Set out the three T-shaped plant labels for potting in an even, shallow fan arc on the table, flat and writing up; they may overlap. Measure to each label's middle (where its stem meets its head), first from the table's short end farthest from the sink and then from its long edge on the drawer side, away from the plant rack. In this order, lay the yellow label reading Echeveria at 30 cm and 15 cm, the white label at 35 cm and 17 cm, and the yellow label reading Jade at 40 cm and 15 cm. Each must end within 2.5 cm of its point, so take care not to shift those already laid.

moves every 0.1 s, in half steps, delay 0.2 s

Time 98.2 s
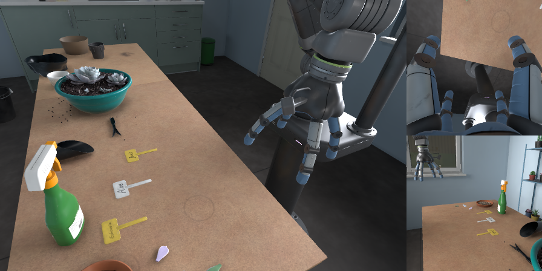C536 R548574342489599500506500600150t500414647i586500647m500586647r414500647e558500432

hold
R488504498t500506500i494500500m500494500r506500500
R470512496t500512500i489500500m500489500r511500500
R444522494498502503500t500511500i489500500m500489500r511500500
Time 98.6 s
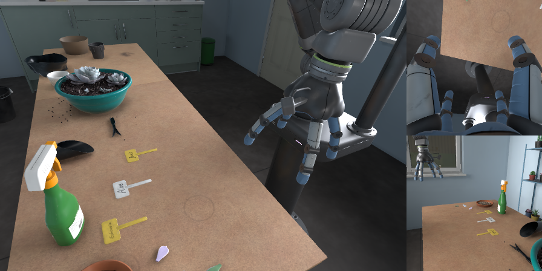C536 R547574342489599500506500600150t500416647i584500647m500584647r416500647e558501432

R422530492494504508500t500509499i490500499m500490499r510500499
R402538491490506513500t500506500i489500500m500489500r511500500
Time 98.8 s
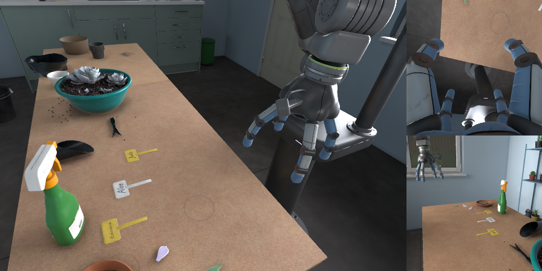C536 R543576341489599500506501600135t500425647i575500647m500575647r424500647e556502432

R393542489486508517500t500505500i489500500m500489500r511500500
R386546489482508519500t500505500i488500500m500488500r512500500
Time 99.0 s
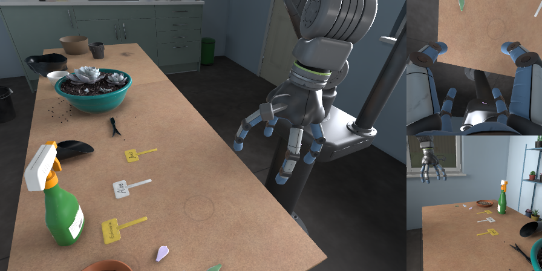C536 R535579340486599498508503600124t500429647i570500647m500570647r430500647e554503432

R386546489481510521500t500507500i489500500m500489500r511500500
R385548490481510521500t500508500i489500500m500489500r511500500
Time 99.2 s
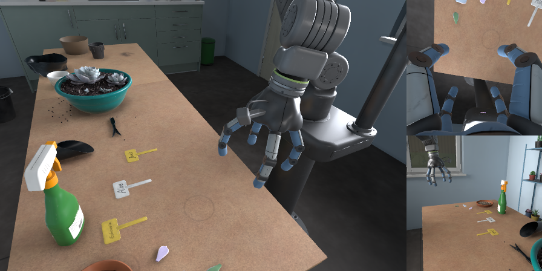C536 R525582339480598494510508599114t500432647i563500647m500563647r437500647e552505432

R389548489481510523500t500508500i488500500m500488500r512500500
R389550489480510525500t500508500i488500500m500488500r512500500
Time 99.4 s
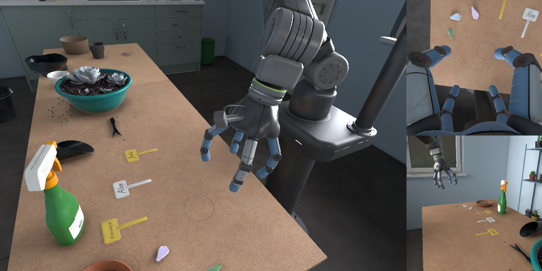C536 R515587338474596489513515598103t500437647i556500647m500556647r444500647e550507432

R389552489480510525500t500509500i488500500m500488500r512500500
R391554490479512524500t500509500i488500500m500488500r512500500
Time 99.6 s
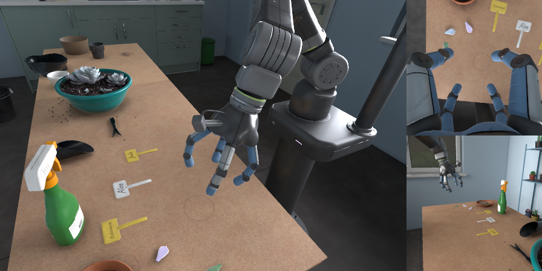C536 R505591337467593485514521597091t500442647i549500647m500549647r451500647e548508432

R391556490479512524500t500510500i488500500m500488500r512500500
R393558489481510523500t500512500i487500500m500487500r513500500
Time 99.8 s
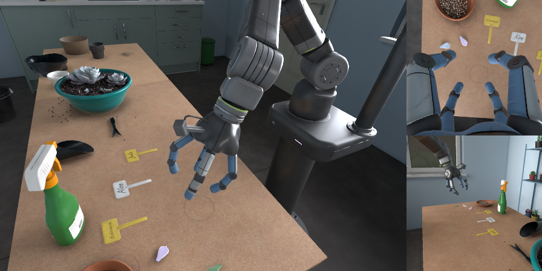C536 R495595336460590481516528595078t500448647i542500647m500542647r458500647e546511431

R393562489483510522500t500512500i487500500m500487500r513500500
R396566489484508520500t500512500i489500500m500489500r511500500e465552477
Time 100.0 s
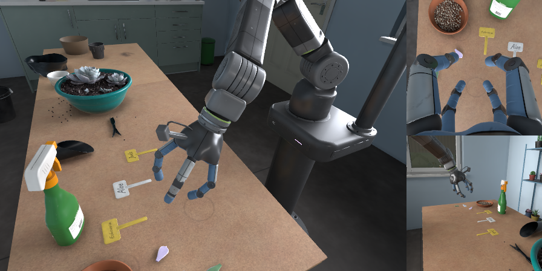C536 R485600335453585477517534592064t500454647i535500647m500535647r465500647e544514430

R401570490484508518500t500513500i494500500m500494500r506500500
R411570490489506514500t500513500i496500500m500496500r504500500
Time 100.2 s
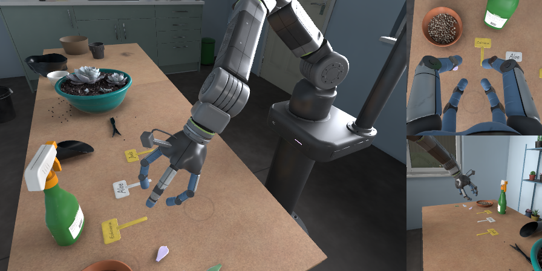C536 R476606334448581474517540590049t500462647i528500647m500528647r472500647e541518428

R423568490493504509500t500503499i494500498m500494498r506500498
R442560492t500510495i482500492m500482492r518500492
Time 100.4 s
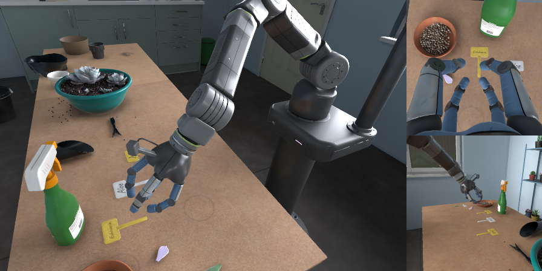C536 R468612333444578472517544588038t500470647i525500647m500525647r475500647e538523426

R458552495t500504500i500500499m500500499r500500499
R475538496t500507499i494500498m500494498r506500498
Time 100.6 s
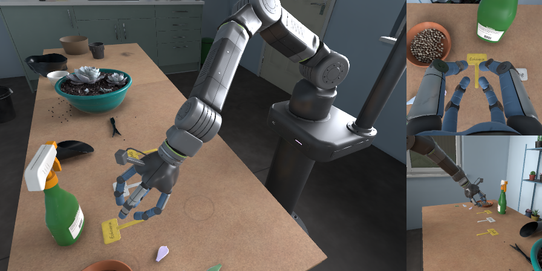C536 R462618333442577472517545587030t500473645i519500645m500519645r481500645e535528423

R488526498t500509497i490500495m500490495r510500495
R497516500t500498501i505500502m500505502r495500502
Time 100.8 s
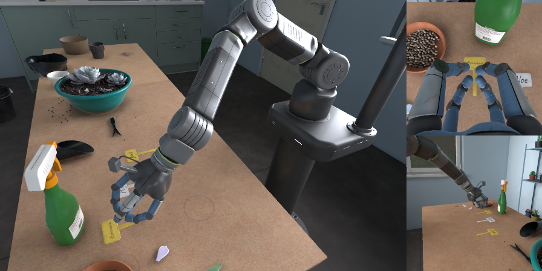C536 R459621332442576472517546587024t500477645i518500644m500517644r483500644e534532422

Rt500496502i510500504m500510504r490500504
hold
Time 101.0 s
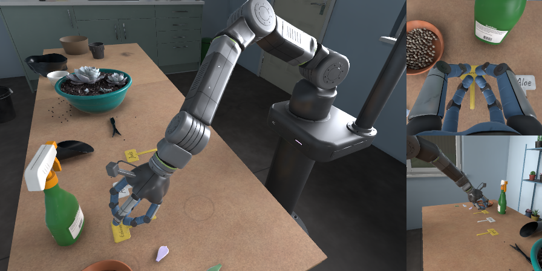C536 R459623332442576471517546587013t500482643i511500641m500511641r489500641e533533422

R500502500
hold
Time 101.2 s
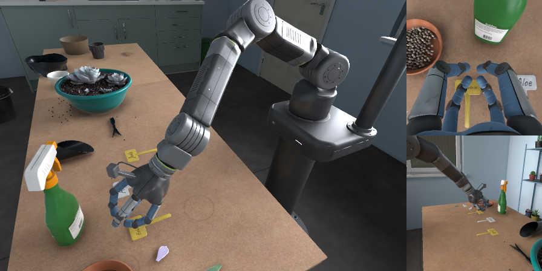C536 R459623332442576471517546587028t500477646i521500646m500521646r479500646e533533421

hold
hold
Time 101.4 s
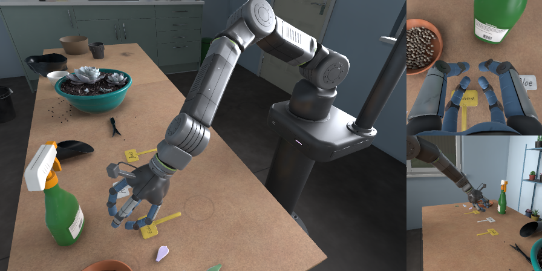C536 R459624332442576471517546587031t500476646i523500647m500523647r477500647e533533421

R520490503
R542482508
R567480512501500498500
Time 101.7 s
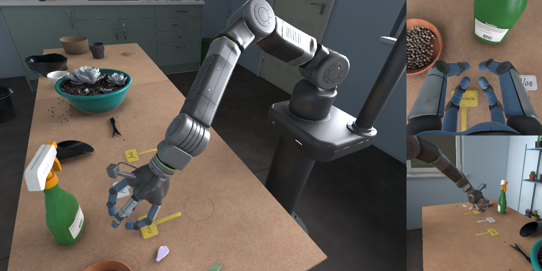C536 R459624332442576471517546587031t500476646i523500647m500523647r477500647e533532422

R579486517
R576498514
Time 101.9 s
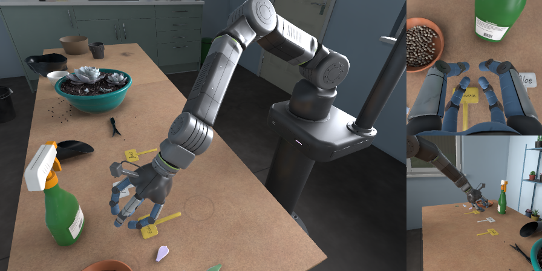C536 R463622333442576471517546587031t500476646i523500647m500523647r477500647e535528423

R561508513501498498500
R535516507
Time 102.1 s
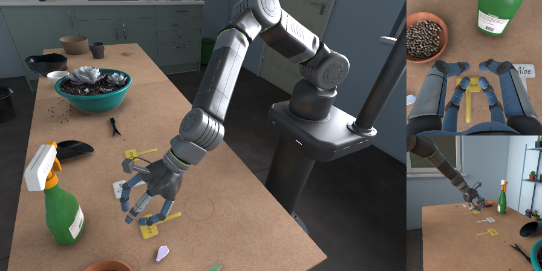C536 R470621334442577472517545587031t500476646i523500647m500523647r477500647e538524424

R518516504
R504512501
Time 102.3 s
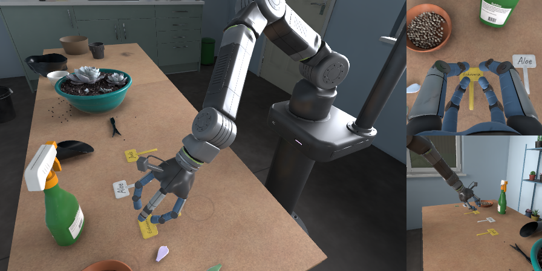C536 R475622335443577472517545588031t500476646i523500647m500523647r477500647e539522424

hold
hold
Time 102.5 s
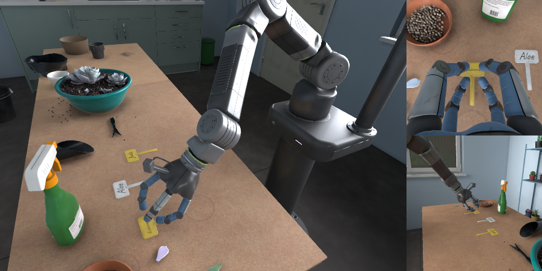C536 R476623336443577472517545588031t500476646i523500647m500523647r477500647e539522424

hold
R512508502
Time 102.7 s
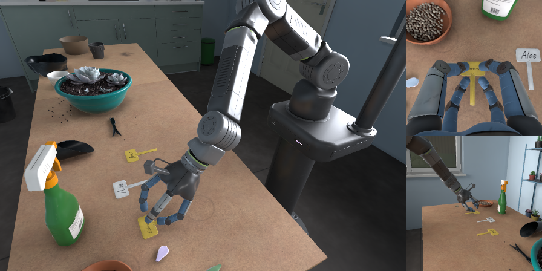C536 R476624336443577472517545588031t500476646i523500647m500523647r477500647e538523424

R523514503
R525522504
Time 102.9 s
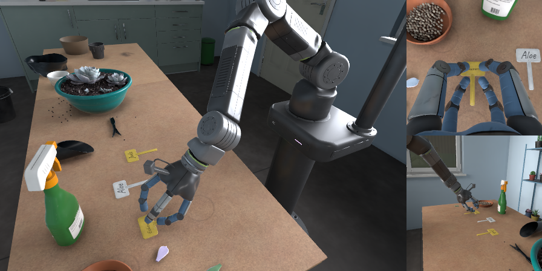C536 R476624336443577471517545588031t500476646i523500647m500523647r477500647e539523424

R516522502t500502500i497500500m500497500r503500500
R506518502t500504500i495500500m500495500r505500500
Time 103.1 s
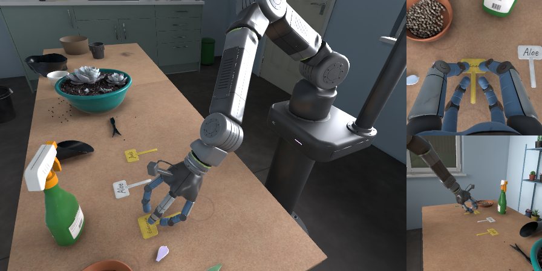C536 R479625336443577471517545588031t500476646i523500647m500523647r477500647e539522423

R502512501i495500500e492510504
Rt500504500i495500500m500495500r505500500
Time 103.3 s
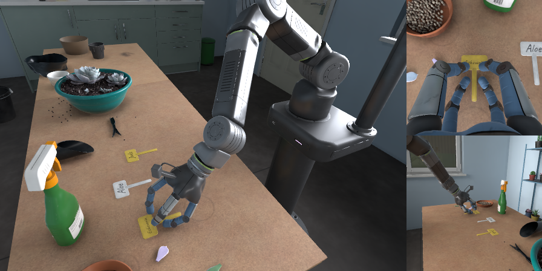C536 R480627336443577471517545588027t500478646i522500647m500521647r479500647e538523423

R499506502t500504500i495500500m500495500r505500500
R500506500t500504500i495500500m500496500r504501500
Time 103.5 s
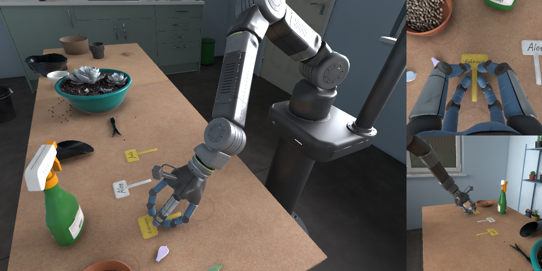C536 R480628336443577472517545588021t500481646i519500647m500518646r482499646e538524423

Rt500504500i495500500m499496500r504501500
R501504498t500504500i494500499m499496500r504501500
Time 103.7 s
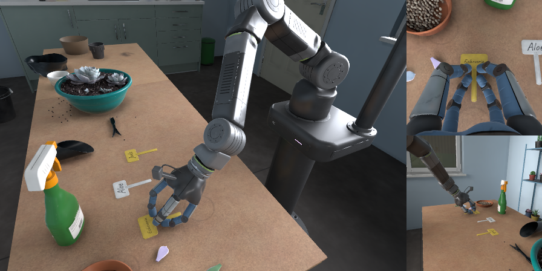C536 R480628336443577472517545588016t500483646i516500647m501515646r485499646e538524423

Rt500504501i494500500m499496501r504501501
Rt500504500i495500500m499501500r499501500
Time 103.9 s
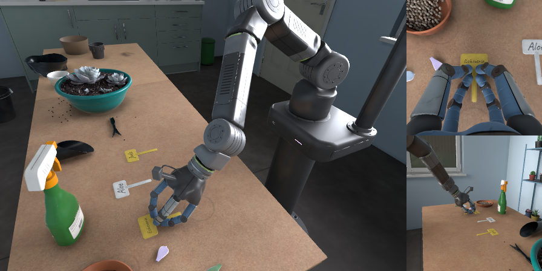C536 R480628336443577472517545588011t500486646i513500647m501513646r487499646e538524423

R500502500t500505500i495500500
Rt500505500i494500500
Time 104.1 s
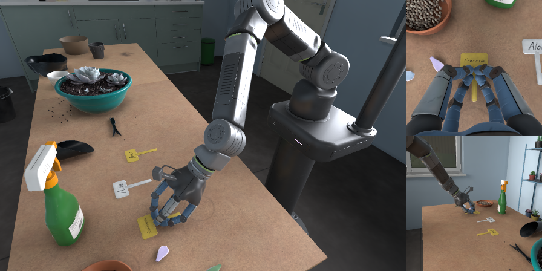C536 R480628336443577472517545588008t500488647i510500647m502512647r488498647e538524423

Rt500505500i495500499
R500500500t500506500
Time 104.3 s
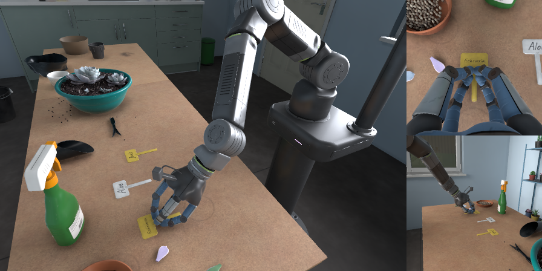C536 R480628336443577472517545588007t500490647i509500648m501513646r487499646e538524423

R500494500t500504497i493499495m499496498r504501498
R500486500i493499496
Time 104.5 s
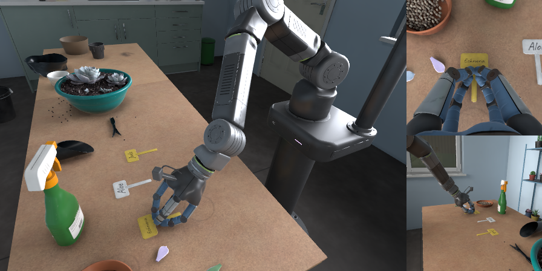C536 R480628336443577472517545588005t500491648i508501648m501513646r487499646e538524423

R500474500
R500466500
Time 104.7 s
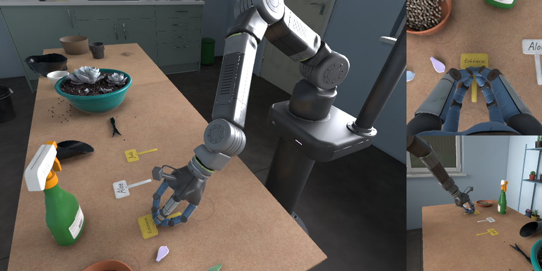C536 R480628336443577472517545588005t500492647i507502647m501513646r487499646e538524424

R500470500
R500478500
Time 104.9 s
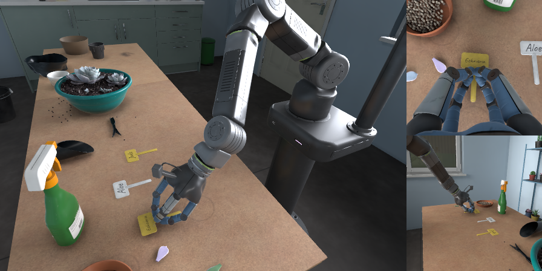C536 R480625336443577471517545588006t500492646i507501647m501513646r488498646e539522424

Rt500503498i494499497
hold
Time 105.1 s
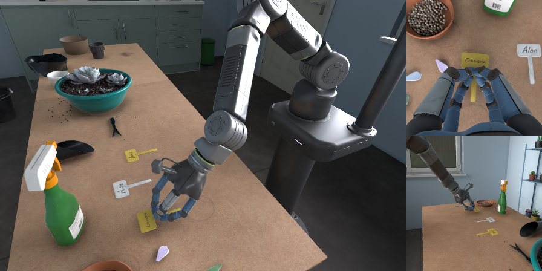C536 R480623336443577471517545588006t500491646i507501647m501513646r488498646e539521425

hold
R512496514500496500500
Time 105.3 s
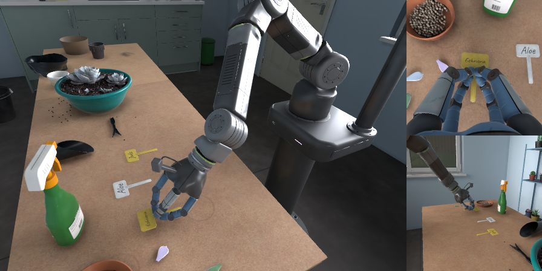C536 R480622336443577472517545588006t500491646i507501647m501513646r488498645e540521425

R525490530501492498500
R546486552501482498500t500502498
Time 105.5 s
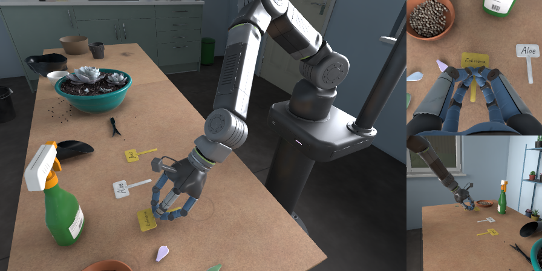C536 R480622337443577471516545588006t500491646i507501647m501513646r488498645e540520425

R559484564500474497500i495500497
R570486579502466497500
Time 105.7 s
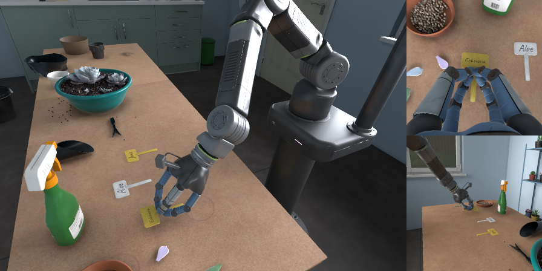C536 R484621340445577469513544589006t500491646i507501647m501513646r488498645e542516428

R577488587502462497500t500503499r503502499e551438577
R580496589502460497500e550446578
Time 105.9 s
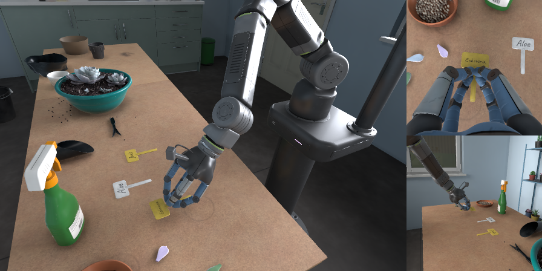C536 R489619347448578464505544589006t500491646i507501647m501513646r488498645e546511434

R580502592502462497500e545460582
R575514585502468497500e531478580
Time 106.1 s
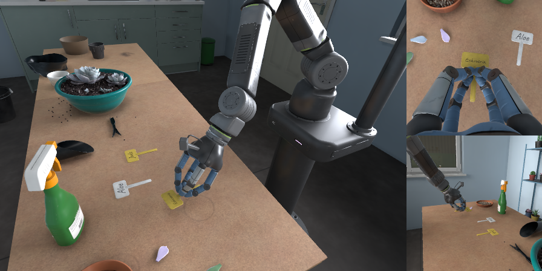C536 R497619354453578459494544590006t500491646i507501647m501513646r488498646e550506441

R567524576502478497500e512498578
R552536557
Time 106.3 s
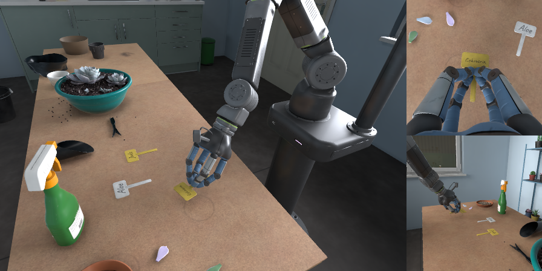C536 R504619362458579455485543589006t500491646i507502647m501513646r488498646e553503449

R536542539500494497500
R521540522
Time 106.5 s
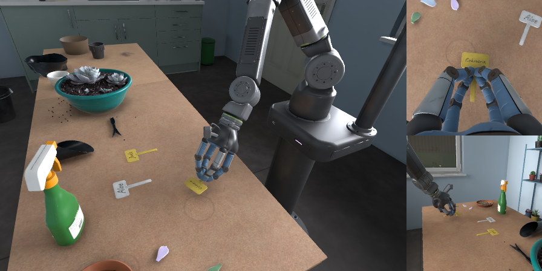C536 R509622368461580453481543589006t500491646i507502647m501513646r488498646e553504455

R510532510t500502498
Rt500499499i500500498m499498499r501502499
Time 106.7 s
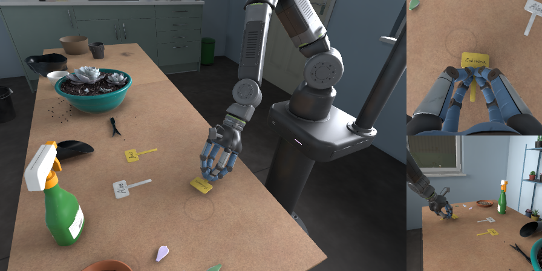C536 R511626370462580453480543588006t500491646i507502647m501513646r488498646e550508459

Rt500493500i507500500m499502500r497502500
Rt500489501i512500501m499505501r494502501
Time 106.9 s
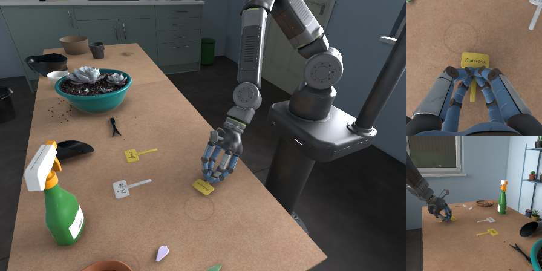C536 R512628371462580453480543588007t500491646i507501647m501513646r488498646e548510460

Ri512500501m499505501r493501501
Ri508500500r495500501
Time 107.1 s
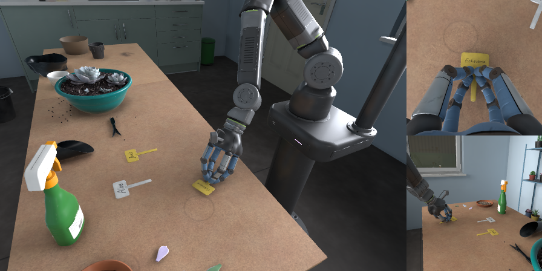C536 R512628371462580453480543588014t500485646i512501646m500515646r485500646e548510460

Rt500499500
Ri501499500m500503500
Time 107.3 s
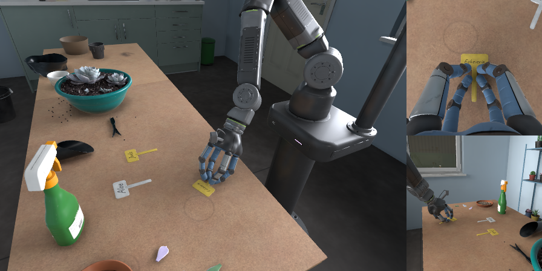C536 R512628371462580453480543588021t500480647i519501647m500517646r483500646e548510460

R499498502r498500501
R494486501500502500500m499503500
R486472499500504500500t500498500i502499500m499507501r494500501
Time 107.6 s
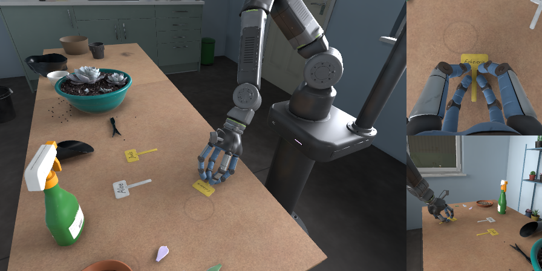C536 R512628371462580453480543588021t500480647i520501647m500518646r482500646e548510460

R458458495499510502500t500496500i504499500m500505500
R431454491499516502500r496500500
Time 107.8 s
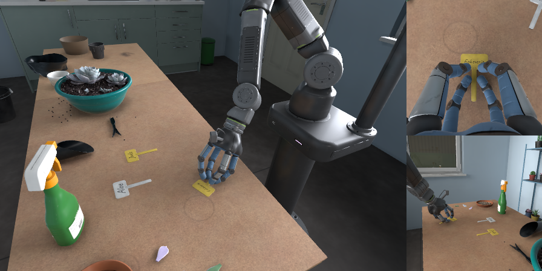C536 R511627371462580453481543588023t500480647i520501647m500520646r481500647e550508459

R400460487499524502500t500498500i502500500m500501500
R384468482498530503500
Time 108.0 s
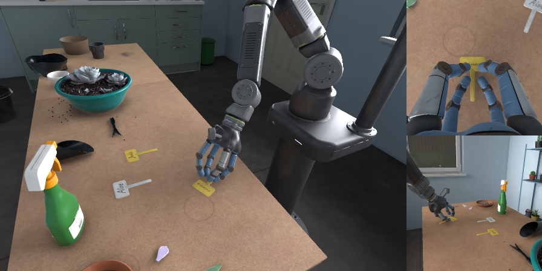C536 R507623370460579454483543589030t500477647i522500647m500523647r477500647e553504456

R373480483498534503500e479510443
R370490484499536504500e465526451
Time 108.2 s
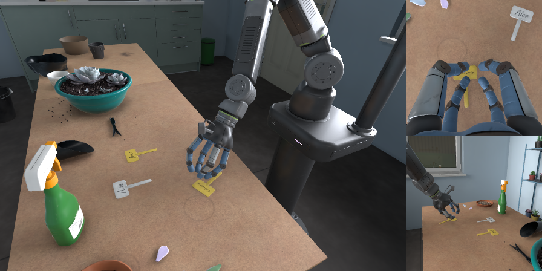C536 R498620369457579457490543590031t500476647i523500647m500524646r476500647e554503450

R370500484499536504500e454540455
R373508483499534504500e446552462
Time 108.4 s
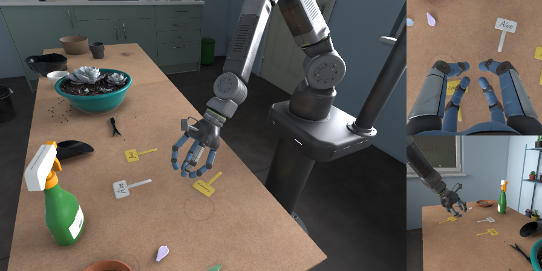C536 R487618368452578461499544590031t500476647i523500647m500524647r476500647e552504446

R382514485499526502500
R398520488499520502500
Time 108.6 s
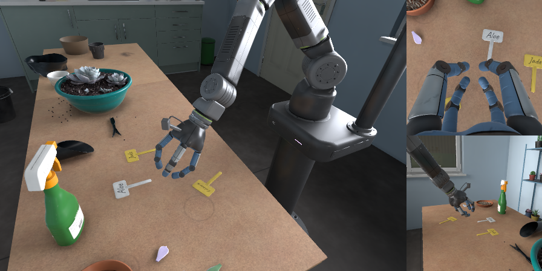C536 R476618366447578466508544589031t500476647i523500647m500524647r476500647e547509442

R421524491
R442526492
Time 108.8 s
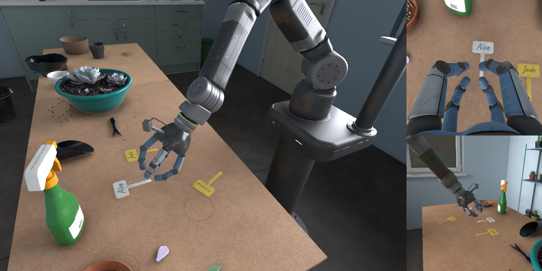C536 R465619365444577470515545588031t500476647i523500647m500524647r476500647e542514440

R467522497
R484516498
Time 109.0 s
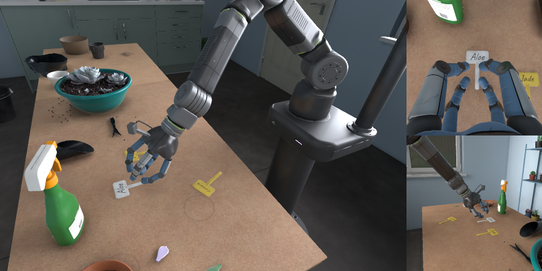C536 R458621364443577472518545588031t500476647i523500647m500524647r476500647e539518438

R497510500
R500506500
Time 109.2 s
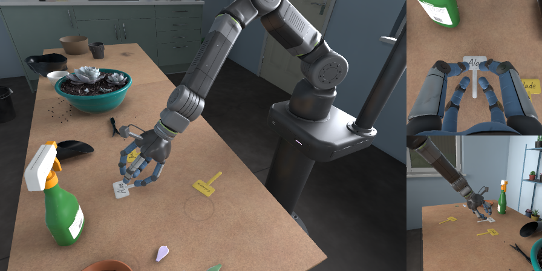C536 R456623364443577472518545588031t500476647i523500647m500524647r476500647e538520438

hold
R500502500
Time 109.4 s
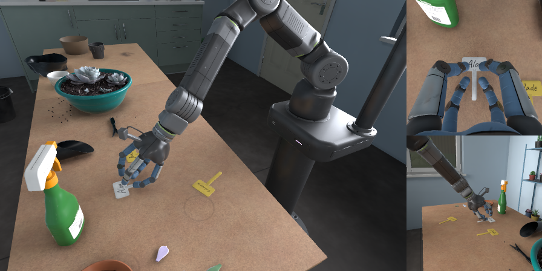C536 R455624364443577472518545588031t500476647i523500647m500524647r476500647e538520438

hold
hold
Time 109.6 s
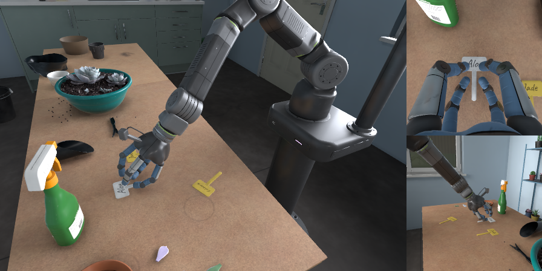C536 R455625364443577472517545588031t500476647i523500647m500524647r476500647e538520438

hold
R503506500
R504514501
R504518501
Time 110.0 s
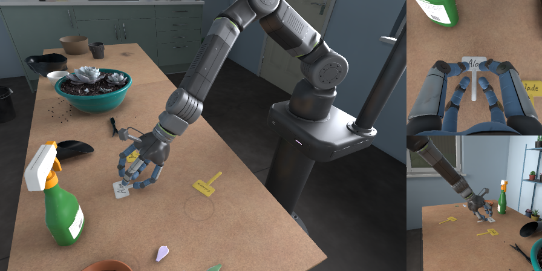C536 R455625364443577472517545588031t500476647i523500647m500524647r476500647e537520438

R502516501500502500500t500503500i497500500m500497500r504500500
R500510500t500505500i495500500m500495500r506500500
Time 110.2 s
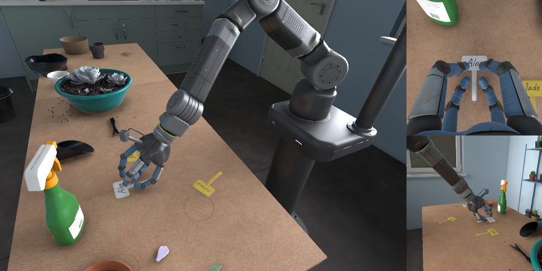C536 R456626364443577472518545588031t500476647i523500647m500524647r476500647e537521437

R500508500t500505500i495500500m500495500
R500506500t500505500i495500500m500495500r506501500
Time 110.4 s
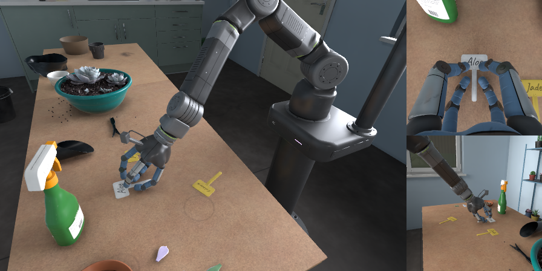C536 R456627364443577472518545587026t500479647i521500647m500521646r479499647e537521437

R500506500t500505500i494500500m500496500r505501500
R500506500t500505500i494500500m499496500r505501500
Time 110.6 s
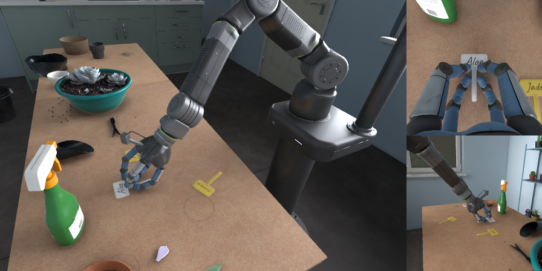C536 R456628364442577472518545587020t500482647i519500647m501518646r483499647e537522437

Rt500505500i494500500m499496501r505501500
R500504500t500505500i494500500m499496501r505501500
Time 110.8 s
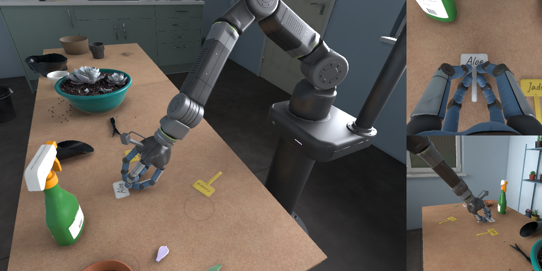C536 R456628364442577472518545587014t500485647i515500647m501515646r486499647e536522437

Rt500505500i494500500m499501501r500501500
Rt500505500i494500500
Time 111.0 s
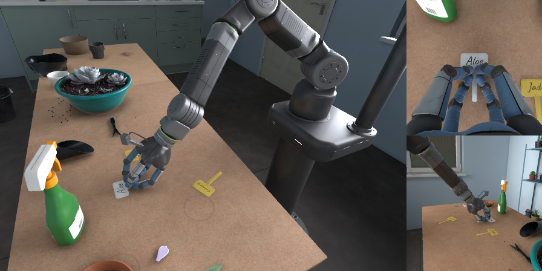C536 R456628364442577472518545587009t500488647i512500647m501513647r488499647e536522437

Rt500506499i493500499
Rt500503499i497500498m498499499r502501499
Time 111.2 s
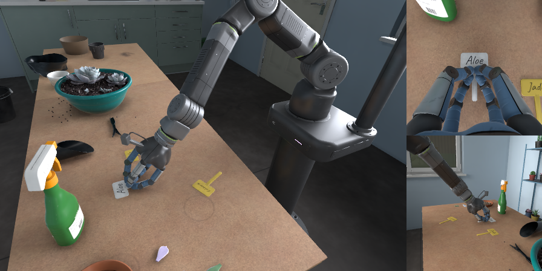C536 R456628364442577472518545587007t500490647i510500648m502513647r488499647e536522437

Rt500504498i493499496m498494498r506501498
R500500500
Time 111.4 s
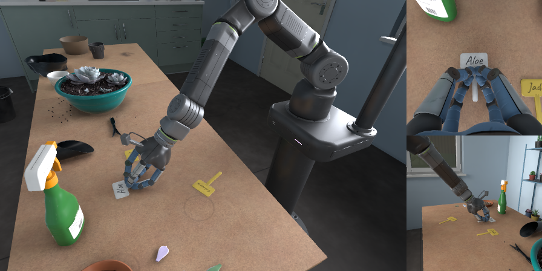C536 R456628364442577472518545587005t500492647i509501648m502513646r488499647e536522437

R500494500t500503498
R500486500
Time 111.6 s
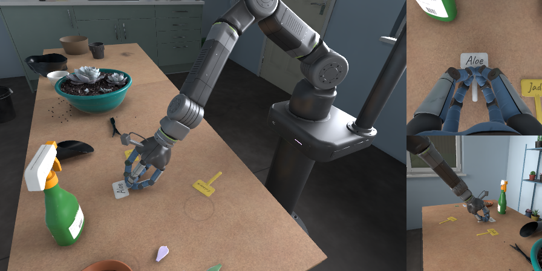C536 R456628364442577472518545587005t500492647i509501648m502513647r488499647e536522437

R500474500
R500466500t500503498
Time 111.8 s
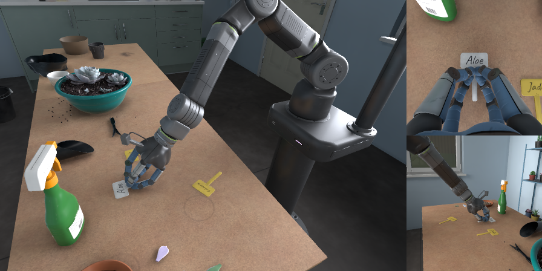C536 R456628364443577472518545587005t500492647i508501647m502513647r488499647e537521437

R498468499
R500480500
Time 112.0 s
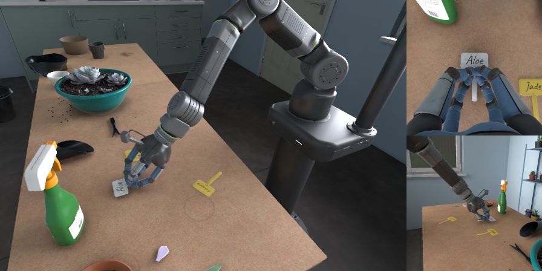C536 R456625364442577472518545587005t500491647i508501647m502513647r489499647e538520437

R500490500
hold
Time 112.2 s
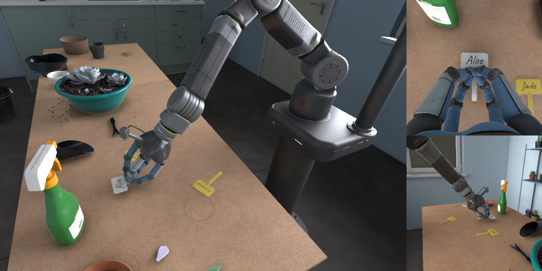C536 R456623364442577472518545587005t500491647i508501647m502513647r489499647e539519438

Rt500503498i494500497
hold
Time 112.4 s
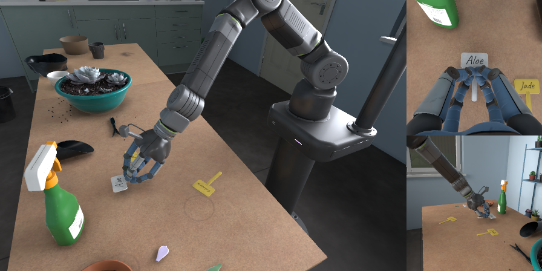C536 R456622364442577472518545587005t500491647i508501647m502513647r489499647e539518438

Ri495500497
hold
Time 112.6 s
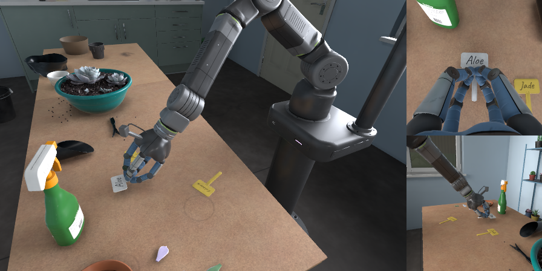C536 R456622364442577472518545587005t500491646i508501647m502513647r489499647e539518438

R502500501
R518496506
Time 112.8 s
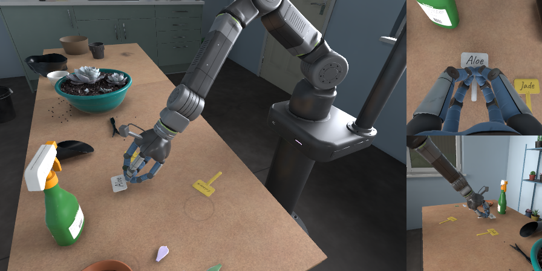C536 R456622364442577472518545587005t500491646i508501647m502513647r489499647e539518438

R538492513
R567488522501500498500
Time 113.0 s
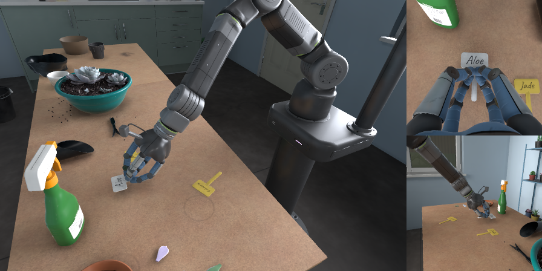C536 R457622365442577472518545587005t500491646i508501647m502513647r489499647e539518438

R586486530e544448522
R604486536501500496500t500502498e553444527
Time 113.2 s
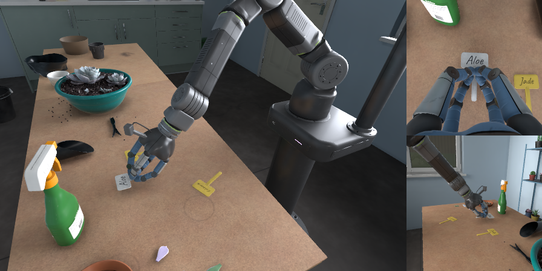C536 R462621366443577472518545587005t500491646i508501647m502513647r489499647e542514438

R613488538501500496500e557444528
R617494539e558448523
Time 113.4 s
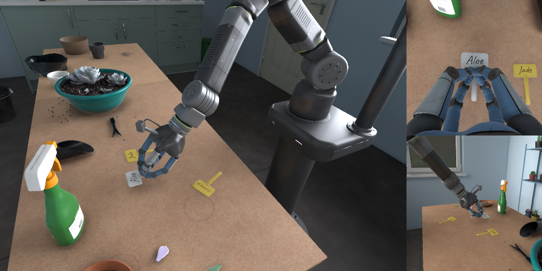C536 R470620369443577473519545588006t500491646i508501647m502513647r489499647e546509441

R617502539502500497500e554454522
R611512537502500497500t500503499r505502497e542468521
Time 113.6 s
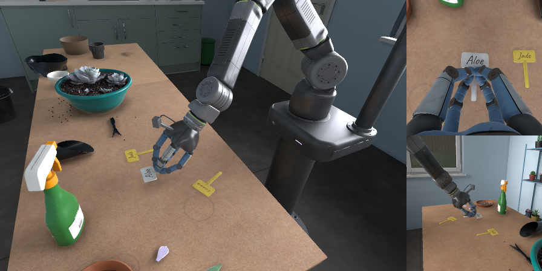C536 R480619373444578473519544588006t500491646i508501647m502513647r489498647e551505443

R599524533
R577536525
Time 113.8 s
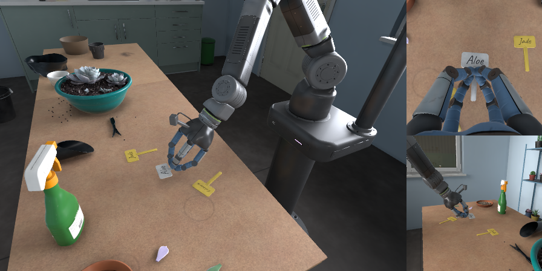C536 R490619376444579473519544588006t500491646i508501647m502513647r489498647e556501445

R555542518
R531540509
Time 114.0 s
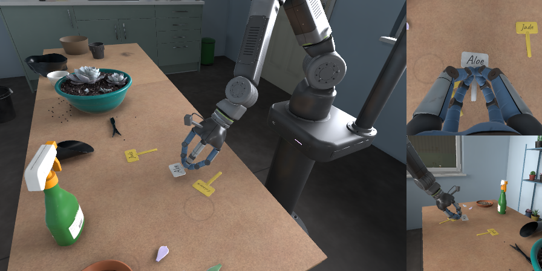C536 R498622379445579474520543588006t500491646i508501647m501513647r489498646e556501447

R515532504
Rt500499499i500500498m499497497r502502498
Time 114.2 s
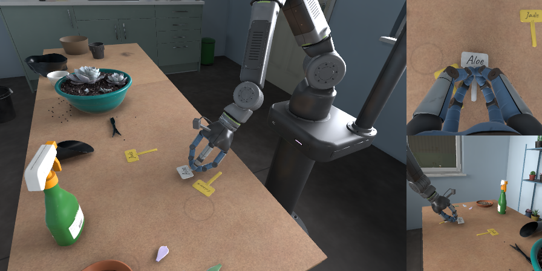C536 R502626380445579473519543588006t500491646i508501647m501513647r489498646e554503448

Rt500493500i507500500m499502499r496502500
R499500502t500490500i511500500m498506499r493502500
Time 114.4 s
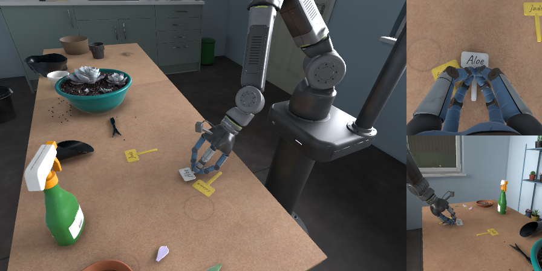C536 R502628380445579473520543588006t500491646i508501647m502513647r489498646e552504448

Rt500491501i510500501r493501501
Rm499505501
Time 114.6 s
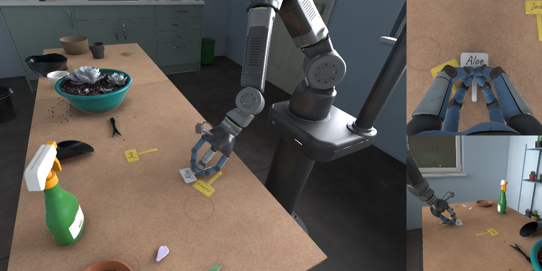C536 R502628380445579473520543588013t500485646i513501646m501515646r486500646e552505448

Ri503500500m500502501
Rr497500500
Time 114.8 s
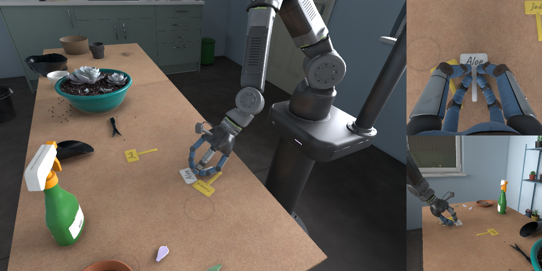C536 R502628380445579474520543588021t500481647i518501647m500518646r483500646e552504448

R500500500t500501500i500499500m500502501
R496488502
R488474506t500498500i503499500m500506501r494501501
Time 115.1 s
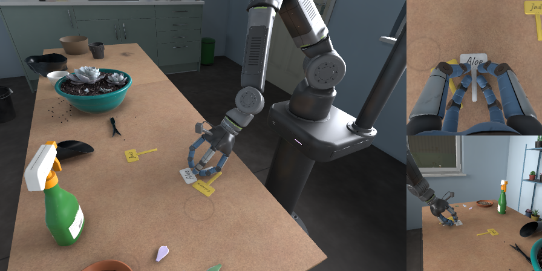C536 R502628380445579474520543588021t500480647i519501647m500518646r482500646e552504448

R466458514t500496500i504500500m500506501
R443454524t500496500m500504500r496500500
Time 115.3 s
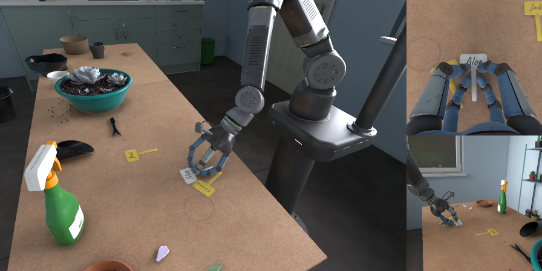C536 R502626380445579474520543588023t500480647i520500647m500520647r480500646e554503448

R416458535r499500500
R398468542499498502500
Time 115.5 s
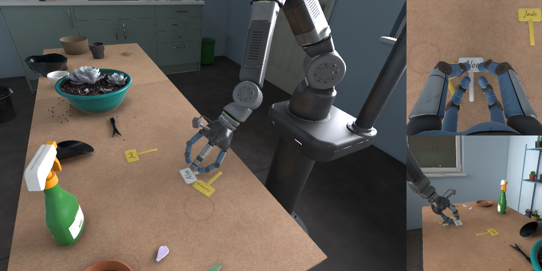C536 R497622382445579474520543588030t500477647i522500647m500523647r477500647e558500448

R386480547
R383490550498500503500
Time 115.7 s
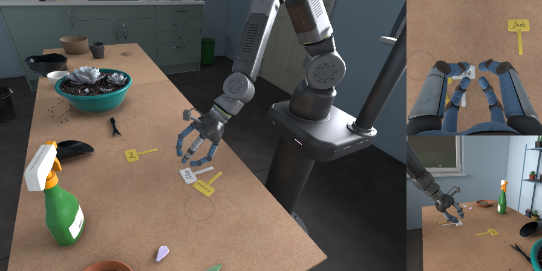C536 R489619385445579473519543588031t500477647i523500647m500524647r476500647e559499449

R383500550
R387508549
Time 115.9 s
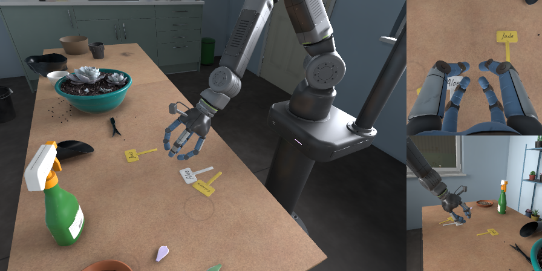C536 R479618390445579473519544588031t500477647i523500647m500524647r476500647e557500449

R398514542500500503500
R412518537
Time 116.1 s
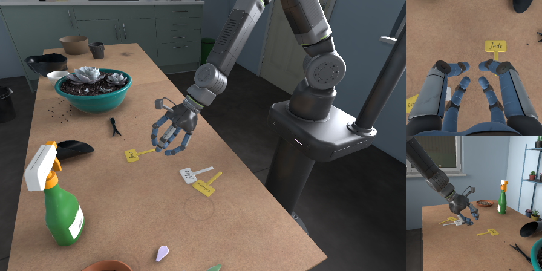C536 R469618394444578472519544588031t500477647i523500647m500524647r476500647e554503449

R431524529
R450524521
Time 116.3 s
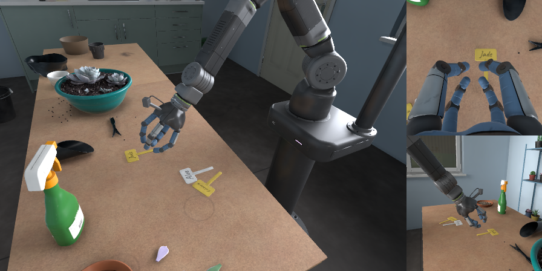C536 R461620398444578473519544588031t500477647i523500647m500524647r476500647e551505447

R473522512
R488518506
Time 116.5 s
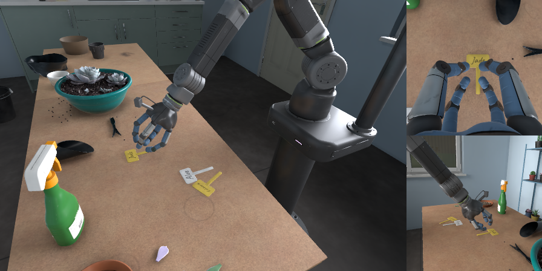C536 R455622400444578472518544588031t500477647i523500647m500524647r476500647e548508446

hold
R500506500
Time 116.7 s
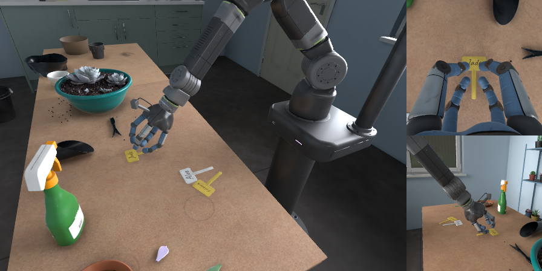C536 R454624400443578473518544588031t500477647i523500647m500524647r476500647e546509447

hold
R500502500
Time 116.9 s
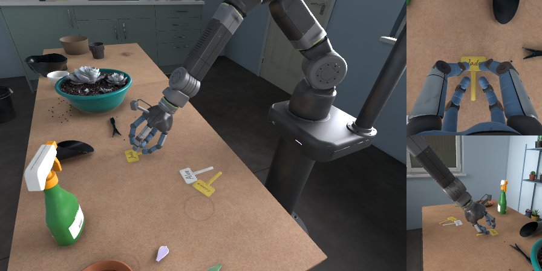C536 R454624400443578473518544588031t500477647i523500647m500524647r476500647e546510448

hold
hold
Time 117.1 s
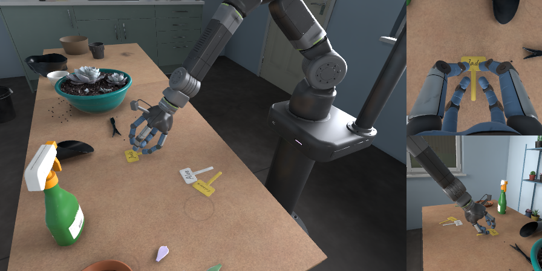C536 R454625400443578473518544588031t500477647i523500647m500524647r476500647e546510448

hold
R503508500
R506514499
R506518499
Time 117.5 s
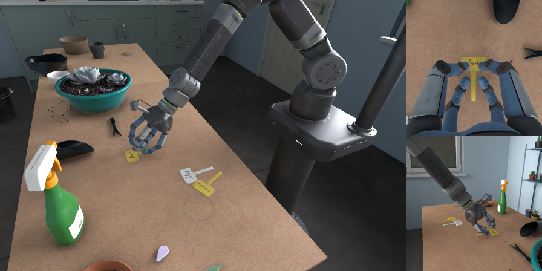C536 R454625400443578473518544588031t500477647i523500647m500524647r476500647e545510448

R503516500t500503500i497500500m500497500r503500500
R501510498t500505500i494500500m500494500r505500500
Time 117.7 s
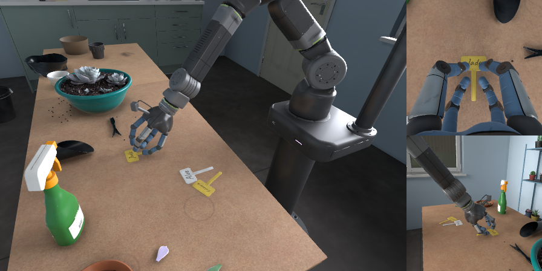C536 R454626400443578473519544588031t500477647i523500647m500524647r476500647e544512451

R500508500t500505500r505500500
Rt500505500i494500500m499495500r505501500
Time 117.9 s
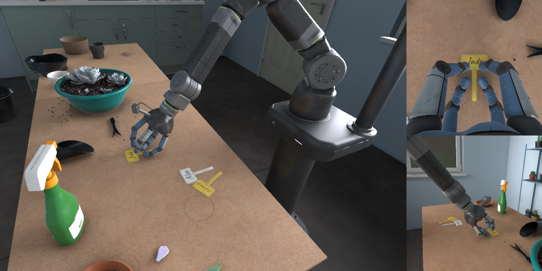C536 R455627400443578473518544588028t500478647i522500647m500522647r478500647e544513452

R498506499t500505500i494500500m499495500r504501500
R498506499t500505500i494500499m499495500r504501500
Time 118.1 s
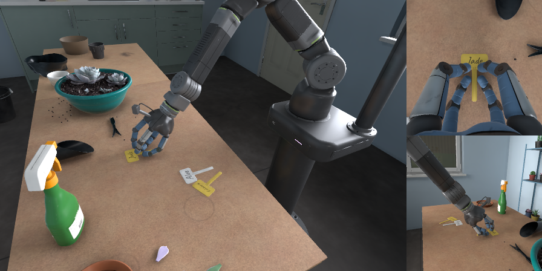C536 R455628400443578473518544588020t500481647i518500647m501518647r482499646e543513452

R500506500t500505500i494500499m499495500r504501500
Rt500505500i494500500m499496501r503501501
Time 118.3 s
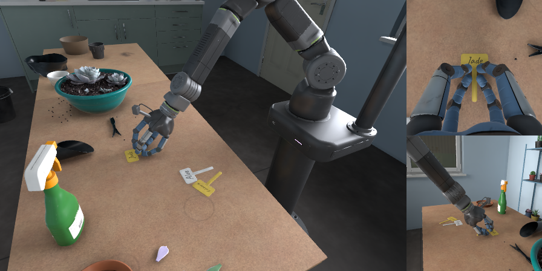C536 R455628400443578473518544588014t500485647i515500647m501515646r485499646e543513452

Rt500505500i495500500m499501500r498501501
Rt500505500i495500500
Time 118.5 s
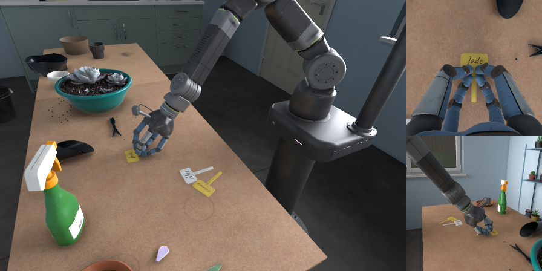C536 R455628400443578473518544588009t500488647i512500646m501512647r487499646e543514453

Rt500506499i494500499
Rt500502498i496500498m499497499r502502499
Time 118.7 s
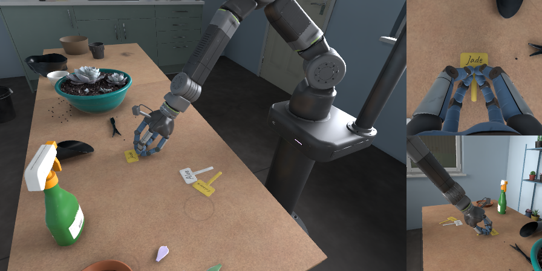C536 R455628400443578473518544588006t500490647i510500647m502512647r487498646e543514453

Rt500503497i494499496m499494498r505501498
R500502500
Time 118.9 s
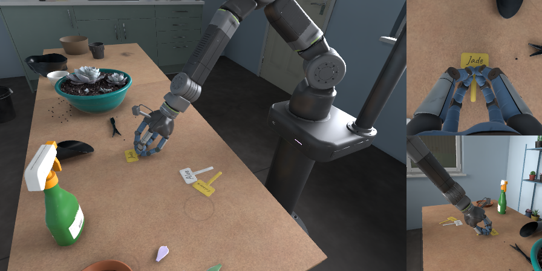C536 R455628400443578473518544588005t500492647i509501648m501513646r487499646e543514453

R500494500r505502498
R498486499
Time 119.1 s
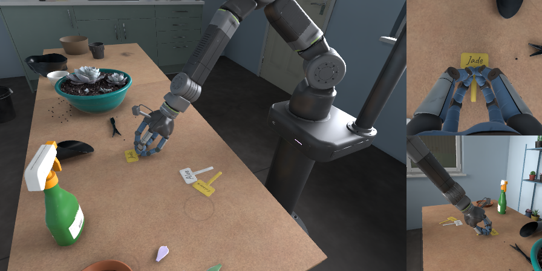C536 R455629400443578473518544588004t500491646i509501647m502512646r488498646e543514453

R498474499
R500466500
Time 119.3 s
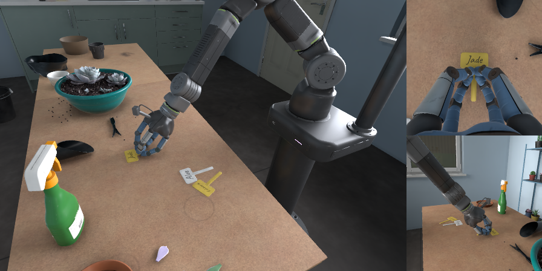C536 R455628400443578473519544588004t500491646i508500647m502512647r488498646e543513452

R500470500
R500478500
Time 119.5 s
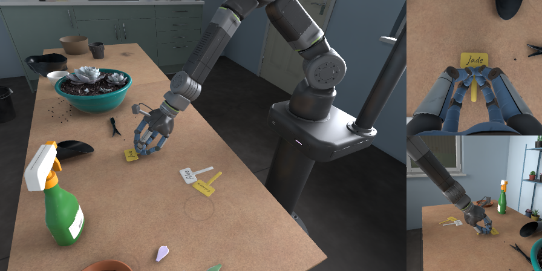C536 R455626400443578473518544588005t500491646i508500647m502512647r488498646e545511449

hold
hold
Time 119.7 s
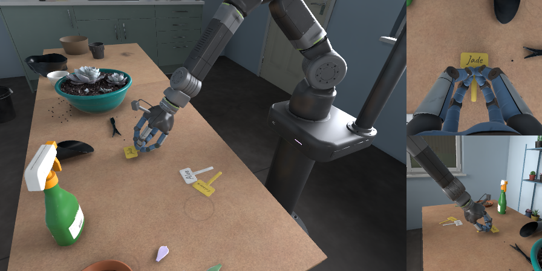C536 R455623400443578473518544588005t500491646i508500647m502512647r488498646e547509447

R500498500i495500497
hold
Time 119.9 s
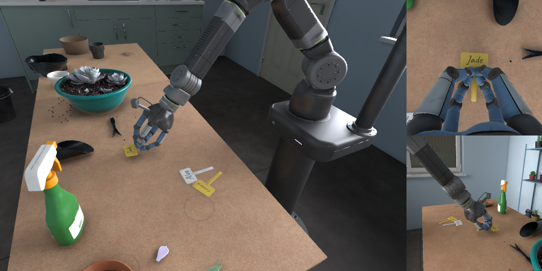C536 R455622400443578473518544588005t500491646i508500647m502512647r488498646e547508446

hold
Rt500502499i496500498
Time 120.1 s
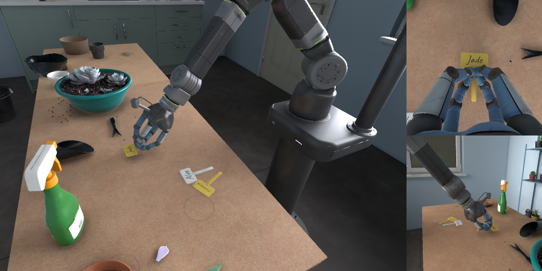C536 R455622400443578473518544588005t500491646i508501647m502512647r488498646e548508446

R503500500
R518498497500504500500e504498524
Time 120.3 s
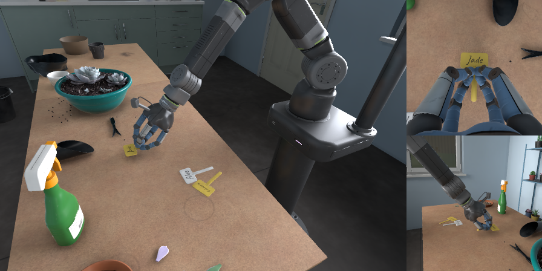C536 R455622400443578473518544588005t500491646i509501646m502512647r488498646e548508445

R538494494500508500500e511492534
R566488491500518497500e525480536
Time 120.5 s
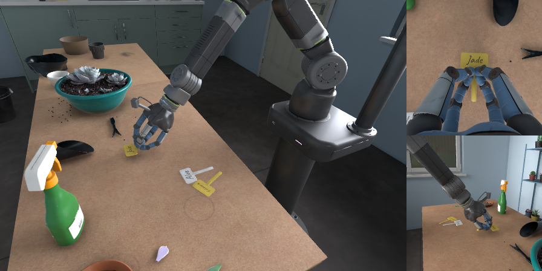C536 R455622400443578473519544588005t500491646i509501646m502512647r488498646e548508446

R588484486500524497500e536470519
R606484482500534497500
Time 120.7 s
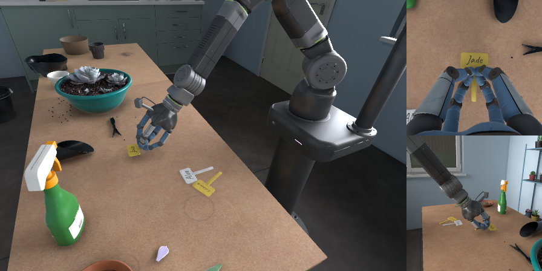C536 R460621399442578475522544587005t500491646i509501646m502512647r488498646e549507450

R615488481501538498500
R620494481502540497500
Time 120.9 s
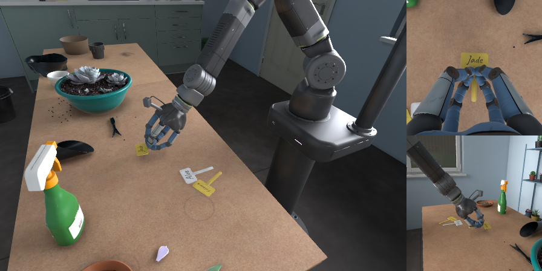C536 R469620398441578480531544584005t500491646i509501646m502512647r488498646e553504451

R620502481501536496500
R612514481501530496500
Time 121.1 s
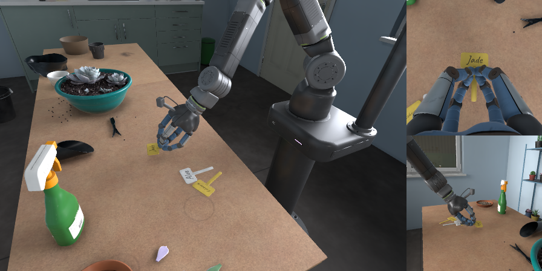C536 R479619396439579488541544580005t500491646i509501646m502512647r488498646e557500448

R599524484501522498500
R576536488501512498500
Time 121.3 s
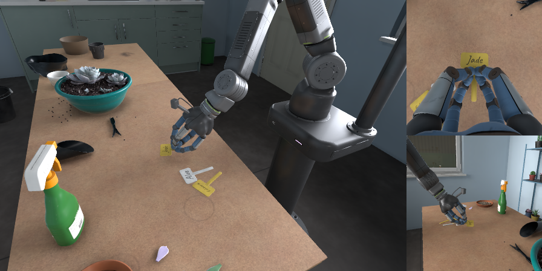C536 R489619395439579494549543575005t500491646i509501646m502512647r488498646e560498445

R553542491
R529540495
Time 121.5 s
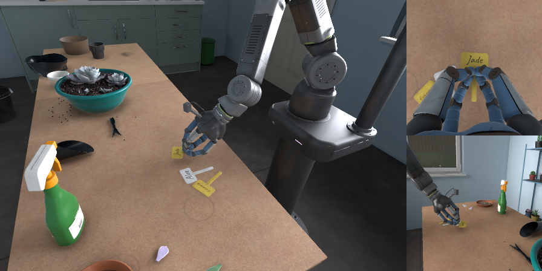C536 R497622394439579497553543573005t500491646i509501646m502512647r488498646e560498443

R514532498
Rt500499499i500501499m498497498r502502499
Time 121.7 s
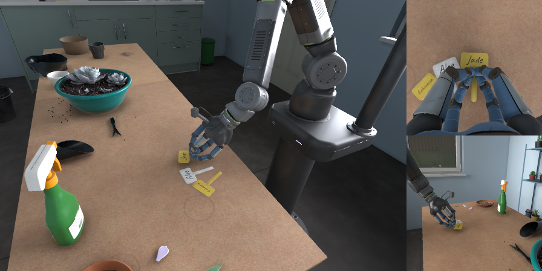C536 R500626393440580497553543573005t500491646i509501646m502512647r488498646e557500442

Rt500493500i507501500m498503499r497502500
Rt500490500i511501500m498506500r494502501
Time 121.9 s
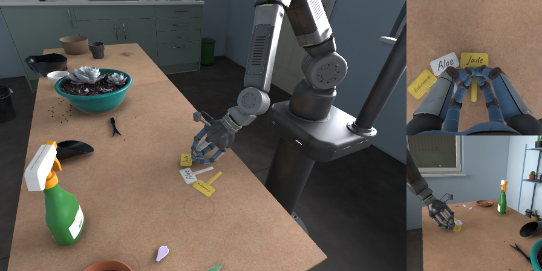C536 R501628393440580498553543573005t500491646i509501647m502512647r488498646e556501442

Rt500491501m499507501r493501501
Ri506500501m500505501
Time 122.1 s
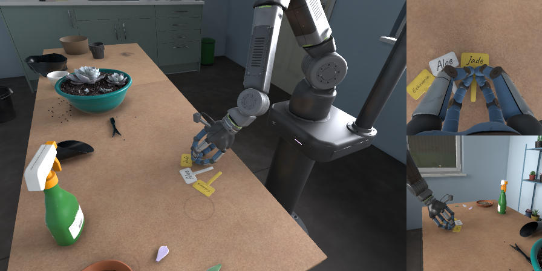C536 R501628393440580497553543573013t500485646i514501646m500514646r486500646e555501442

Rm500504501
Ri501499500m499504501r496501501
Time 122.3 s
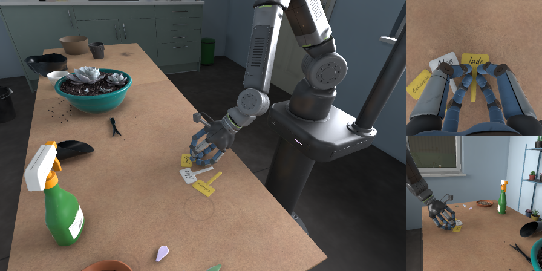C536 R501628393440580497553543573020t500481647i519502647m500517646r483499646e556501442

R500498500t500498500i503499500m499507501r494501501
R502486501t500496500i504499500m499510501r490501501
R504468501t500498500i502499500m499508501r492501501
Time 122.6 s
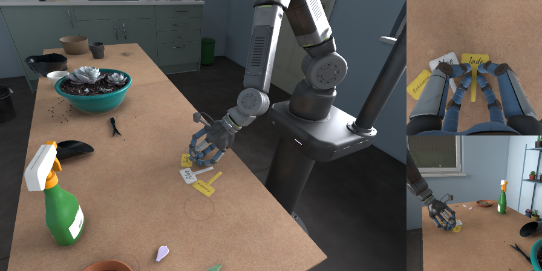C536 R501628393440580497553543573022t500480647i520501647m500518646r482500646e556501442

R511440506501496496500t500494500i506499500m499510500r490500500
R518418509501490493500t500489500i511500500m500510500r491500500e609440507
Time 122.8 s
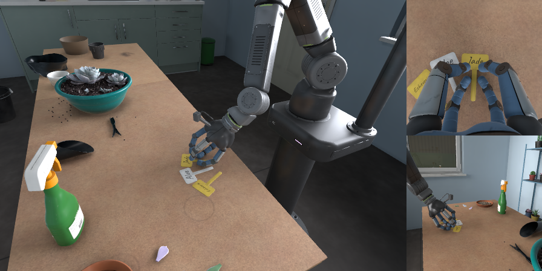C536 R501626393440580497553543573031t500477647i522500647m500525647r475500647e558500442

R524418514502488491500t500485500i516500500m500513500r487500500e618442509
R527434514501488493500t500483500i518500500m501515500r485500500
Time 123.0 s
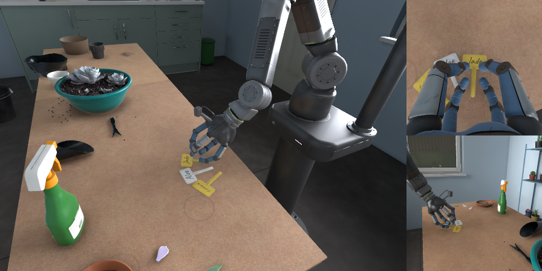C536 R503619394441581496553541574041t500473647i526500647m499529647r471500647e567494442

R527448514501490493500t500483500i519500500m501517500r483500500
R527452514501492493500t500482500i519500500m500518500r482500500
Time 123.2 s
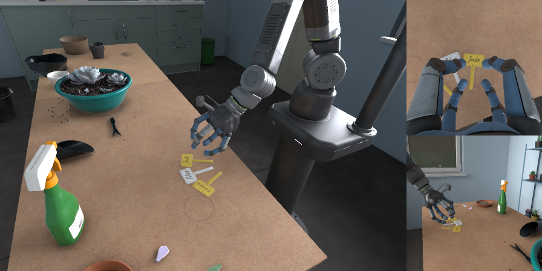C536 R505613395444582495551540576059t500462647i536500647m500538647r463500647e577490443

R527456514501492493500t500482500i519500500m500518500r481500500
R526462513502492494500t500482500i519500500m500519500r481500500
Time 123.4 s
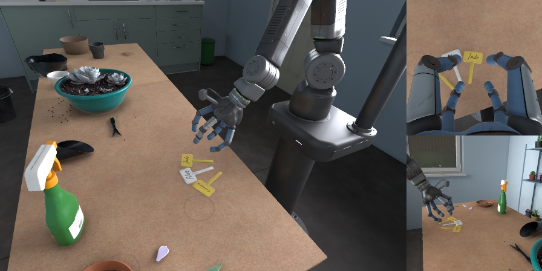C536 R507609397445583493550539578081t500451647i548500647m500548647r452500647e586487442

R524468511502494494500t500482499i519500499m500519499r481500499
R523470510501494496500t500482499i519500499m500519499r481500499
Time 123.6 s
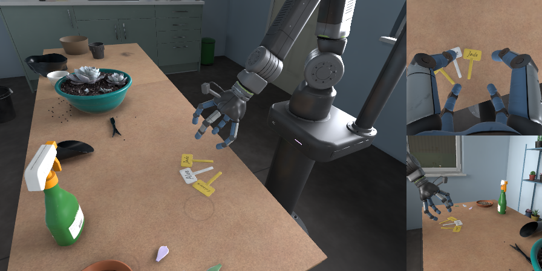C536 R510605398447585492548538579103t500440647i559500647m500559647r441500647e595486439

R523470510501494496500t500482499i519500499m500518499r481500499
R524472511500494497500t500487501i515500500m500515500r485500500
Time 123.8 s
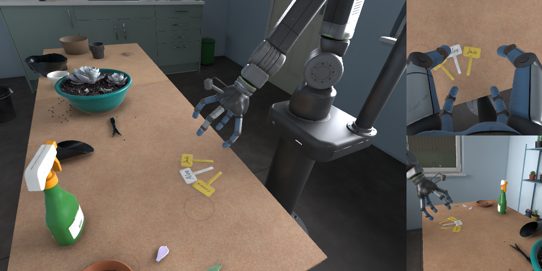C536 R512602399448585492548536580127t500428647i571500647m500571647r429500647e602486436

R526472513501496496500t500493501e547500522
R526474513501496496500t500497500e537500534
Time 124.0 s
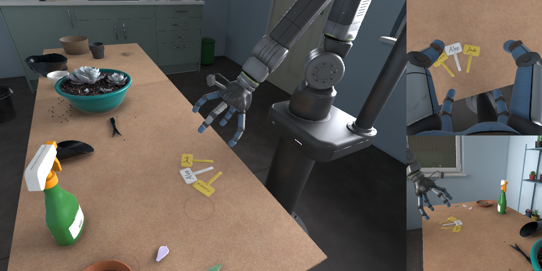C536 R514600400449586491546536581149t500417646i583500646m500582646r417500646e607486436

R519480508e522500533
R512490504500498497500
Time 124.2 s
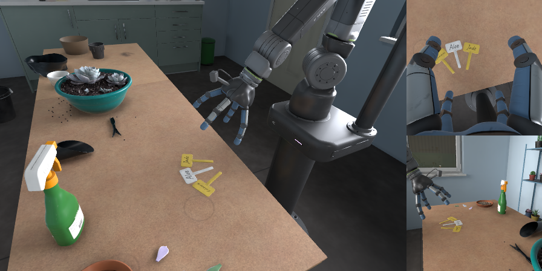C536 R516597401450586491546535581150t500415647i586500647m500586647r414500647e611486438

hold
hold
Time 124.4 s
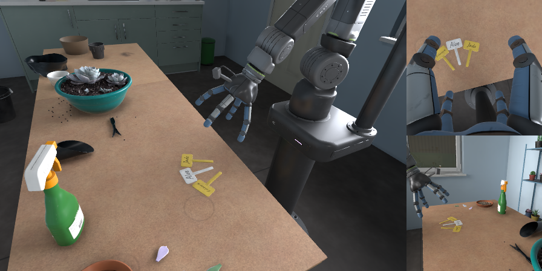C536 R517596401451587490545535582150t500414647i586500647m500586647r414500647e613486440

hold
hold
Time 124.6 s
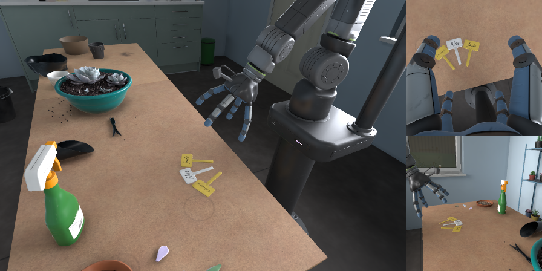C536 R518596401451587490546535582150t500414646i586500647m500586647r414500647e612486441

hold
hold
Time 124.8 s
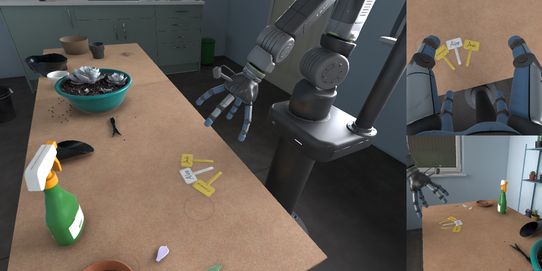C536 R518596401451587490546535582150t500414646i586500647m500586647r414500647e612486441

hold
hold
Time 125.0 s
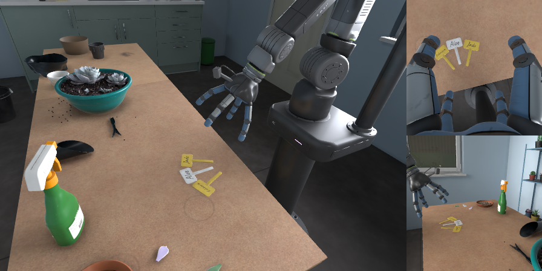C536 R518596401451587490546535582150t500414646i586500647m500586647r414500647e612486441

hold
hold
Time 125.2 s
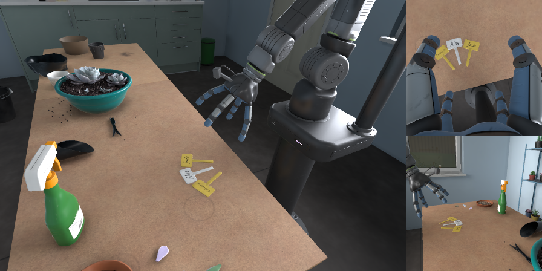C536 R518596401451587490546535582150t500414646i586500647m500586647r414500647e612486441

done
